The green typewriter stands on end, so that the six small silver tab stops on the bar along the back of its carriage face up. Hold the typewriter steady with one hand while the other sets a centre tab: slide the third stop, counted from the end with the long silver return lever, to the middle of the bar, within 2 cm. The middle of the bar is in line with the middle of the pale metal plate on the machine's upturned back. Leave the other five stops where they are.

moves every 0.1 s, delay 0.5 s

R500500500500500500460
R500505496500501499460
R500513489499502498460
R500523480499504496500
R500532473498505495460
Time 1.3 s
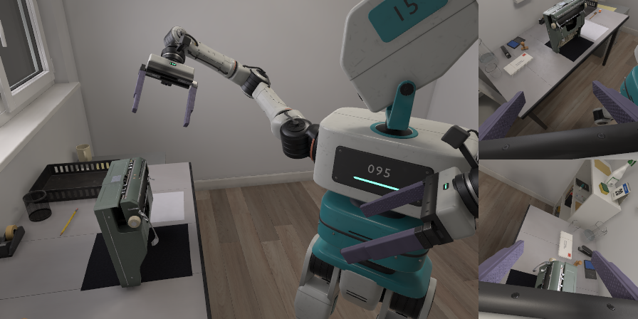C528 R450580460492564424409464479128e516575534 L553597363435566538550500587128e643609320

R501537469497506495460
R502540468497507495500
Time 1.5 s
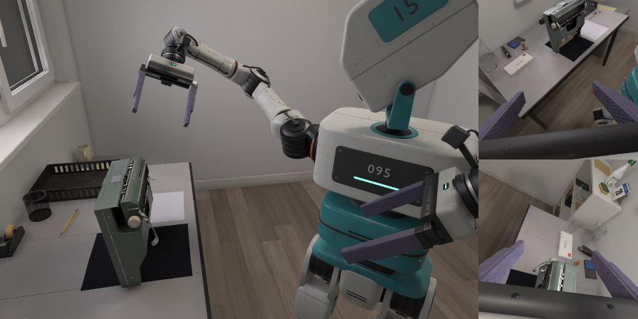C528 R450580460492564424409464480128e516575534 L553597363435566538550500587128e643609320

R503541468497508495500
R503541468496508495500
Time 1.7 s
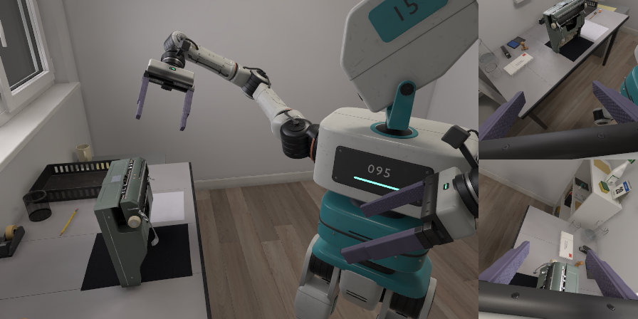C528 R450584457492564424408466482097e516576534 L553597363435566538550500587128e643609320

R503541469495508495500
R504542470495509495500
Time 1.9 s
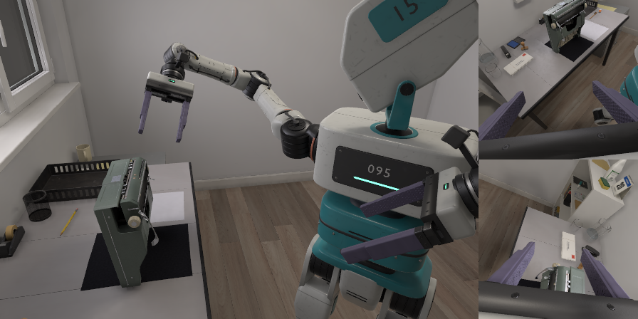C528 R450592450491563423406470486083e517577535 L553597363435566538550499587128e643609320

R506543472495510496500
R506543473495510496500
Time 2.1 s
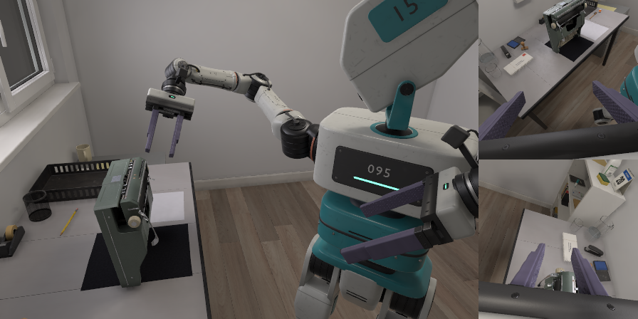C528 R450601443489562422404474492048e518579535 L553597363435566538550500587128e643609320

R506544475495511496500
R506546477495512496500
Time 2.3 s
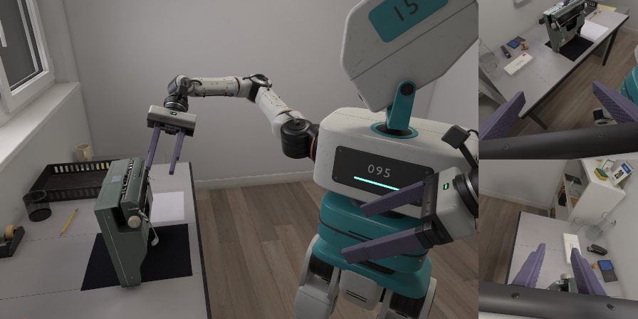C528 R451612434486559420402478501048e518580536 L553597363435566538550500587128e643609320

R505547481495514497500
R504548485495515497500
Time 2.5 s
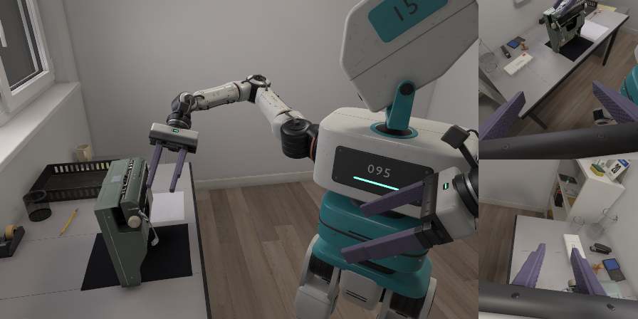C528 R452619429484557420402481506048e517580536 L553597363435566538550500587128e643609320

R503548490495516496500
R502547496496518496500e459508473
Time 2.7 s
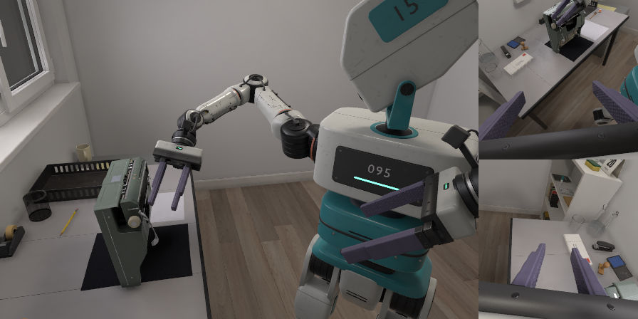C528 R453629423479554419402485515048e516579535 L553597363435566538550500587128e643609320

R500545501497519497500e463524477
R499542504497518498500
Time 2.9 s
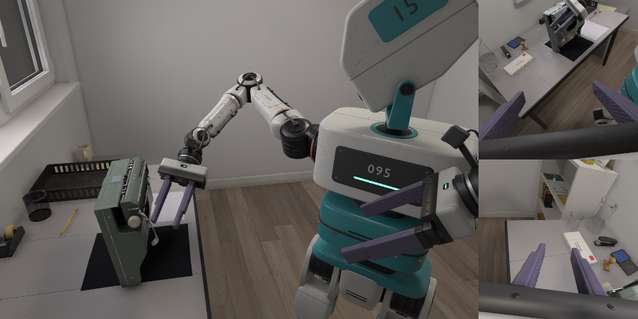C528 R454639418473552419404488525048e512577533 L553597363435566538550500587128e643609320

R498539507497518498500
R497536509498518498500
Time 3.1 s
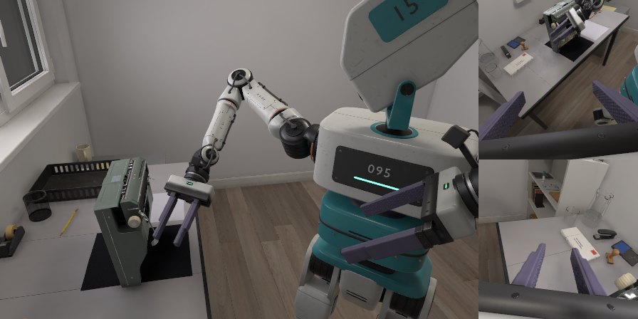C528 R456652415463549421408493539048e499573524 L553597363435566538550500587128e643609320

R495532513498518499500
R493529516499519500500
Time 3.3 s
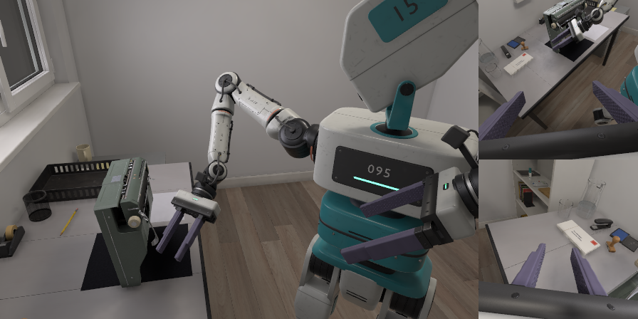C528 R456660414456548424413496549048e495575521 L553597363435566538550500587128e643609320

R489526519499519502500
R486524522499518503500
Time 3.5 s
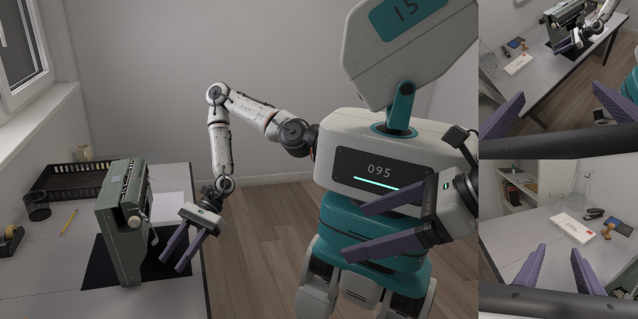C528 R456669415447547430420499560048e488582517 L553597363435566538550500587128e643609320

R483521523499518503500
R481519525499518504500
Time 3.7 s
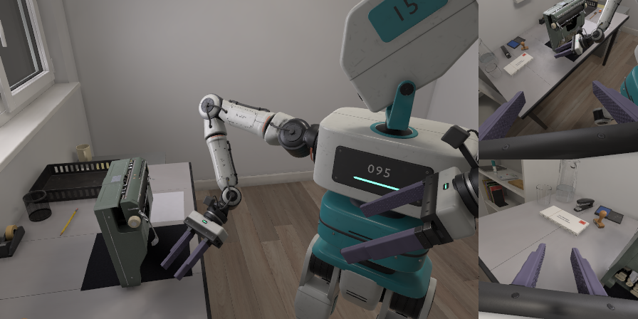C528 R455679419436546439432502573048e480594510 L553597363435566538550500587128e643609320

R480516526499518505500
R480515526499517505500
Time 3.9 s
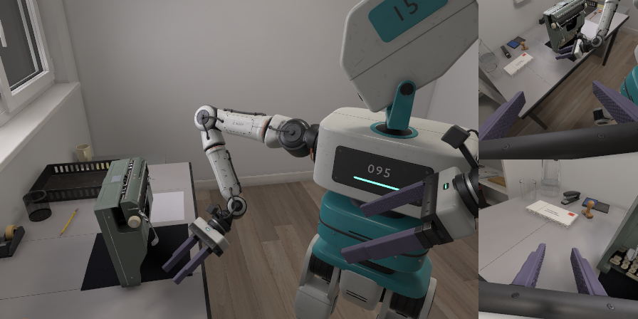C528 R453683421429546446440502580048e479598507 L553597363435566538550500587128e643609320

R483512522499514504500
R487509516500511503500
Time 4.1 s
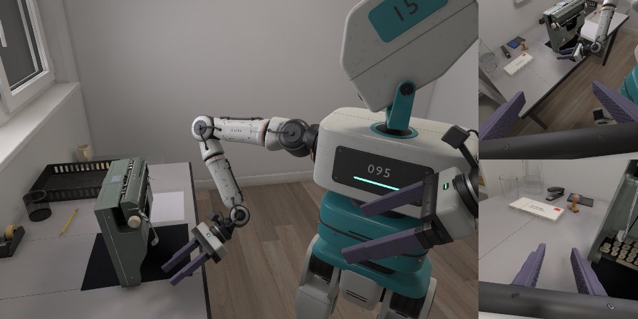C528 R449690428420543458454501589048e476607501 L553597363435566538550500587128e643609320

R492505510500507502500
R497502504500503501500
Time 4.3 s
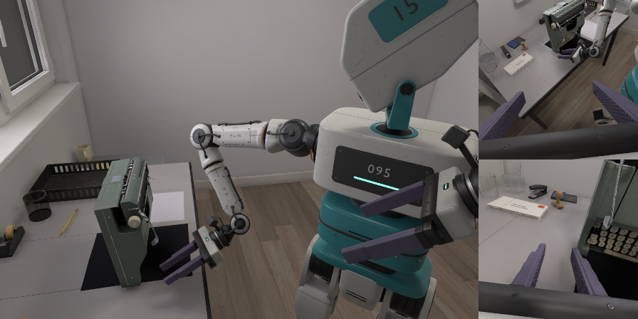C528 R446693432415540466464501593048e476610500 L553597363435566538550500587128e643609320

hold
hold
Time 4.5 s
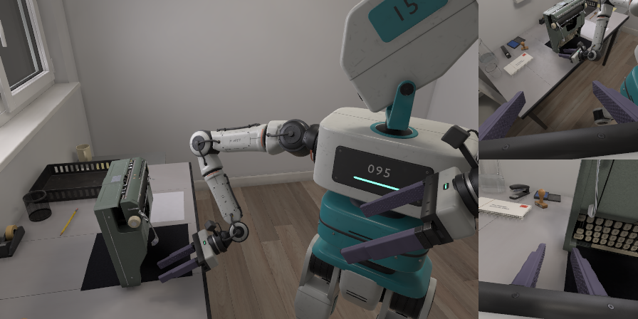C528 R441696438410537477475501597048e475615497 L553597363435566538550500587128e643609320

R492504498
R483508497
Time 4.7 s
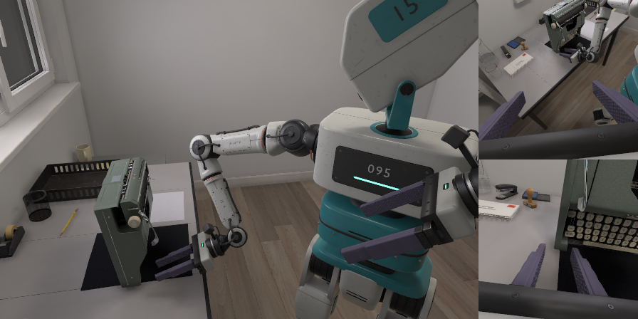C528 R439697441408535483482500598048e475617495 L553597363435566538550500587128e643609320

R478510497
R478510497
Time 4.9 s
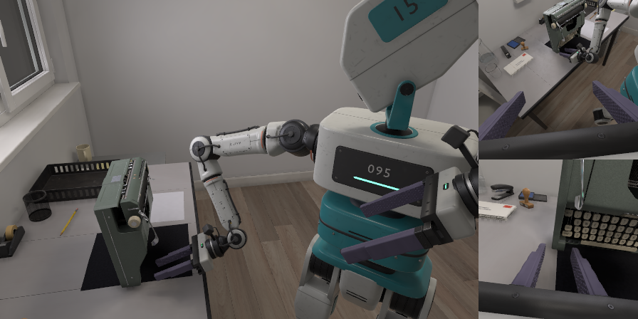C528 R438698442407534485484500599048e475618495 L553597363435566538550500587128e643609320

R481507498
R485505498
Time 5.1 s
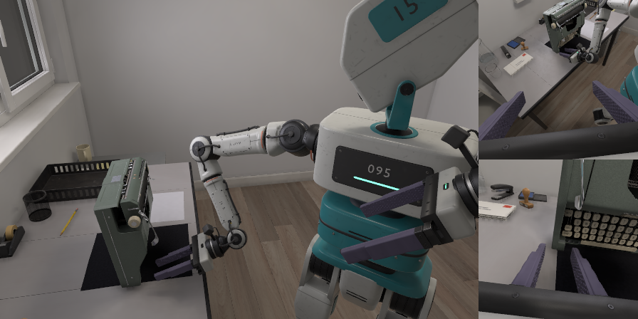C528 R437698441407534485484500599048e475618494 L553597363435566538550500587128e643609320

R487504498
R487504498
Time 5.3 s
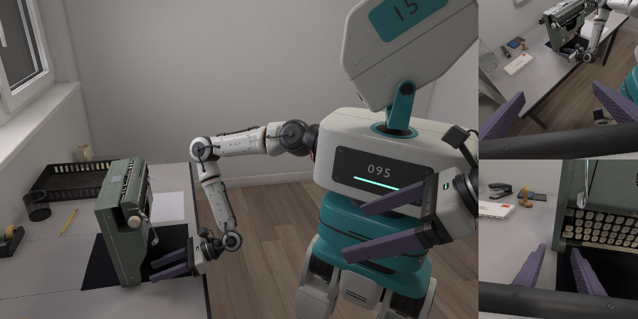C528 R433700441407534485484500599048e475619494 L553597363435566538550500587128e643609320

R488503498
R491502498
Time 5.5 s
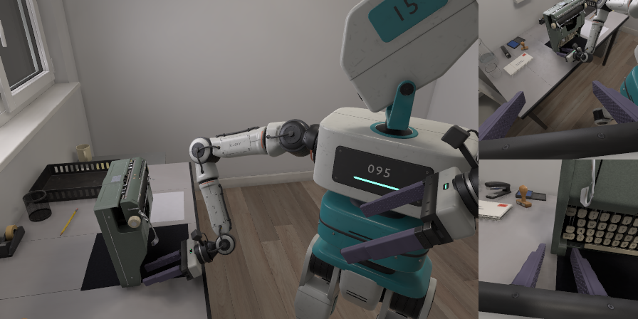C528 R429702440407534485484500599048e475619493 L553597363435566538550500587128e643609320

R495502499
hold
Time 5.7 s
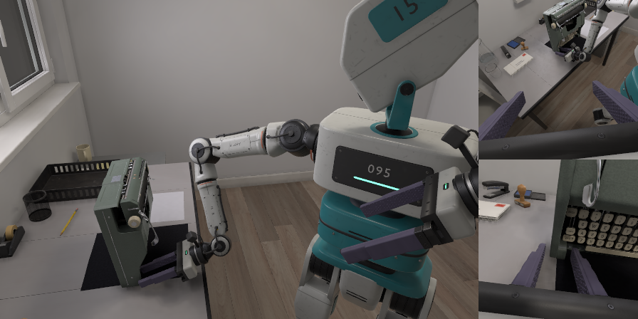C528 R425703440407534485484500599048e475620493 L553597363435566538550500587128e643609320

R500500500
R500500500500500500460
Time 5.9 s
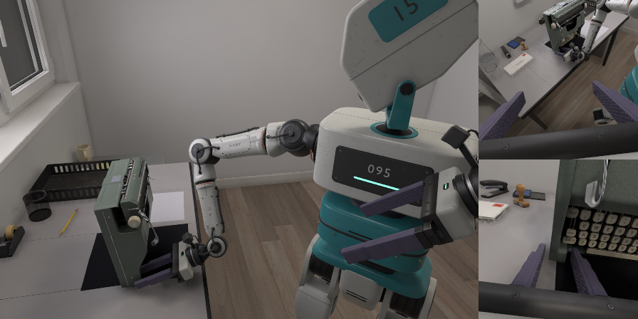C528 R422704439407534485484500599048e475620492 L553597363435566538550500587128e643609320

R500499500500500500460
R500500500500500500460
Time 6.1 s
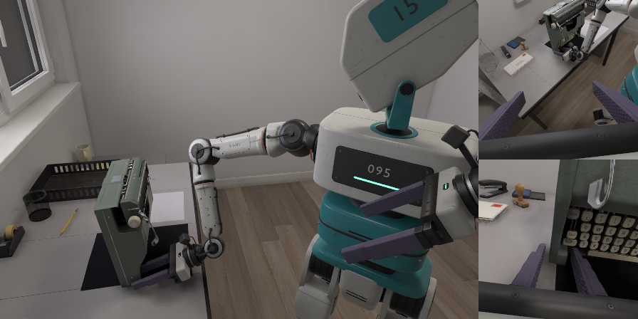C528 R421704439407534485484500599048e475620492 L553597363435566538550500587128e643609320

R500500500
hold
R500500500500500500468
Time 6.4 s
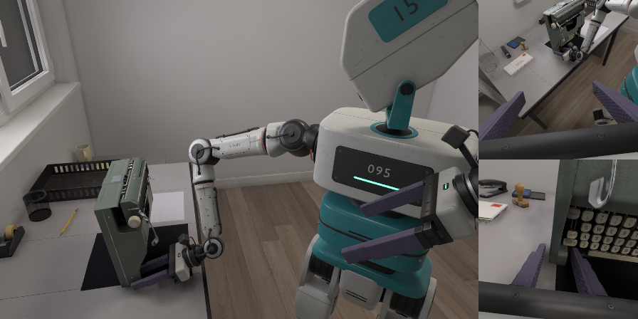C528 R420704439407534485484500599048e475620492 L553597363435566538550500587128e643609320

hold
hold
hold
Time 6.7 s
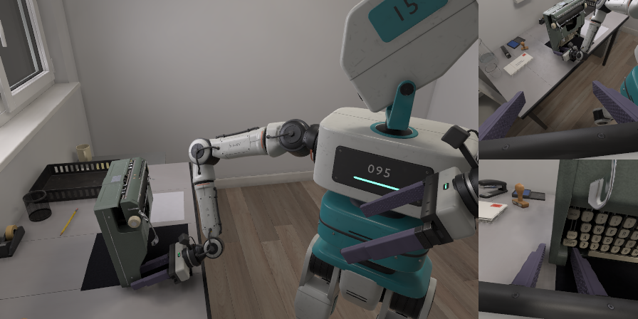C528 R420704439407534485484500599041e475620492 L553597363435566538550500587128e643609320

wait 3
R506500496500498500500
R512500492500497500500
R517500487500496500500
R522500483500495500500
R522500482500495499500e499504493
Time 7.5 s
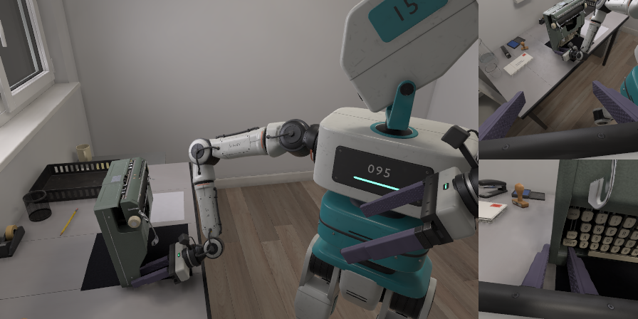C528 R420704439407534485484500599032e475620492 L553597363435566538550500587128e643609320

R520500483500496499500
R516500486500497499500
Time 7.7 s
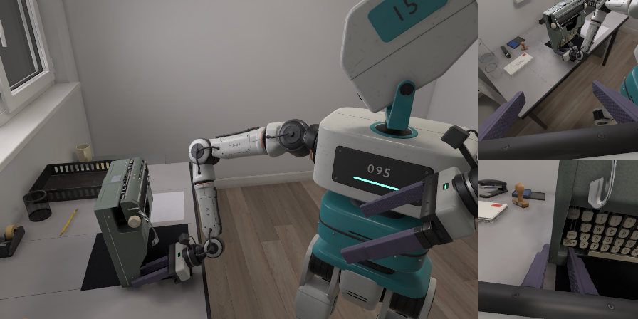C528 R421704439407534484483500599032e475620492 L552597363435566538550499587128e643609320

R514500488500497499500
R510500491
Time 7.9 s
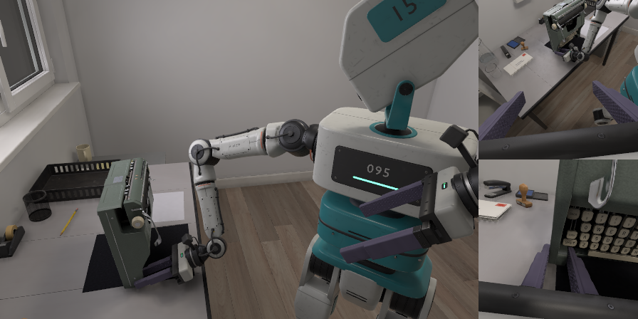C528 R425704437408534481480500598032e475621492 L552597364435566538550500587128e643609320

hold
hold
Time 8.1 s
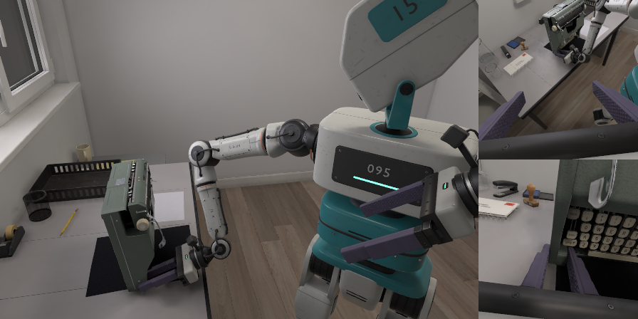C528 R427704435408534479478500598032e475621491 L552597363435566538550500587128e643609320

R512500489500497500500
R519500484500496500500
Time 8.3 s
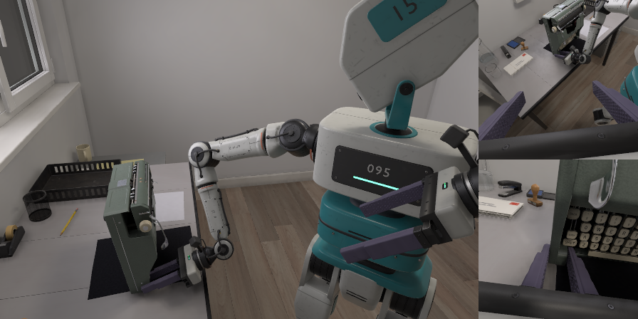C528 R429704433408534478477500597032e475621490 L552597364435566538550500587128e643609320

R527500478500494499500
R532500474500494499500
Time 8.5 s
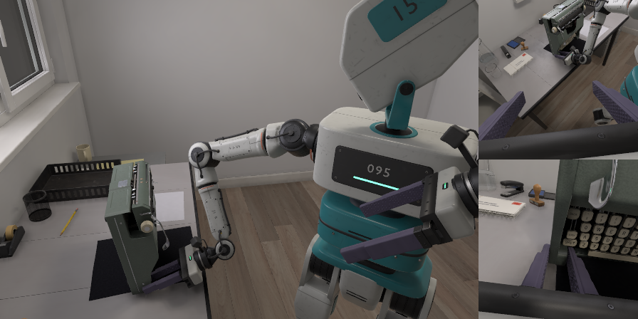C528 R430704433409534478476500597032e475622490 L552597364435566538550500587128e643609320

R528500476500495499500
R525500479500495499500
R526500480500494499500
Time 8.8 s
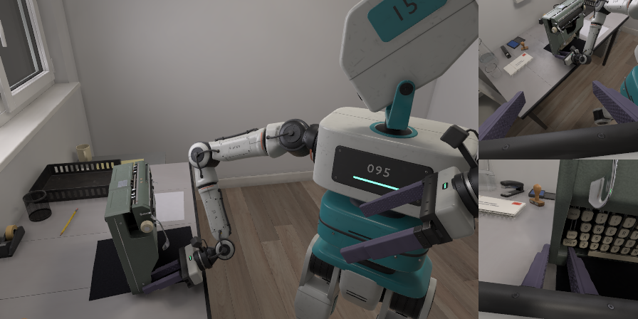C528 R431704433408533477476500597032e475622490 L552597364435566538550500587128e643609320

R528499479500494499500
R528499478500495499500
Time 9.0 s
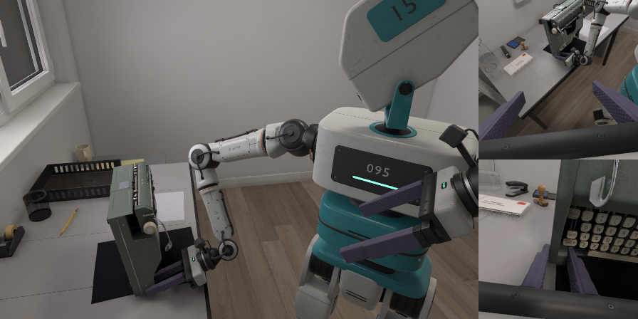C528 R434704430409533475473500596032e475623489 L552597364435566538550500587128e643609320

R527499479500495499500
R525499480500495499500e501508489
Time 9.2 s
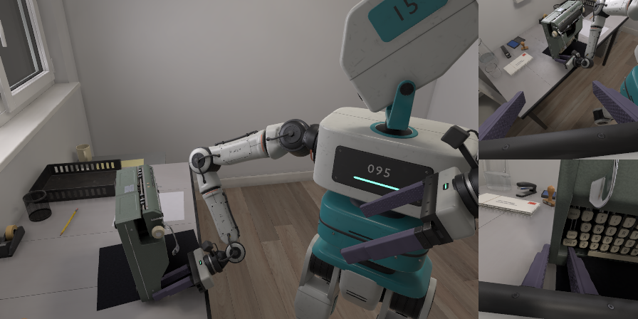C528 R441704425410533472470500595032e476626487 L552597363435566538550499587128e643609320

R523499482500495499500e500507489
R520499484500496499500
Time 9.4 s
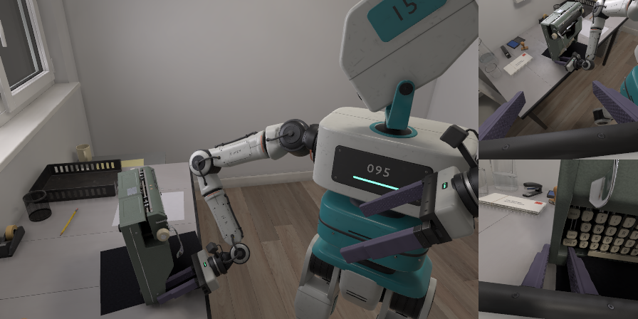C528 R444704423411533470468500595032e476627486 L552597364435566538550500587128e643609320

R515499487500496499500
R508499494
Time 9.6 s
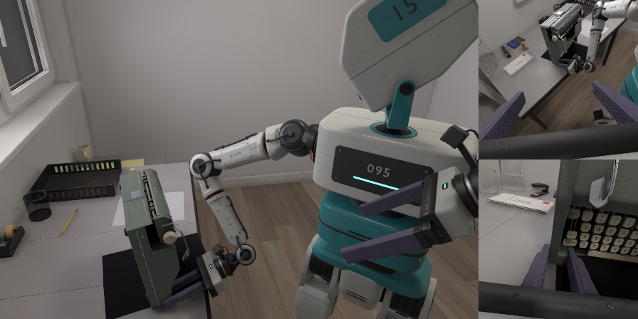C528 R450704419412533467464500593032e477630484 L552597363435566538550500587128e643609320

R503500498
R502500499
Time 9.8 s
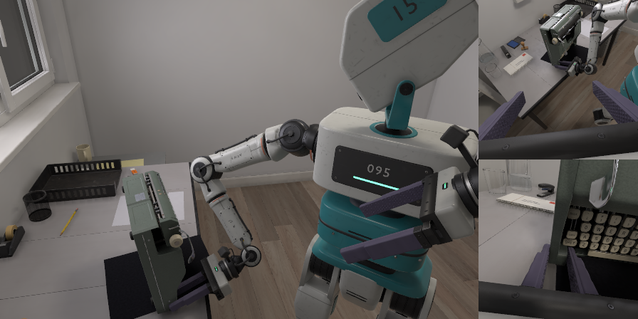C528 R454704416413533464462500593032e477632482 L552597364435566538550500587128e643609320

hold
hold
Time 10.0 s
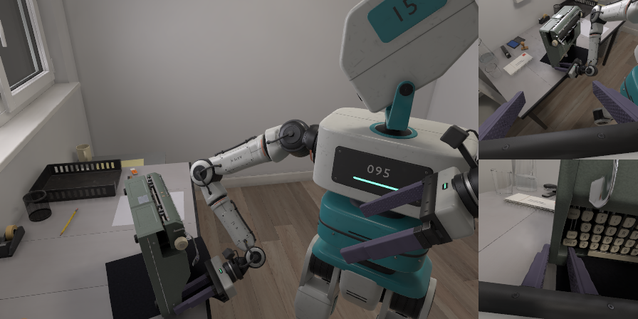C528 R457704414413533463461500592032e477633481 L552597363435566538550499587128e643609320

hold
hold
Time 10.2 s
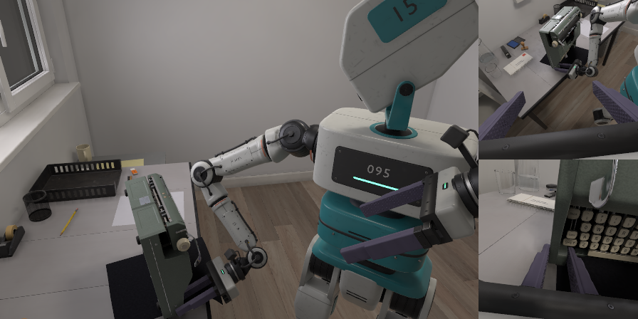C528 R457704413414533462460500592032e477633481 L552597363435566538550499587128e643609320

R502500499500498499516
hold
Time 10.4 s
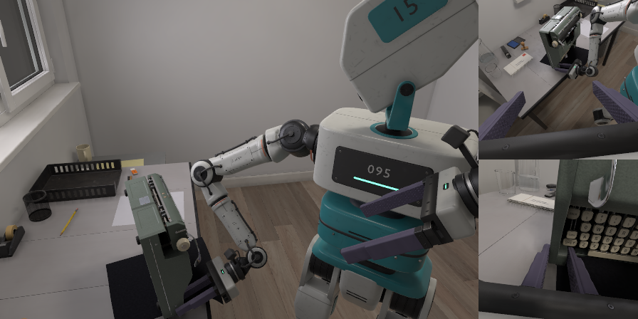C528 R457704413414533462460500592032e477633481 L552597363435566538550500587128e643609320

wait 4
R501499501
R508497505
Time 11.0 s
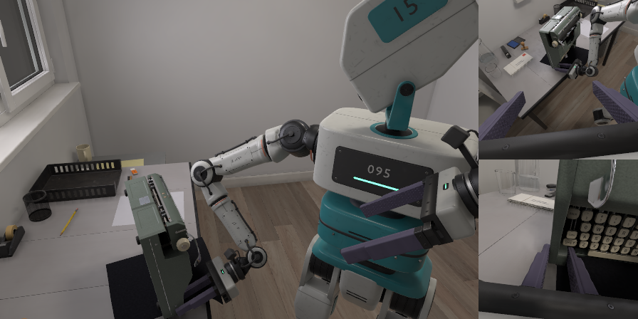C528 R457704413414534462460500592032e477633481 L553597363435566538550499587128e643609320

R516494509501501500500
R523489512
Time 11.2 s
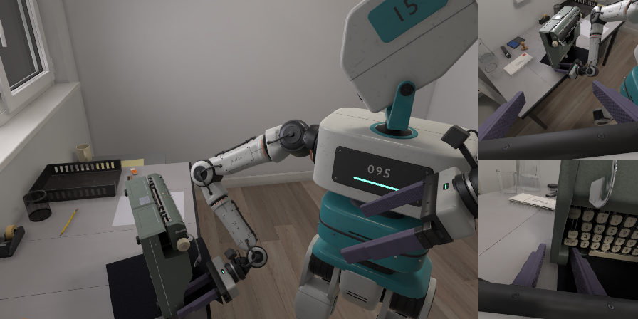C528 R458705413414534461459500591048e477633481 L553597363435566538550500587128e643609320

R528486512500500499500
R528486506500498495500
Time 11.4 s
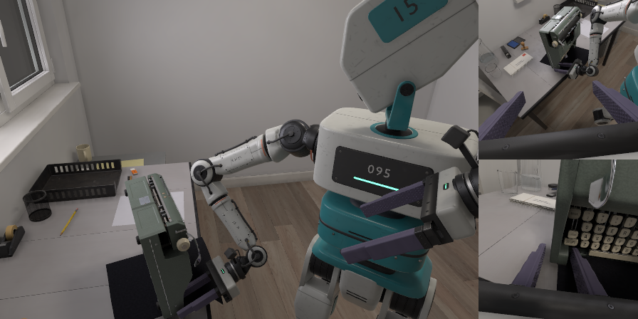C528 R458704413415534461458501591048e477632481 L553597363435566538550500587128e643609320

R527489497501495491466
R523492486502494487500
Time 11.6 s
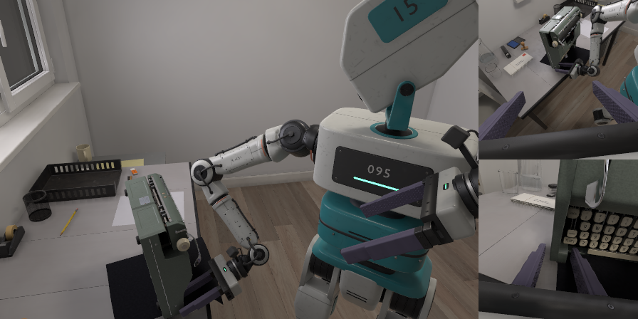C528 R460704415415534461459500591048e477632482 L553597363435566538550499587128e643609320

R517492478503495485500
R510482470504497486500
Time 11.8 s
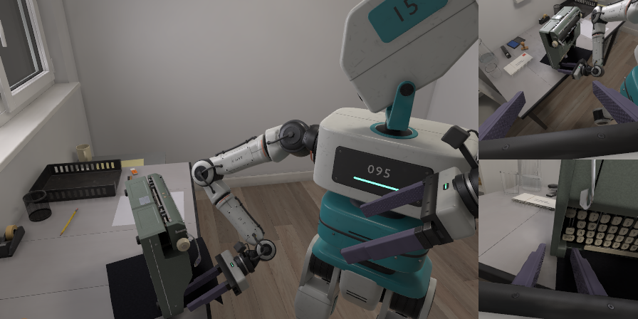C528 R466701417415535462459500591048e478633483 L553597363435566538550499587128e643609320

R505472465505499488500 L498501500500500500460
R499464466505500491500e489485482 L491506503499502501460
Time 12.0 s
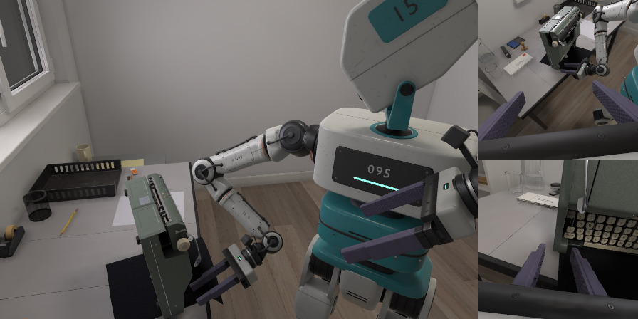C528 R474697417419542459456503590048e477631485 L553597363435566538550500587128e643609320

R493460471504500493500e490481483 L482513506497504503460
R490458477504500494500e490478488 L471520510495506504500
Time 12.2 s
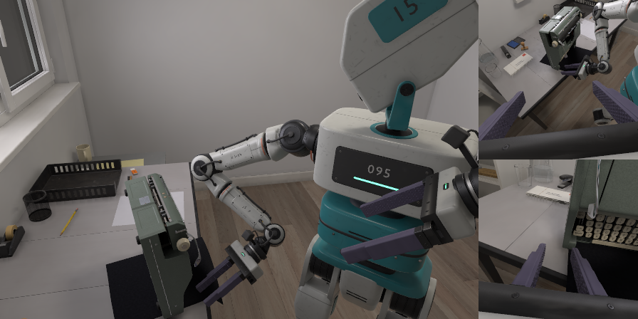C528 R477696414424549457453505588043e477630485 L553597363435566538550500587128e643609320

R489456481504500495500 L463525514494508506460
R490453485503500495500 L460529515493509507460
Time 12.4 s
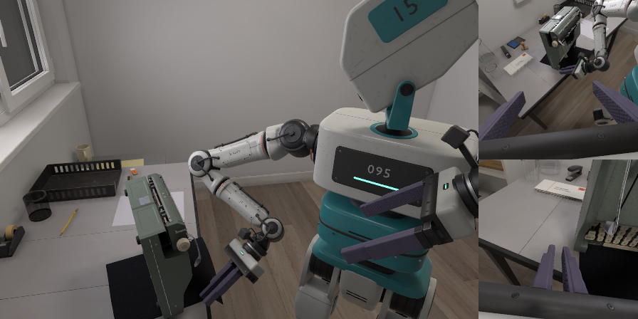C528 R479689405431560459453507588014e474625482 L552597363435566538550500587128e643609320

R491452489502499495500 L459530514492509507460
R491451494501499495500 L459530515492509508464
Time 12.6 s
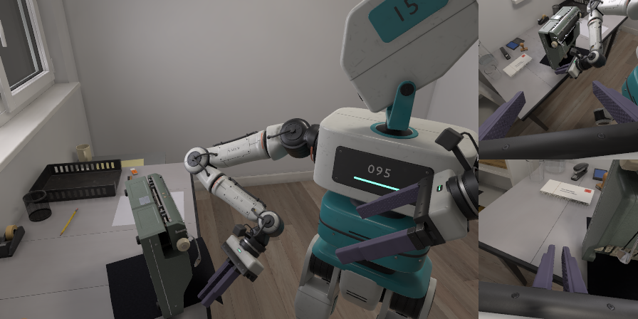C528 R478683400434564460453506588014e473624480 L550599364435565538551501586128e642609320

R491451498501499496500 L458531517492508508500
R491451505501498496500 L459531517492507509500
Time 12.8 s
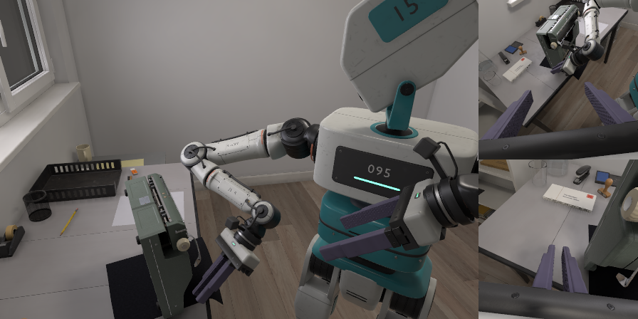C528 R476673395437568462453506588014e470619477 L543604367435565539556507583088e638612320

R491452513501499496500 L459531517492507509500
R490456521501500497500 L460531517492507509500
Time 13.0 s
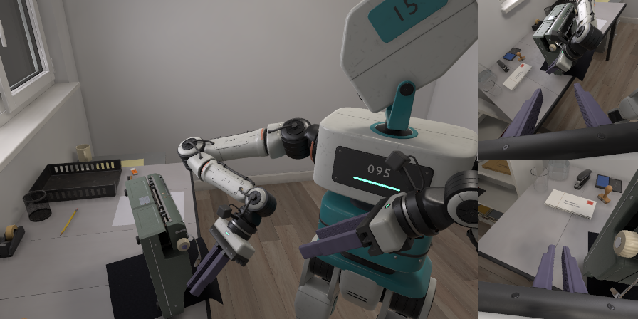C528 R473659391440571463453506588014e468611476 L531612371434563541563516576041e629618323

R488461528502500497500 L460532517491507509500
R487467537503501497500 L461532518491507509500
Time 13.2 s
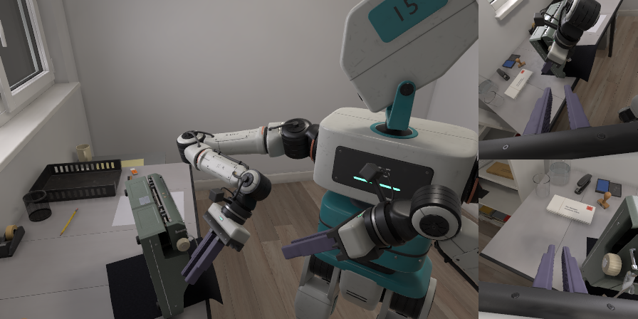C528 R472651391443573463453507588014e468609477 L524617374434562541566522572024e626620324

R487474543503502498500 L461532519491506510500
R488482547504503499500 L462533520491505510500
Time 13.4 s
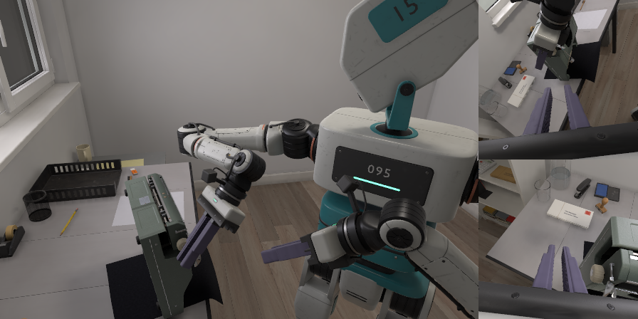C528 R470640392445575463452508587014e467604479 L515624378432560541568531567024e621624327

R489488550505504499500 L463533520490505510500
R489492549505504499500 L463533521490505510500
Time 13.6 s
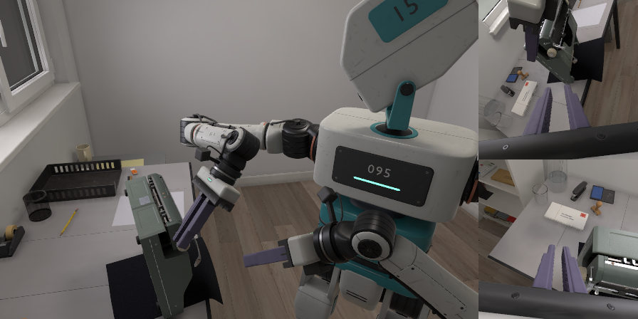C528 R467630398447577464452508587014e468599484 L506631381431559542570539560024e616627330

R491494545504503499500 L464532521490505510500
R493496535503503500500e524501528 L466531522490504510500
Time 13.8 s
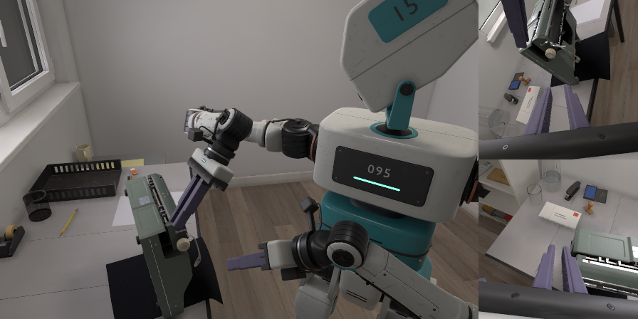C528 R465623407449579466453507588014e471596493 L498638386429557542570548553024e611630334

R496498523502502500500 L470528521491503510500
R498500511 L477522516493502508500
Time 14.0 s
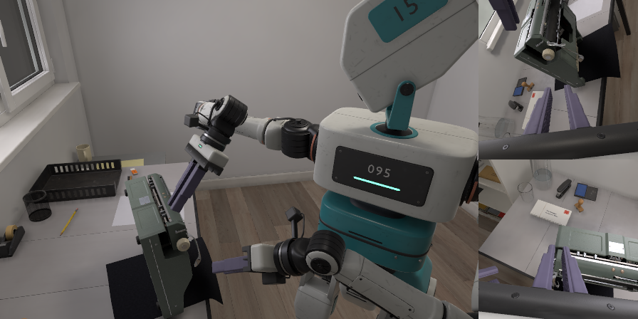C528 R462620417448580469455505589014e476593503 L489646390427555541568556547024e607633339

R499500503 L485514510495502505500
L493507505
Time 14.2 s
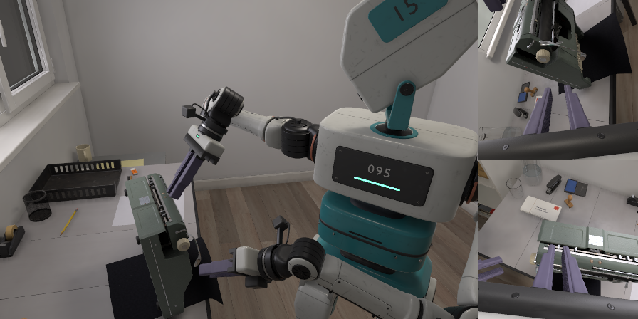C528 R460618428448581473457502590014e483592513 L481653395425552540566565539024e602636344

hold
hold
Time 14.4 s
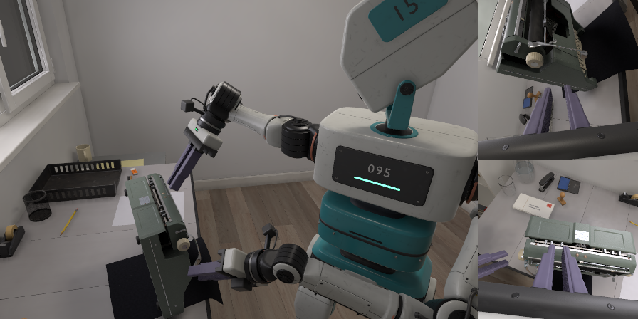C528 R459617435448582476459501591014e489592519 L474660401422549539562572532024e598637349

hold
hold
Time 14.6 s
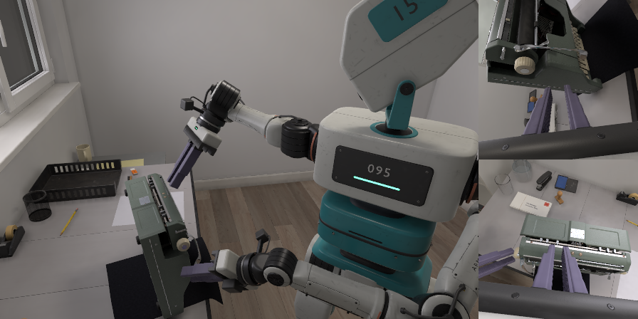C528 R458617437448582476459500591014e491592521 L470664404421547538558577527024e595639354

hold
Le499498498
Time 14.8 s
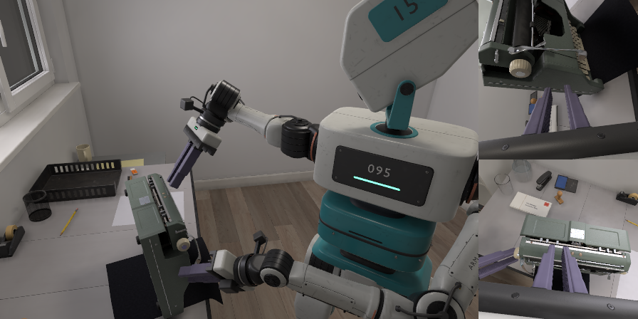C528 R458617437448582476459500591014e491592521 L468665405420547538558577526024e593639355

Le498492493
L499500500e497487491
R495504498 L496502502e494490497
R489510495500501500500 L492504505e492495505
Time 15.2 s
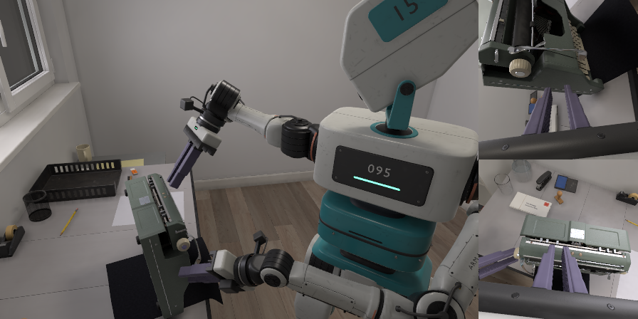C528 R458617437448582476459500591014e491592521 L468665405420547538558577526024e593639355

R484515493 L490505507
R483516492 L490504508499501500500
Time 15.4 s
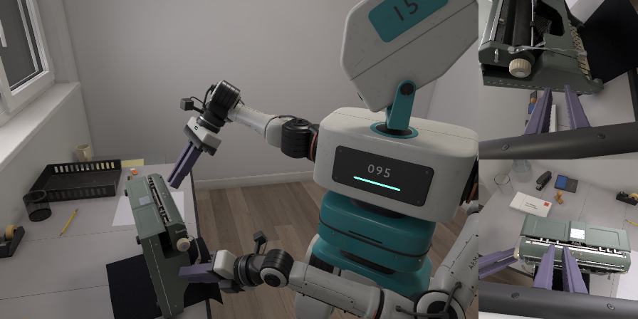C528 R458617436448582476459500591014e491592521 L469665404420547538558577526024e593639355

R485515493 L493502507
R488513494 L496500505
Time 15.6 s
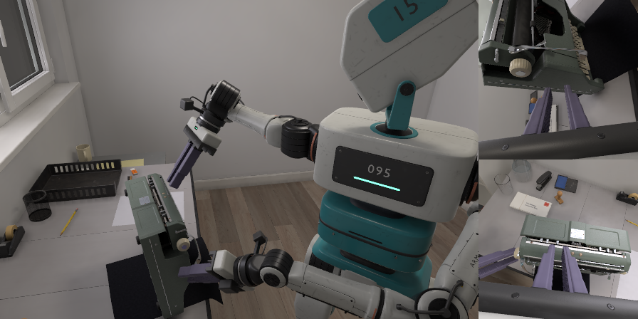C528 R458617436448582476459500591014e491592521 L468665404420547538558577526024e593636353

R493511496 L498501504
R497510498 L498500505e497496501
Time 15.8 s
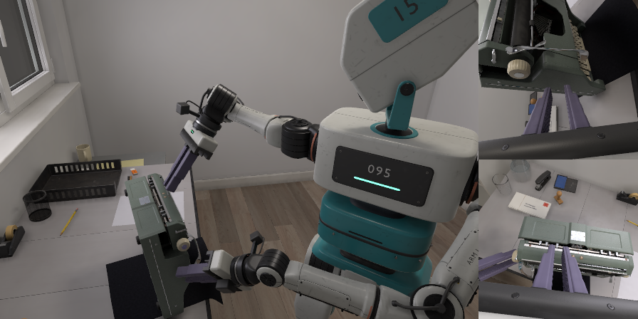C528 R455620435448582477460500592014e490592521 L466666406420547538558577526024e591635354

R499508500 Le497495499
R499508500 L499499503
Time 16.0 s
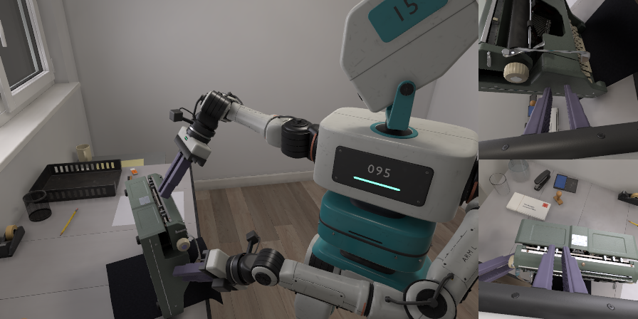C528 R451624433448582477460500592014e490592520 L464667408421547538558578525024e589634356

R499505500
hold
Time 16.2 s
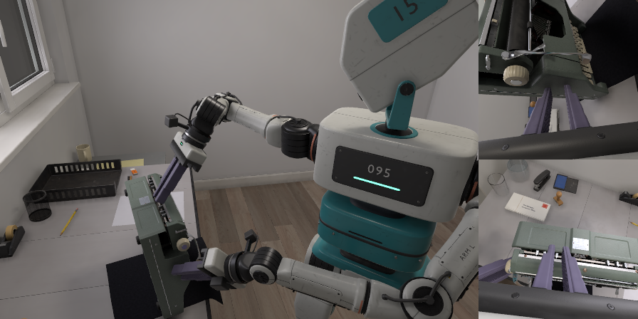C528 R449627432448582477460500592014e489591520 L463667408421547538558578525024e588634357

L500499504
hold
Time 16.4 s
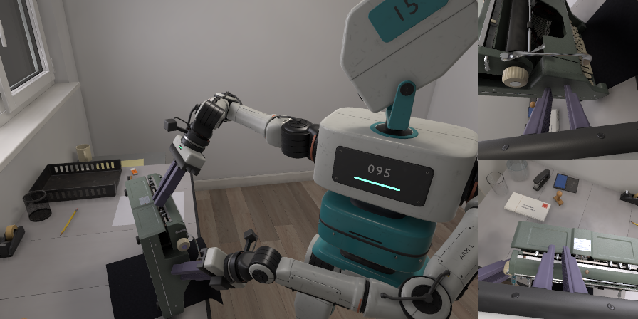C528 R448629432448582477460500592014e490591520 L463667409420547538558578525024e587633357

R500500500500500500495
hold
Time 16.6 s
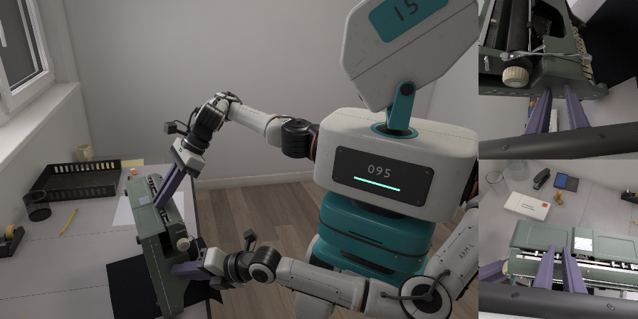C528 R448631432448582477460500592014e490591520 L463667409420547538558578525024e587633357

hold
hold
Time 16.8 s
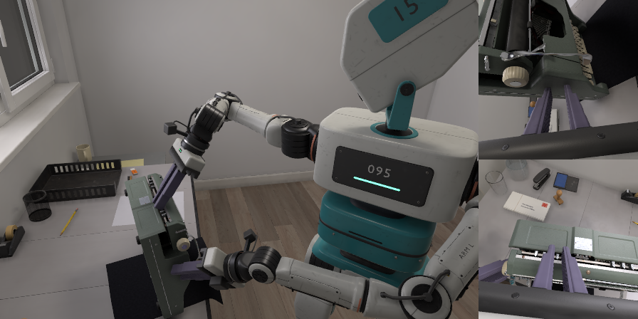C528 R448631432448582477460500592014e490591520 L463667409420547538558578525024e587633357

R500501501500500500497
hold
R500501500500500500497
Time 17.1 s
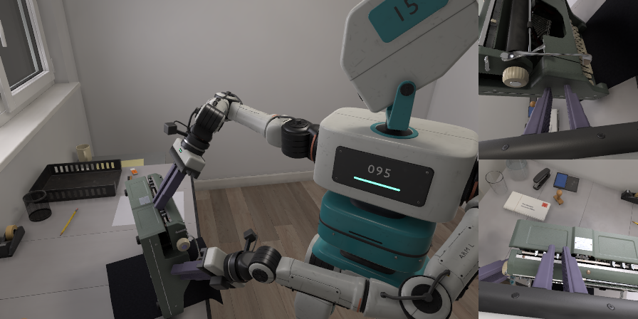C528 R448631432447582477460500592014e490591520 L463667409420547538558578525024e587633357

hold
hold
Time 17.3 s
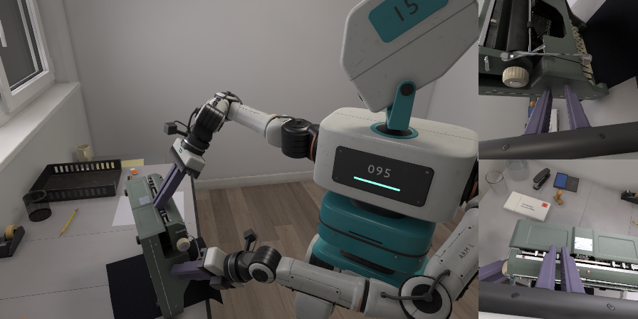C528 R448631432447582477460500592008e490591520 L463667409420547538558578525024e587633357

R499500503500500500504
R497500506
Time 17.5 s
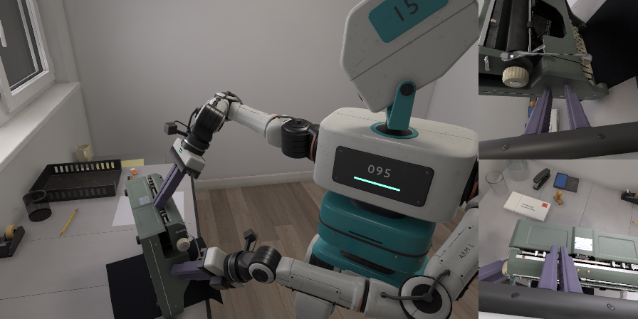C528 R448631432447582477460500592005e490591520 L463667409420547538558578525024e587633357

R495501511
R494501515
R493501517
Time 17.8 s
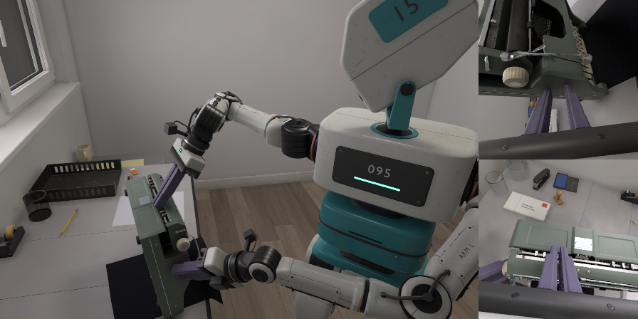C528 R448631432447582477460500592005e490591520 L463667409420547538558578525024e587633357

R493501517
R494501515
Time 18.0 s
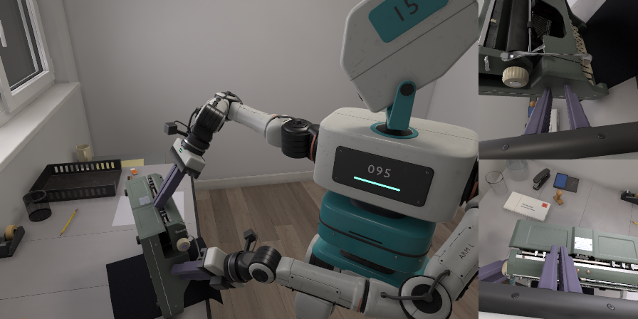C528 R448631432447582477460500592005e490591521 L463667409420547538558578525024e587633357

R495501512
R497501509
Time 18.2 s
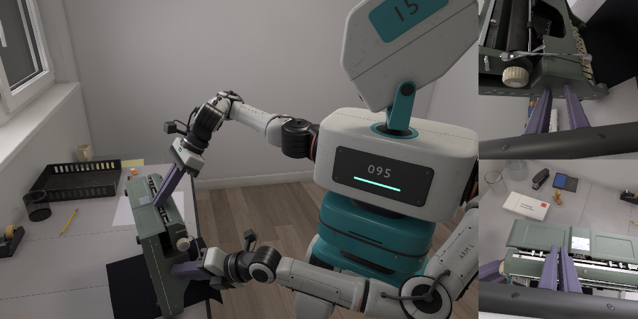C528 R447631434447582477460500592005e492590523 L463667409420547538558578525024e587633357

R498501506501501499510
R499501503500501499509
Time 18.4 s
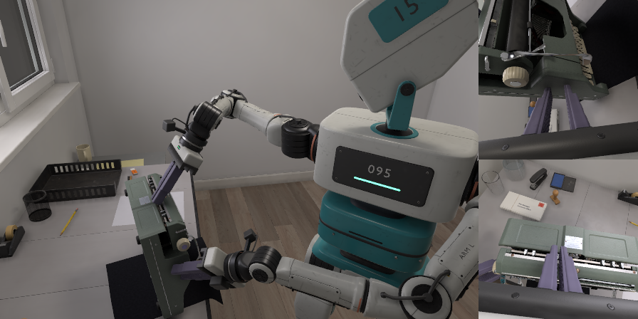C528 R445631438447582477460500592005e498590527 L463667409420547538558578525024e587633357

R500501501500500500500
hold
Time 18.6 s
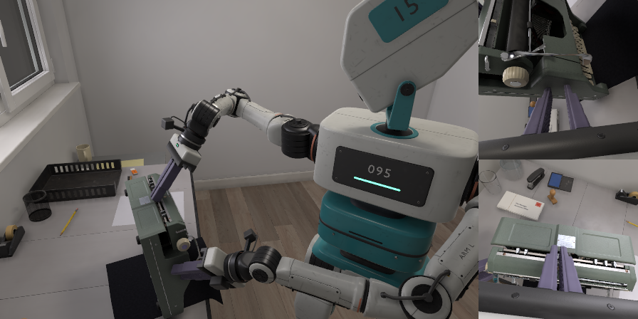C528 R444631440447582477460500592005e499590528 L463667409420547538558578525024e587633357

R499499500
R500492500
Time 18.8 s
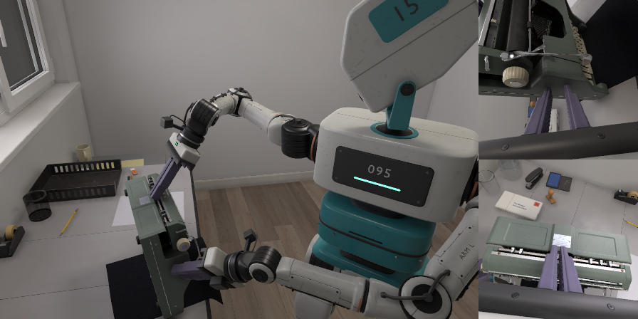C528 R444631442447582477460500592005e501589529 L463667409420547538558578525024e587633357

R501485501
R508480504e499505500
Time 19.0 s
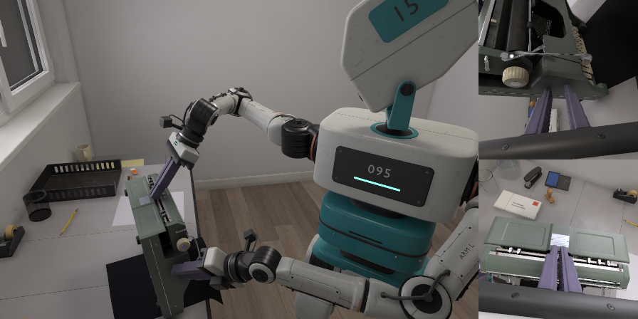C528 R443631443447582477461500592005e501589529 L463667409420547538558578525024e587633357

R517477508
R521478510
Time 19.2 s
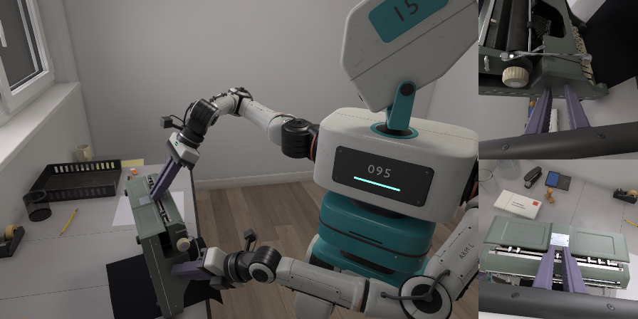C528 R443631443447582477460500592014e501589529 L463667409420547538558578525024e587633357

R522481510
R514489507
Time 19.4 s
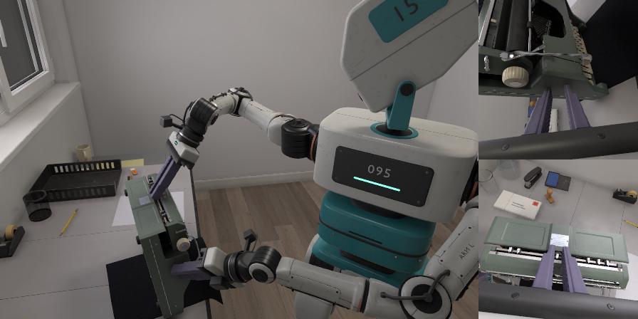C528 R443629443447582477460500592014e501589529 L463667409420547538558578525024e587633357

R505497503
hold
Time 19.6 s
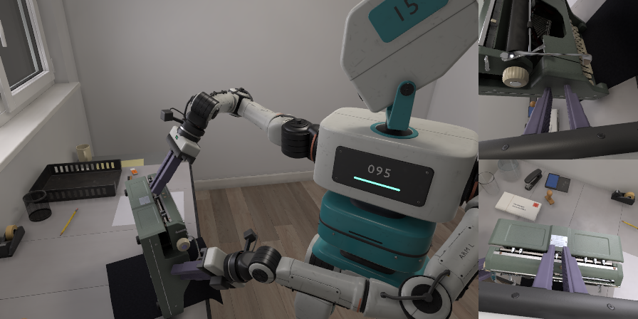C528 R445625444447582477460500592014e500590529 L463667409420547538558578525024e587633357

hold
L504498497
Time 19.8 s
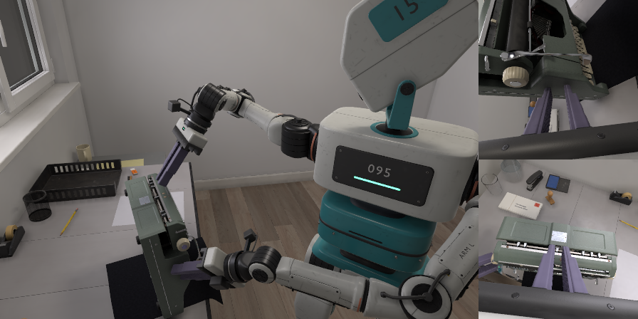C528 R450620446447582477460500592014e502591530 L463667409420547538558578525024e587633357

L509497490
L516494481
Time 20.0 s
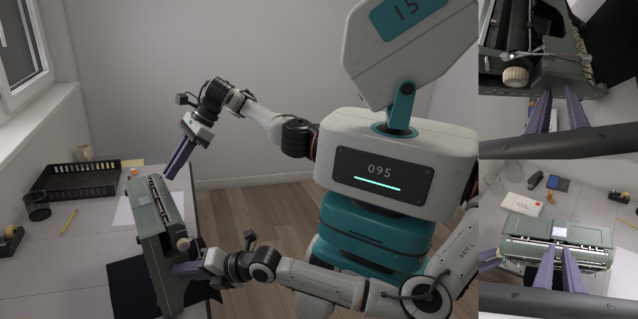C528 R453617447447582477460500592014e503591531 L463667409420547538558578525024e587633357

R500500498500500500534 L523489476501499499540
R503500489499499500500 L529481476505498496540
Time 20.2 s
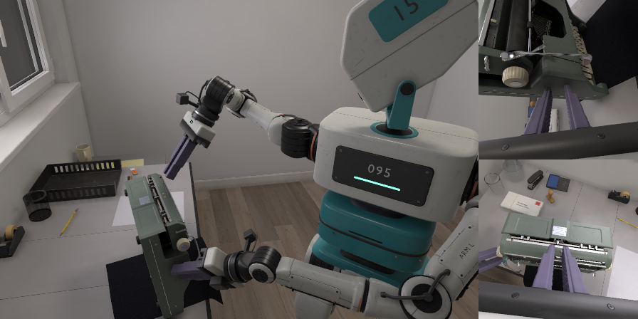C528 R454617447447582477460500592014e503591531 L463667409420547538558578525024e587633357

R505500478498498500500 L533473478509496492540
R508501465498497500500 L534468480511495490540
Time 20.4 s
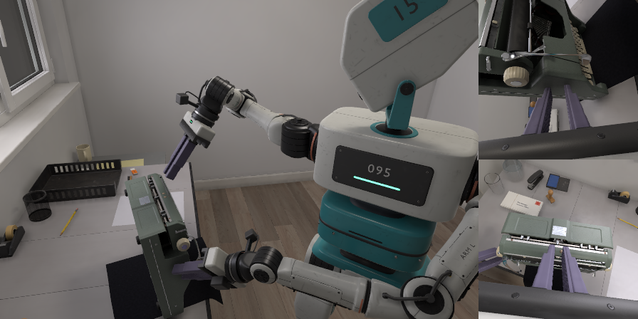C528 R454617447447582477460500592014e503591531 L464667408420547538558578525024e588633356

R510502455497496500500 L533466482511495489540
R512503450496496500500 L533466482511494489540
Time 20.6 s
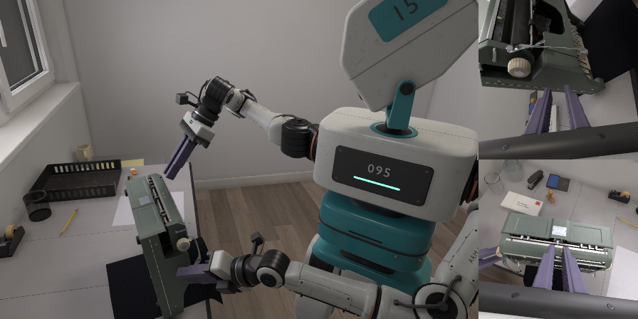C528 R454617447447582477460500592014e503591530 L470664402420547538558577526024e594633349

R513504449496496501500 L535467482511494489534
R515506449496496502500 L536468482510495490500
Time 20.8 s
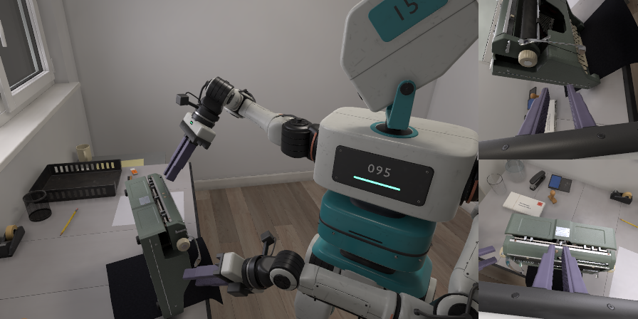C528 R454617444448582476459501591014e502591530 L475660398421548538560574530045e597632346

R515509449496497502500 L536468481509495490500
R516515452496497501500 L537469482509494491500
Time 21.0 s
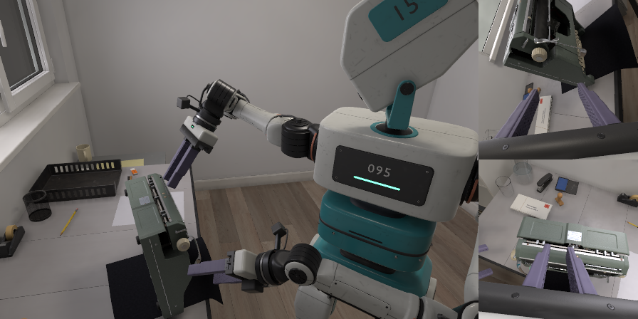C528 R456617436448581473457503590041e496590525 L483653394424551539564566539084e602630340

R516521455497497501500 L537469483509493491500
R516528461497499502500 L538469484509493491500
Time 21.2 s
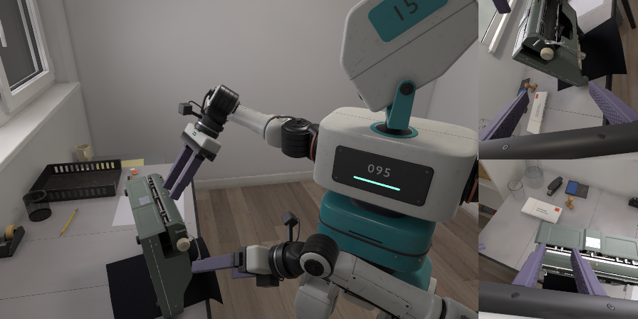C528 R459618424449580469454505589048e487591517 L490645389426554540567557547124e606627335

R516535467e490516463 L538470483508493492500
R515541476498500502500 L538471484508493492500
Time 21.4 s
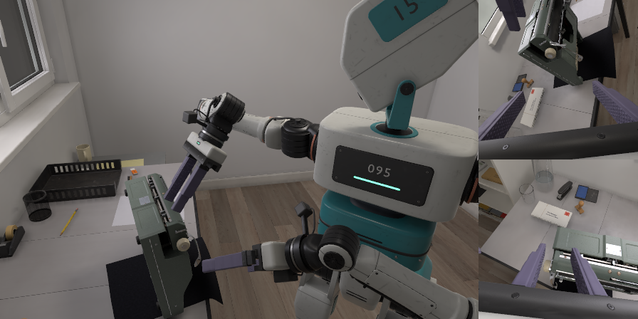C528 R463620410449578465451507587048e475594500 L500636384429557541569546555128e614621329

R512545483499501503500 L537472485508493492500
R511549491499502502500 L531476488506494494500
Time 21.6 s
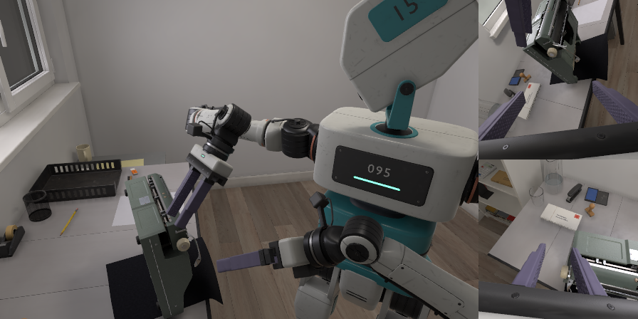C528 R467625400449577462450509586048e470597490 L509630380430559541568538562128e620618326

R509550498499503502500 L524482491504496495500
R509549504499503503500 L513490496503498497500
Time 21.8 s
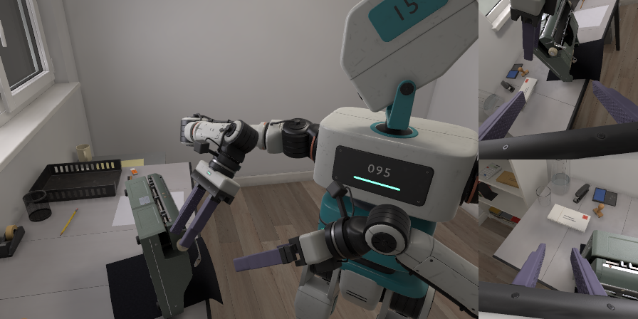C528 R469631394448576461450510586048e468599485 L515624378431560541567532567128e623616324

R508549509499502504500
R508548513499502504500 L500500500
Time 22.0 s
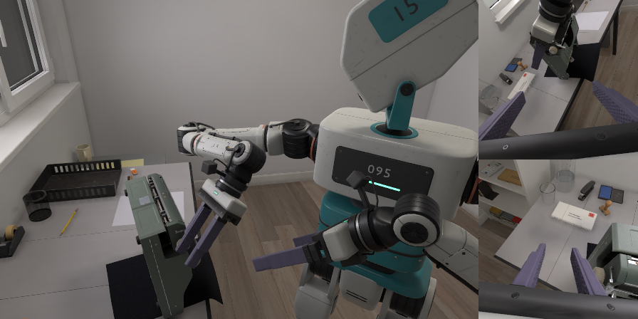C528 R472640389447575461450510586048e467603478 L523618374432562540565524572128e629613322

R508547517499502504500
R507545520498502504500
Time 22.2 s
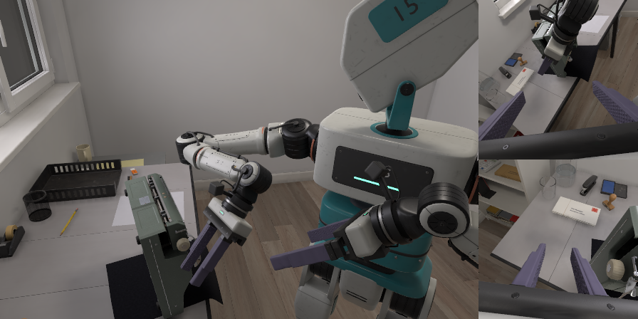C528 R475651388445574461452509587048e467608474 L530613371433563540562519576128e634610320

R506544523497501505500
R503541527496501506500
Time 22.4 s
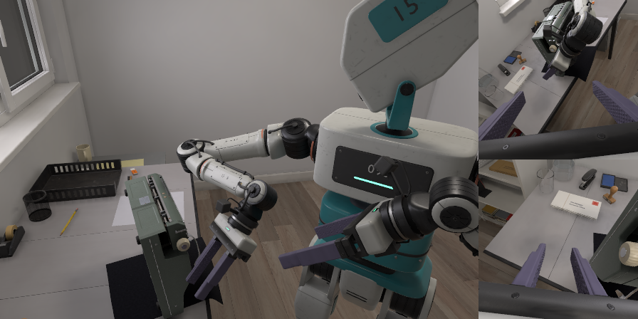C528 R477662389442572462453508588048e468614473 L532612371433563540562516577128e636608320

R500537530495501507500e507509516
R492528532495501510500
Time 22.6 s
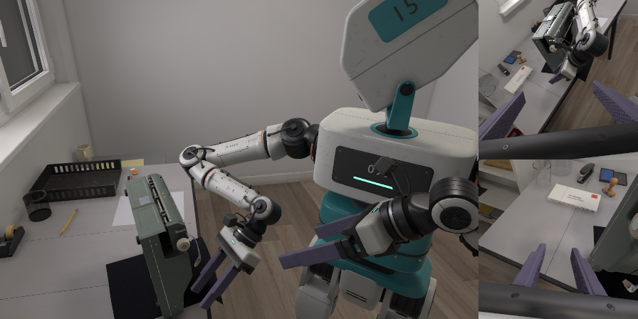C528 R478673392439570463455508589048e470619473 L532612371434563540562516577128e636608320

R484518532496501514500
R482507527497502516500
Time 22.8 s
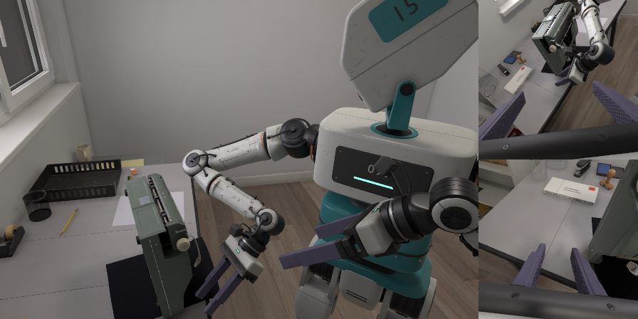C528 R480683397436567462456508589048e472624475 L532612371434563540562516577128e636608320

R483499521498504516500
R487497514499504513500
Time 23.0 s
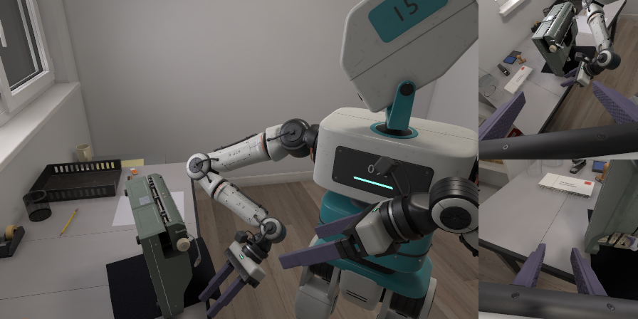C528 R480694405431561460456509589048e475629480 L532612371434563540562516577128e636608320

R492497509500503509500
R496498504500501505500
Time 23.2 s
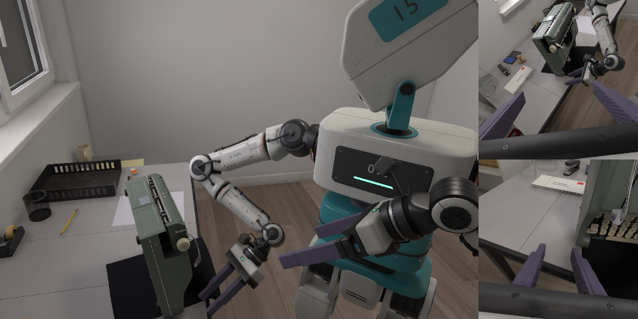C528 R477699412425552459456507589048e476630484 L532612371434563540562516577128e636608320

hold
hold
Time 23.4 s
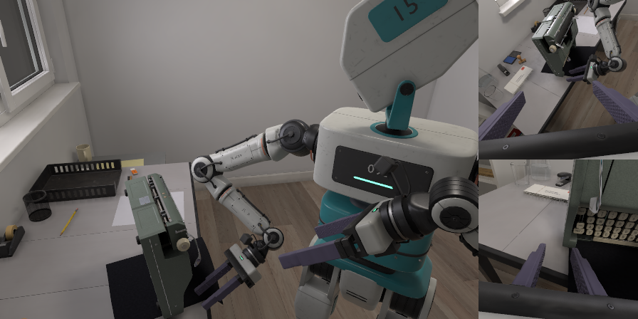C528 R474699416420544459457504590048e477631485 L532612371434563540562516577128e636608320

R491505496
R483510493
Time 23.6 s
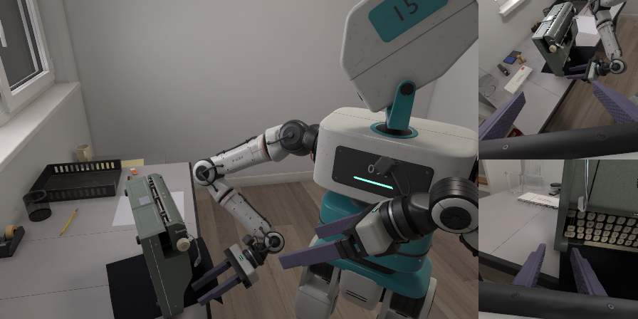C528 R471698419415535462459501591048e479634484 L532612371434563540562516577128e636608320

R481511492
R483510492
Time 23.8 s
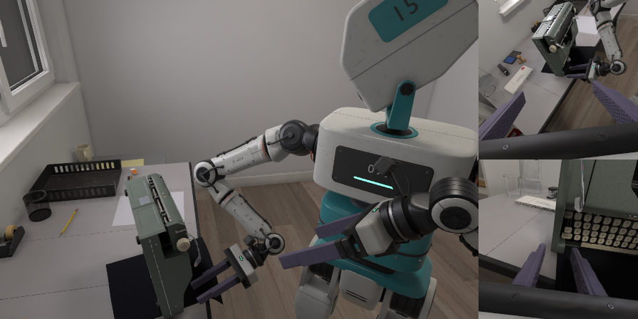C528 R471698419414534461459500591048e479634484 L532612371434563540562516577128e636608320

R485507492
R486505493
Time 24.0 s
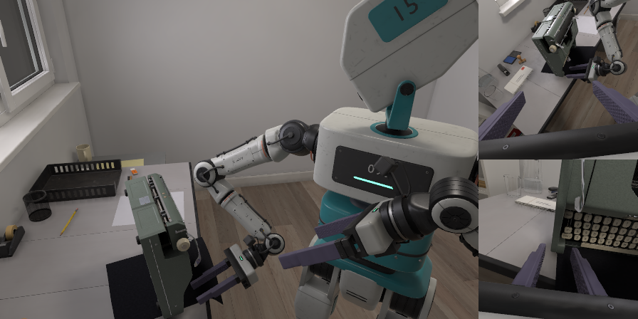C528 R469699419414534461459500591048e479634484 L532612371434563540562516577128e636608320

R487504495
R489503496
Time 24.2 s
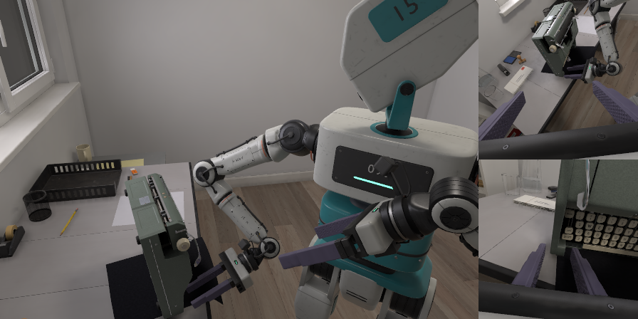C528 R466701417414534461459500591048e479634484 L532612371434563540562516577128e636608320

hold
R498500499
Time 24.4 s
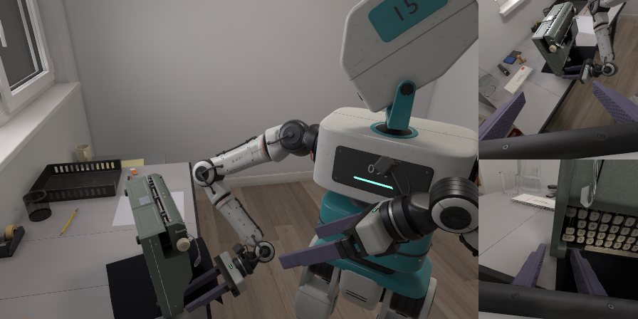C528 R462703416414534462459500591048e478634483 L532612371434563540562516577128e636608320

hold
R500500500500500500460
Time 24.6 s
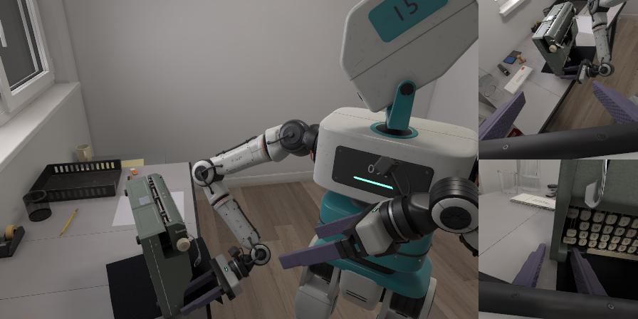C528 R459704414414534462459500591048e478633483 L532612371434563540562516577128e636608320

R500500500500500500460
R500500500500500500460
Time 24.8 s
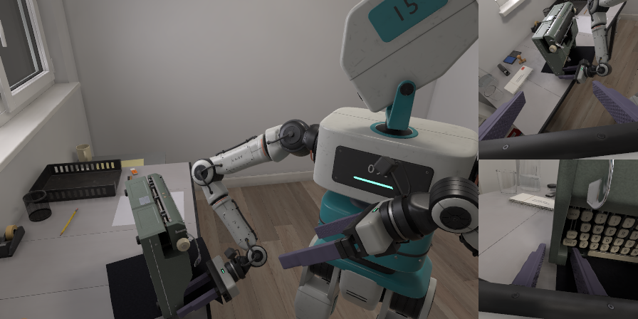C528 R457704413414534462459500591048e478633482 L532612371434563540562516577128e636608320

hold
R500500500500500500460
R500500500500500500490
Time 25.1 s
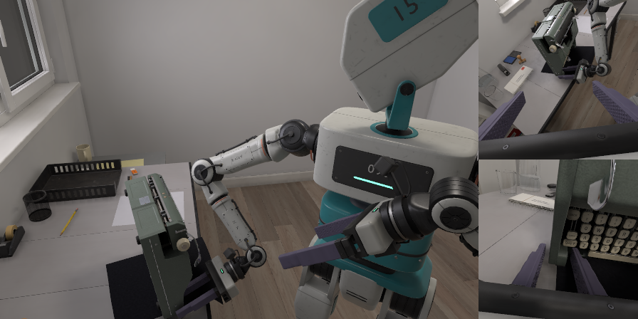C528 R457704413414534462459500591048e477633482 L532612371434563540562516577128e636608320

R500500500500500500490
R500500500500500500490
hold
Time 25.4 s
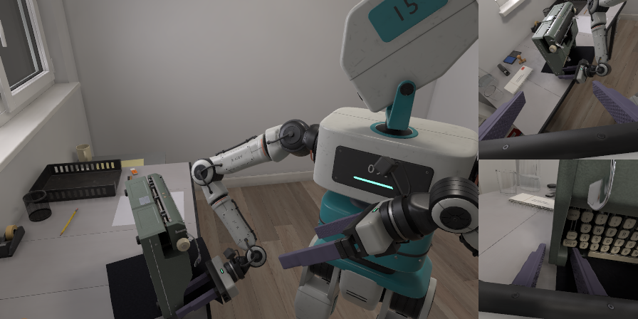C528 R457704413414534462459500591042e477633482 L532612371434563540562516577128e636608320

hold
hold
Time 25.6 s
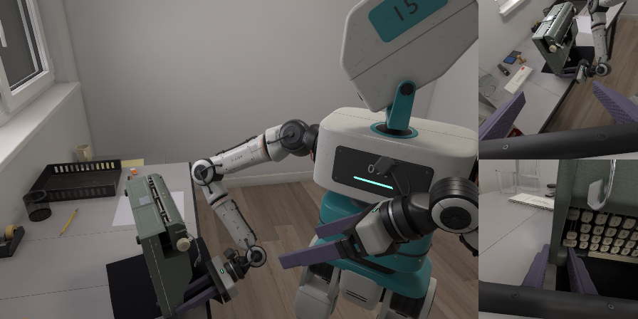C528 R457704413414534462459500591032e478633482 L532612371434563540562516577128e636608320

hold
R495500504500501500500
R489500509
R481500515500503500500
R474500521500505500500
R472500521500504501500
R474501520500504501500
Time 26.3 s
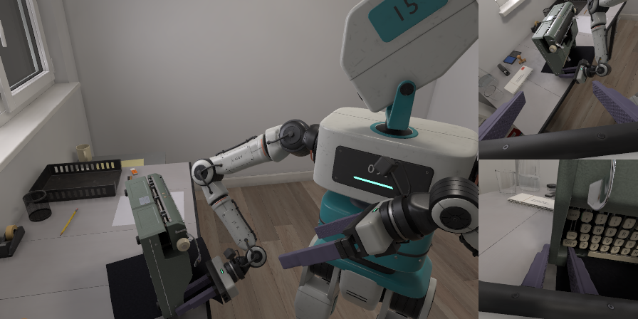C528 R457704413414534462460500591032e478633482 L532612371434563540562516577128e636608320

R475501520500504501500
R475501521500505501500
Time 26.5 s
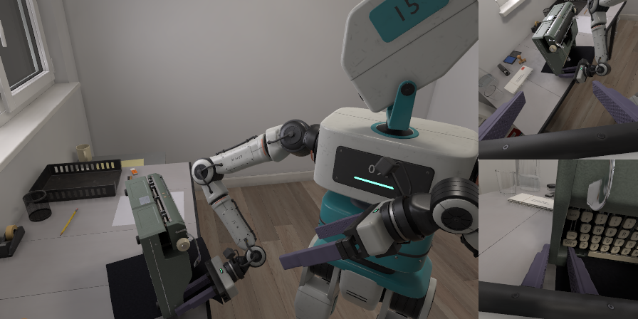C528 R455704415414535463460500592032e477631484 L532612371433563540562516577128e636608320

R474501521500505501500e497489505
R474501521501506501500
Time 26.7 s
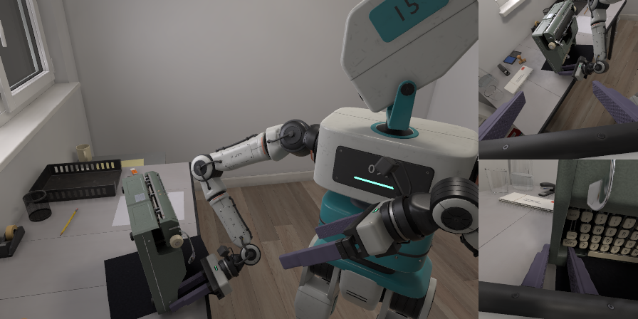C528 R450704418413535465463501593032e477629486 L532612371434563540562516577128e636608320

R474501521501506501500
R474501522501506501500
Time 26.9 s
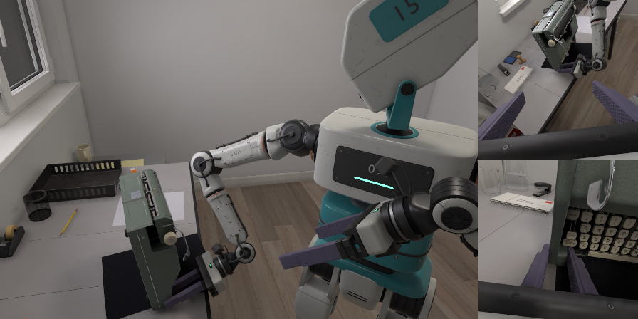C528 R447704420413535466464501593032e476628487 L532612371433563540562516577128e636608320

R474501522501506501500
R474501522501506501500
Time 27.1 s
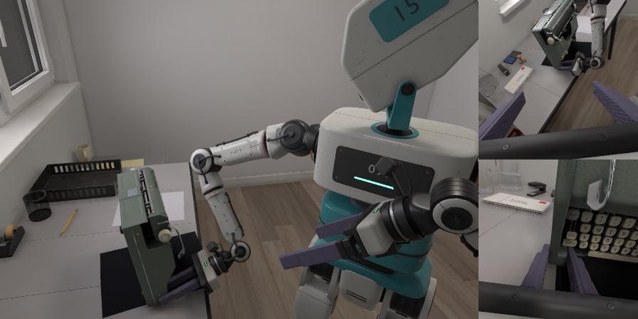C528 R443704423412535468466501594032e476626488 L532612371434563540562516577128e636608320

R474501522501506501500
R474501522500506501500
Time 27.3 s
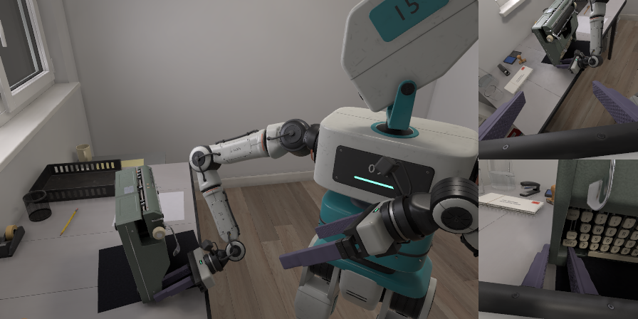C528 R439704426411535471469501595032e475624489 L532612371433563540562516577128e636608320

R476501521500505501500
R478501519501505501500
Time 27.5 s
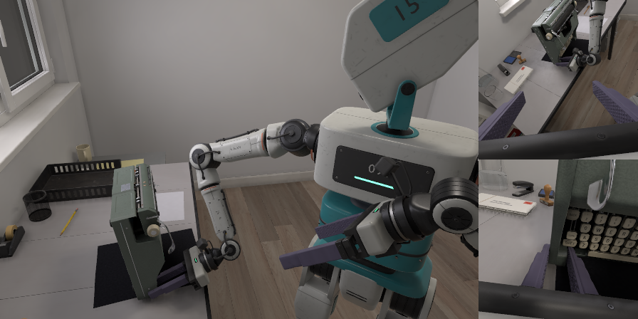C528 R434704429410535474472501596032e475623490 L532612371434563540562516577128e636608320

R482501516501504501500
R486501514501503501500
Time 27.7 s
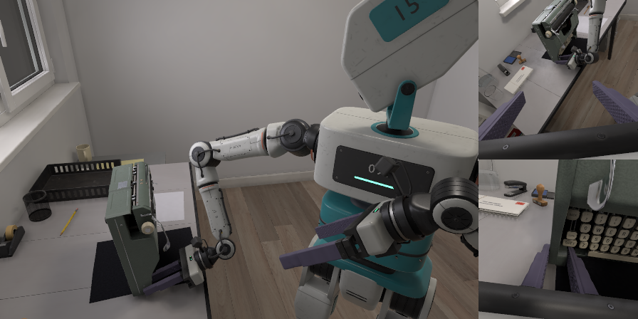C528 R430704432409535477476501597032e475622491 L532612371433563540562516577128e636608320

R492501508
R497501503
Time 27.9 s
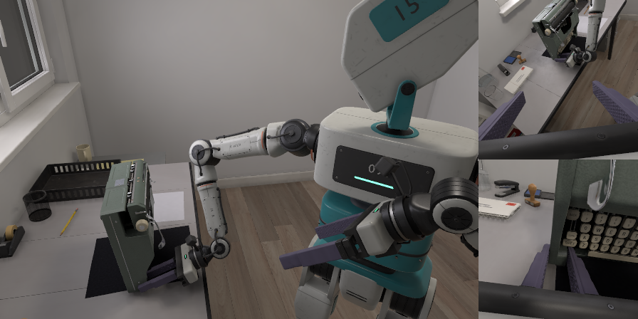C528 R426704435408535480479501598032e475621491 L532612371433563540562516577128e636608320

hold
R498500502
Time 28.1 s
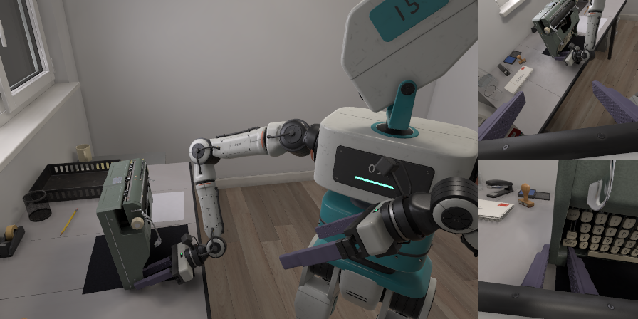C528 R422704437408535482481501598032e475620492 L532612371433563540562516577128e636608320

hold
hold
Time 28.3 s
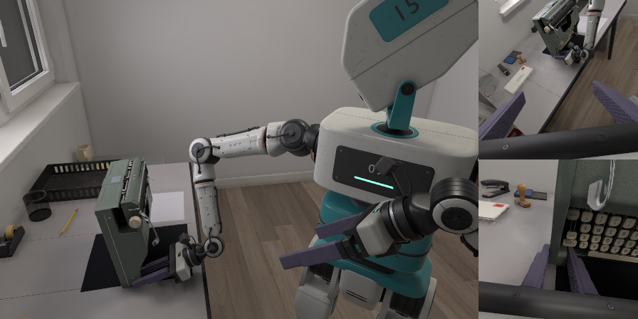C528 R421704438408535483483501598032e475619492 L532612371434563540562516577128e636608320

R498501502500501500516
hold
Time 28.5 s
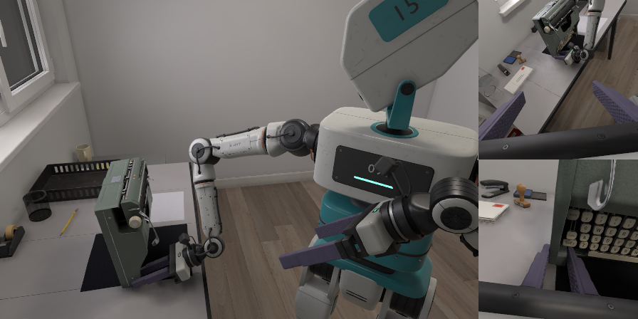C528 R421704438408535484483500598032e475620492 L532612371434563540562516577128e636608320

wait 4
R505498500
R512497501
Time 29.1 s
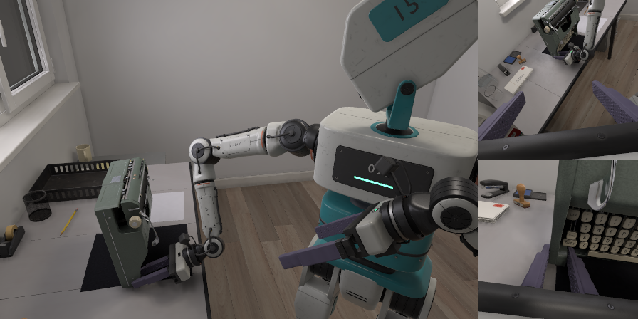C528 R421704438408534484483501599032e475620492 L532612371434563540562516577128e636608320

R519495503501499500500
R524493503
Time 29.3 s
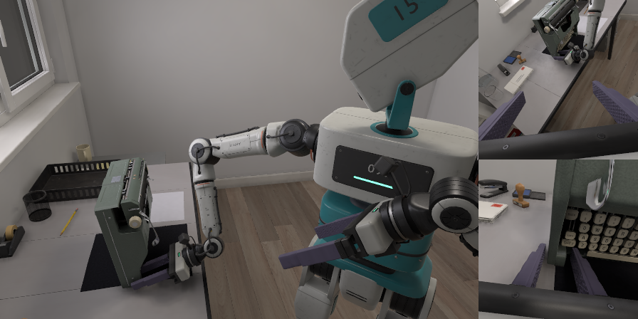C528 R420704439407534484483500599048e475620492 L532612371434563540562516577128e636608320

R528489504500499499540
R532484506500500497540
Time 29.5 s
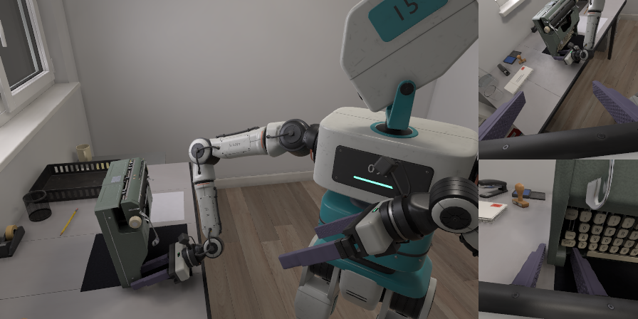C528 R421704439407534484484500599048e475620492 L532612371434563540562516577128e636608320

R535481507501500495540
R536479507501500493540
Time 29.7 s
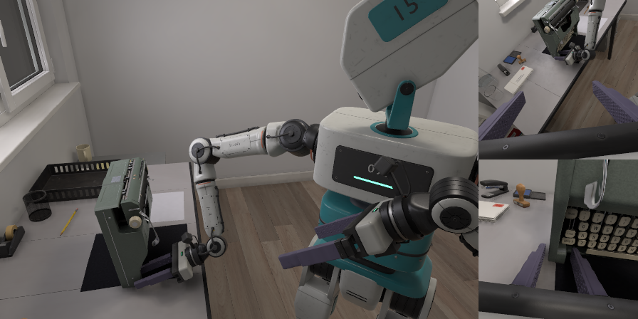C528 R425703439408535484483500599048e475619493 L532612371434563540562516577128e636608320

R533481506501500494540
R526485504501500495540
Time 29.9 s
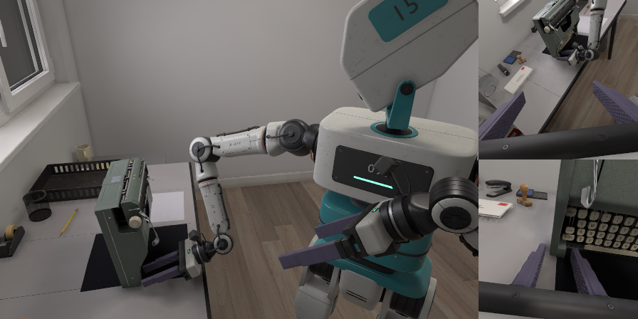C528 R432701440408536483482500598048e475618495 L532612371434563540562516577128e636608320

R516490503501500497540
hold
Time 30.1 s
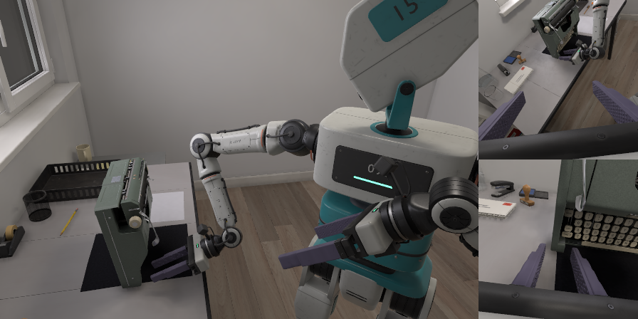C528 R440697442410539484482500598058e476615497 L532612371434563540562516577128e636608320

hold
hold
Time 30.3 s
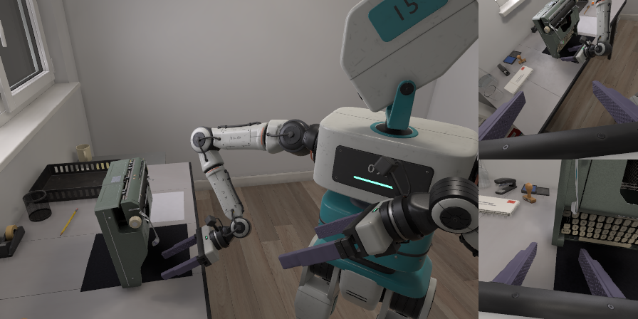C528 R446693443411543484482500598088e476612499 L532612371434563540562516577128e636608320

hold
hold
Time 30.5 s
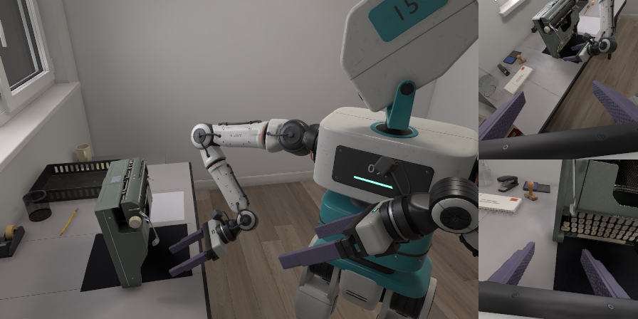C528 R451690444413547484482500598090e476610500 L532612371434563540562516577128e636608320

hold
hold
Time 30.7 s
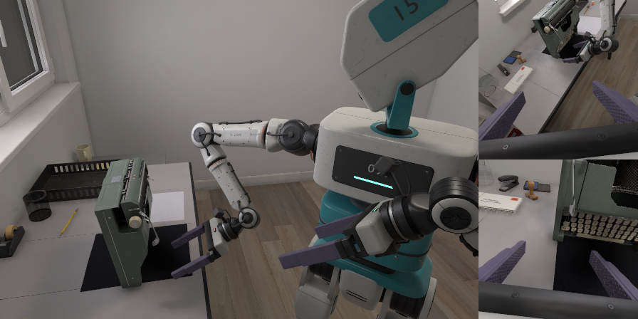C528 R451690444413547484482500598128e476609501 L532612371434563540562516577128e636608320

R501500500
hold
R500500500
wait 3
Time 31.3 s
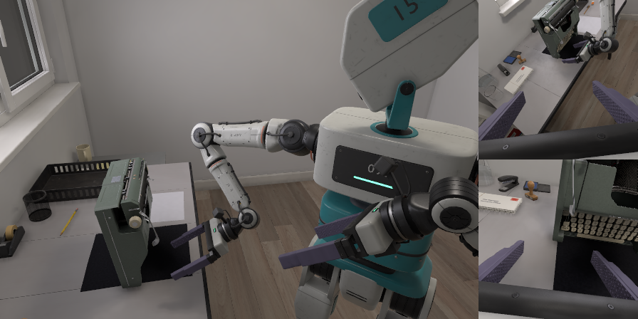C528 R451690444413547484482500598128e476609501 L532612371434563540562516577128e636608320

hold
hold
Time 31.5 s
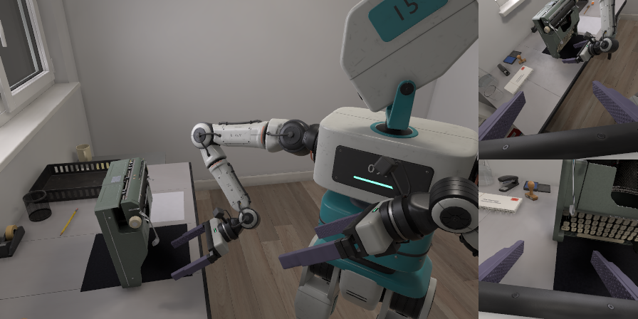C528 R452690444413547484482500598128e476609501 L532612371434563540562516577128e636608320

hold
hold
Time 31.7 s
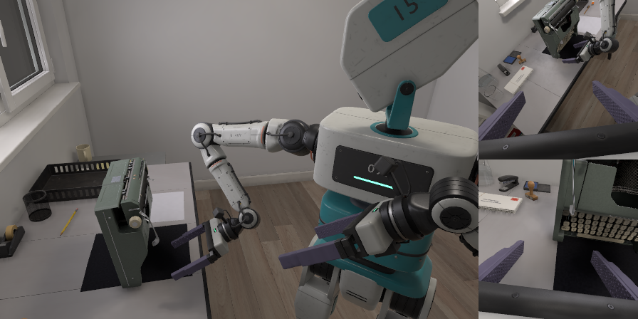C528 R451690444413547484482500598128e476609501 L532612371434563540562516577128e636608320

hold
hold
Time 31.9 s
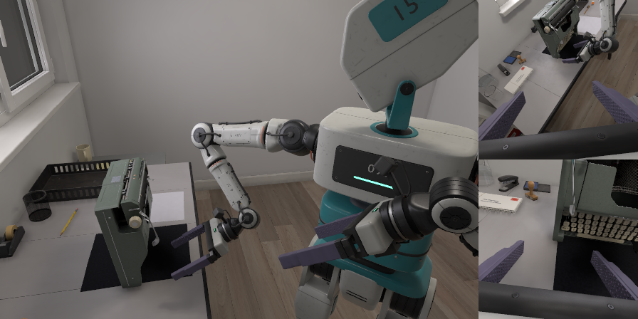C528 R451690444413547484482500598128e476609501 L532612371434563540562516577128e636608320

hold
hold
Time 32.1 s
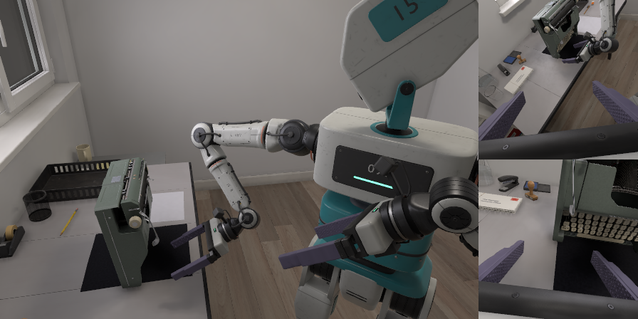C528 R451690444413547484482500598128e476609501 L532612371434563540562516577128e636608320

done
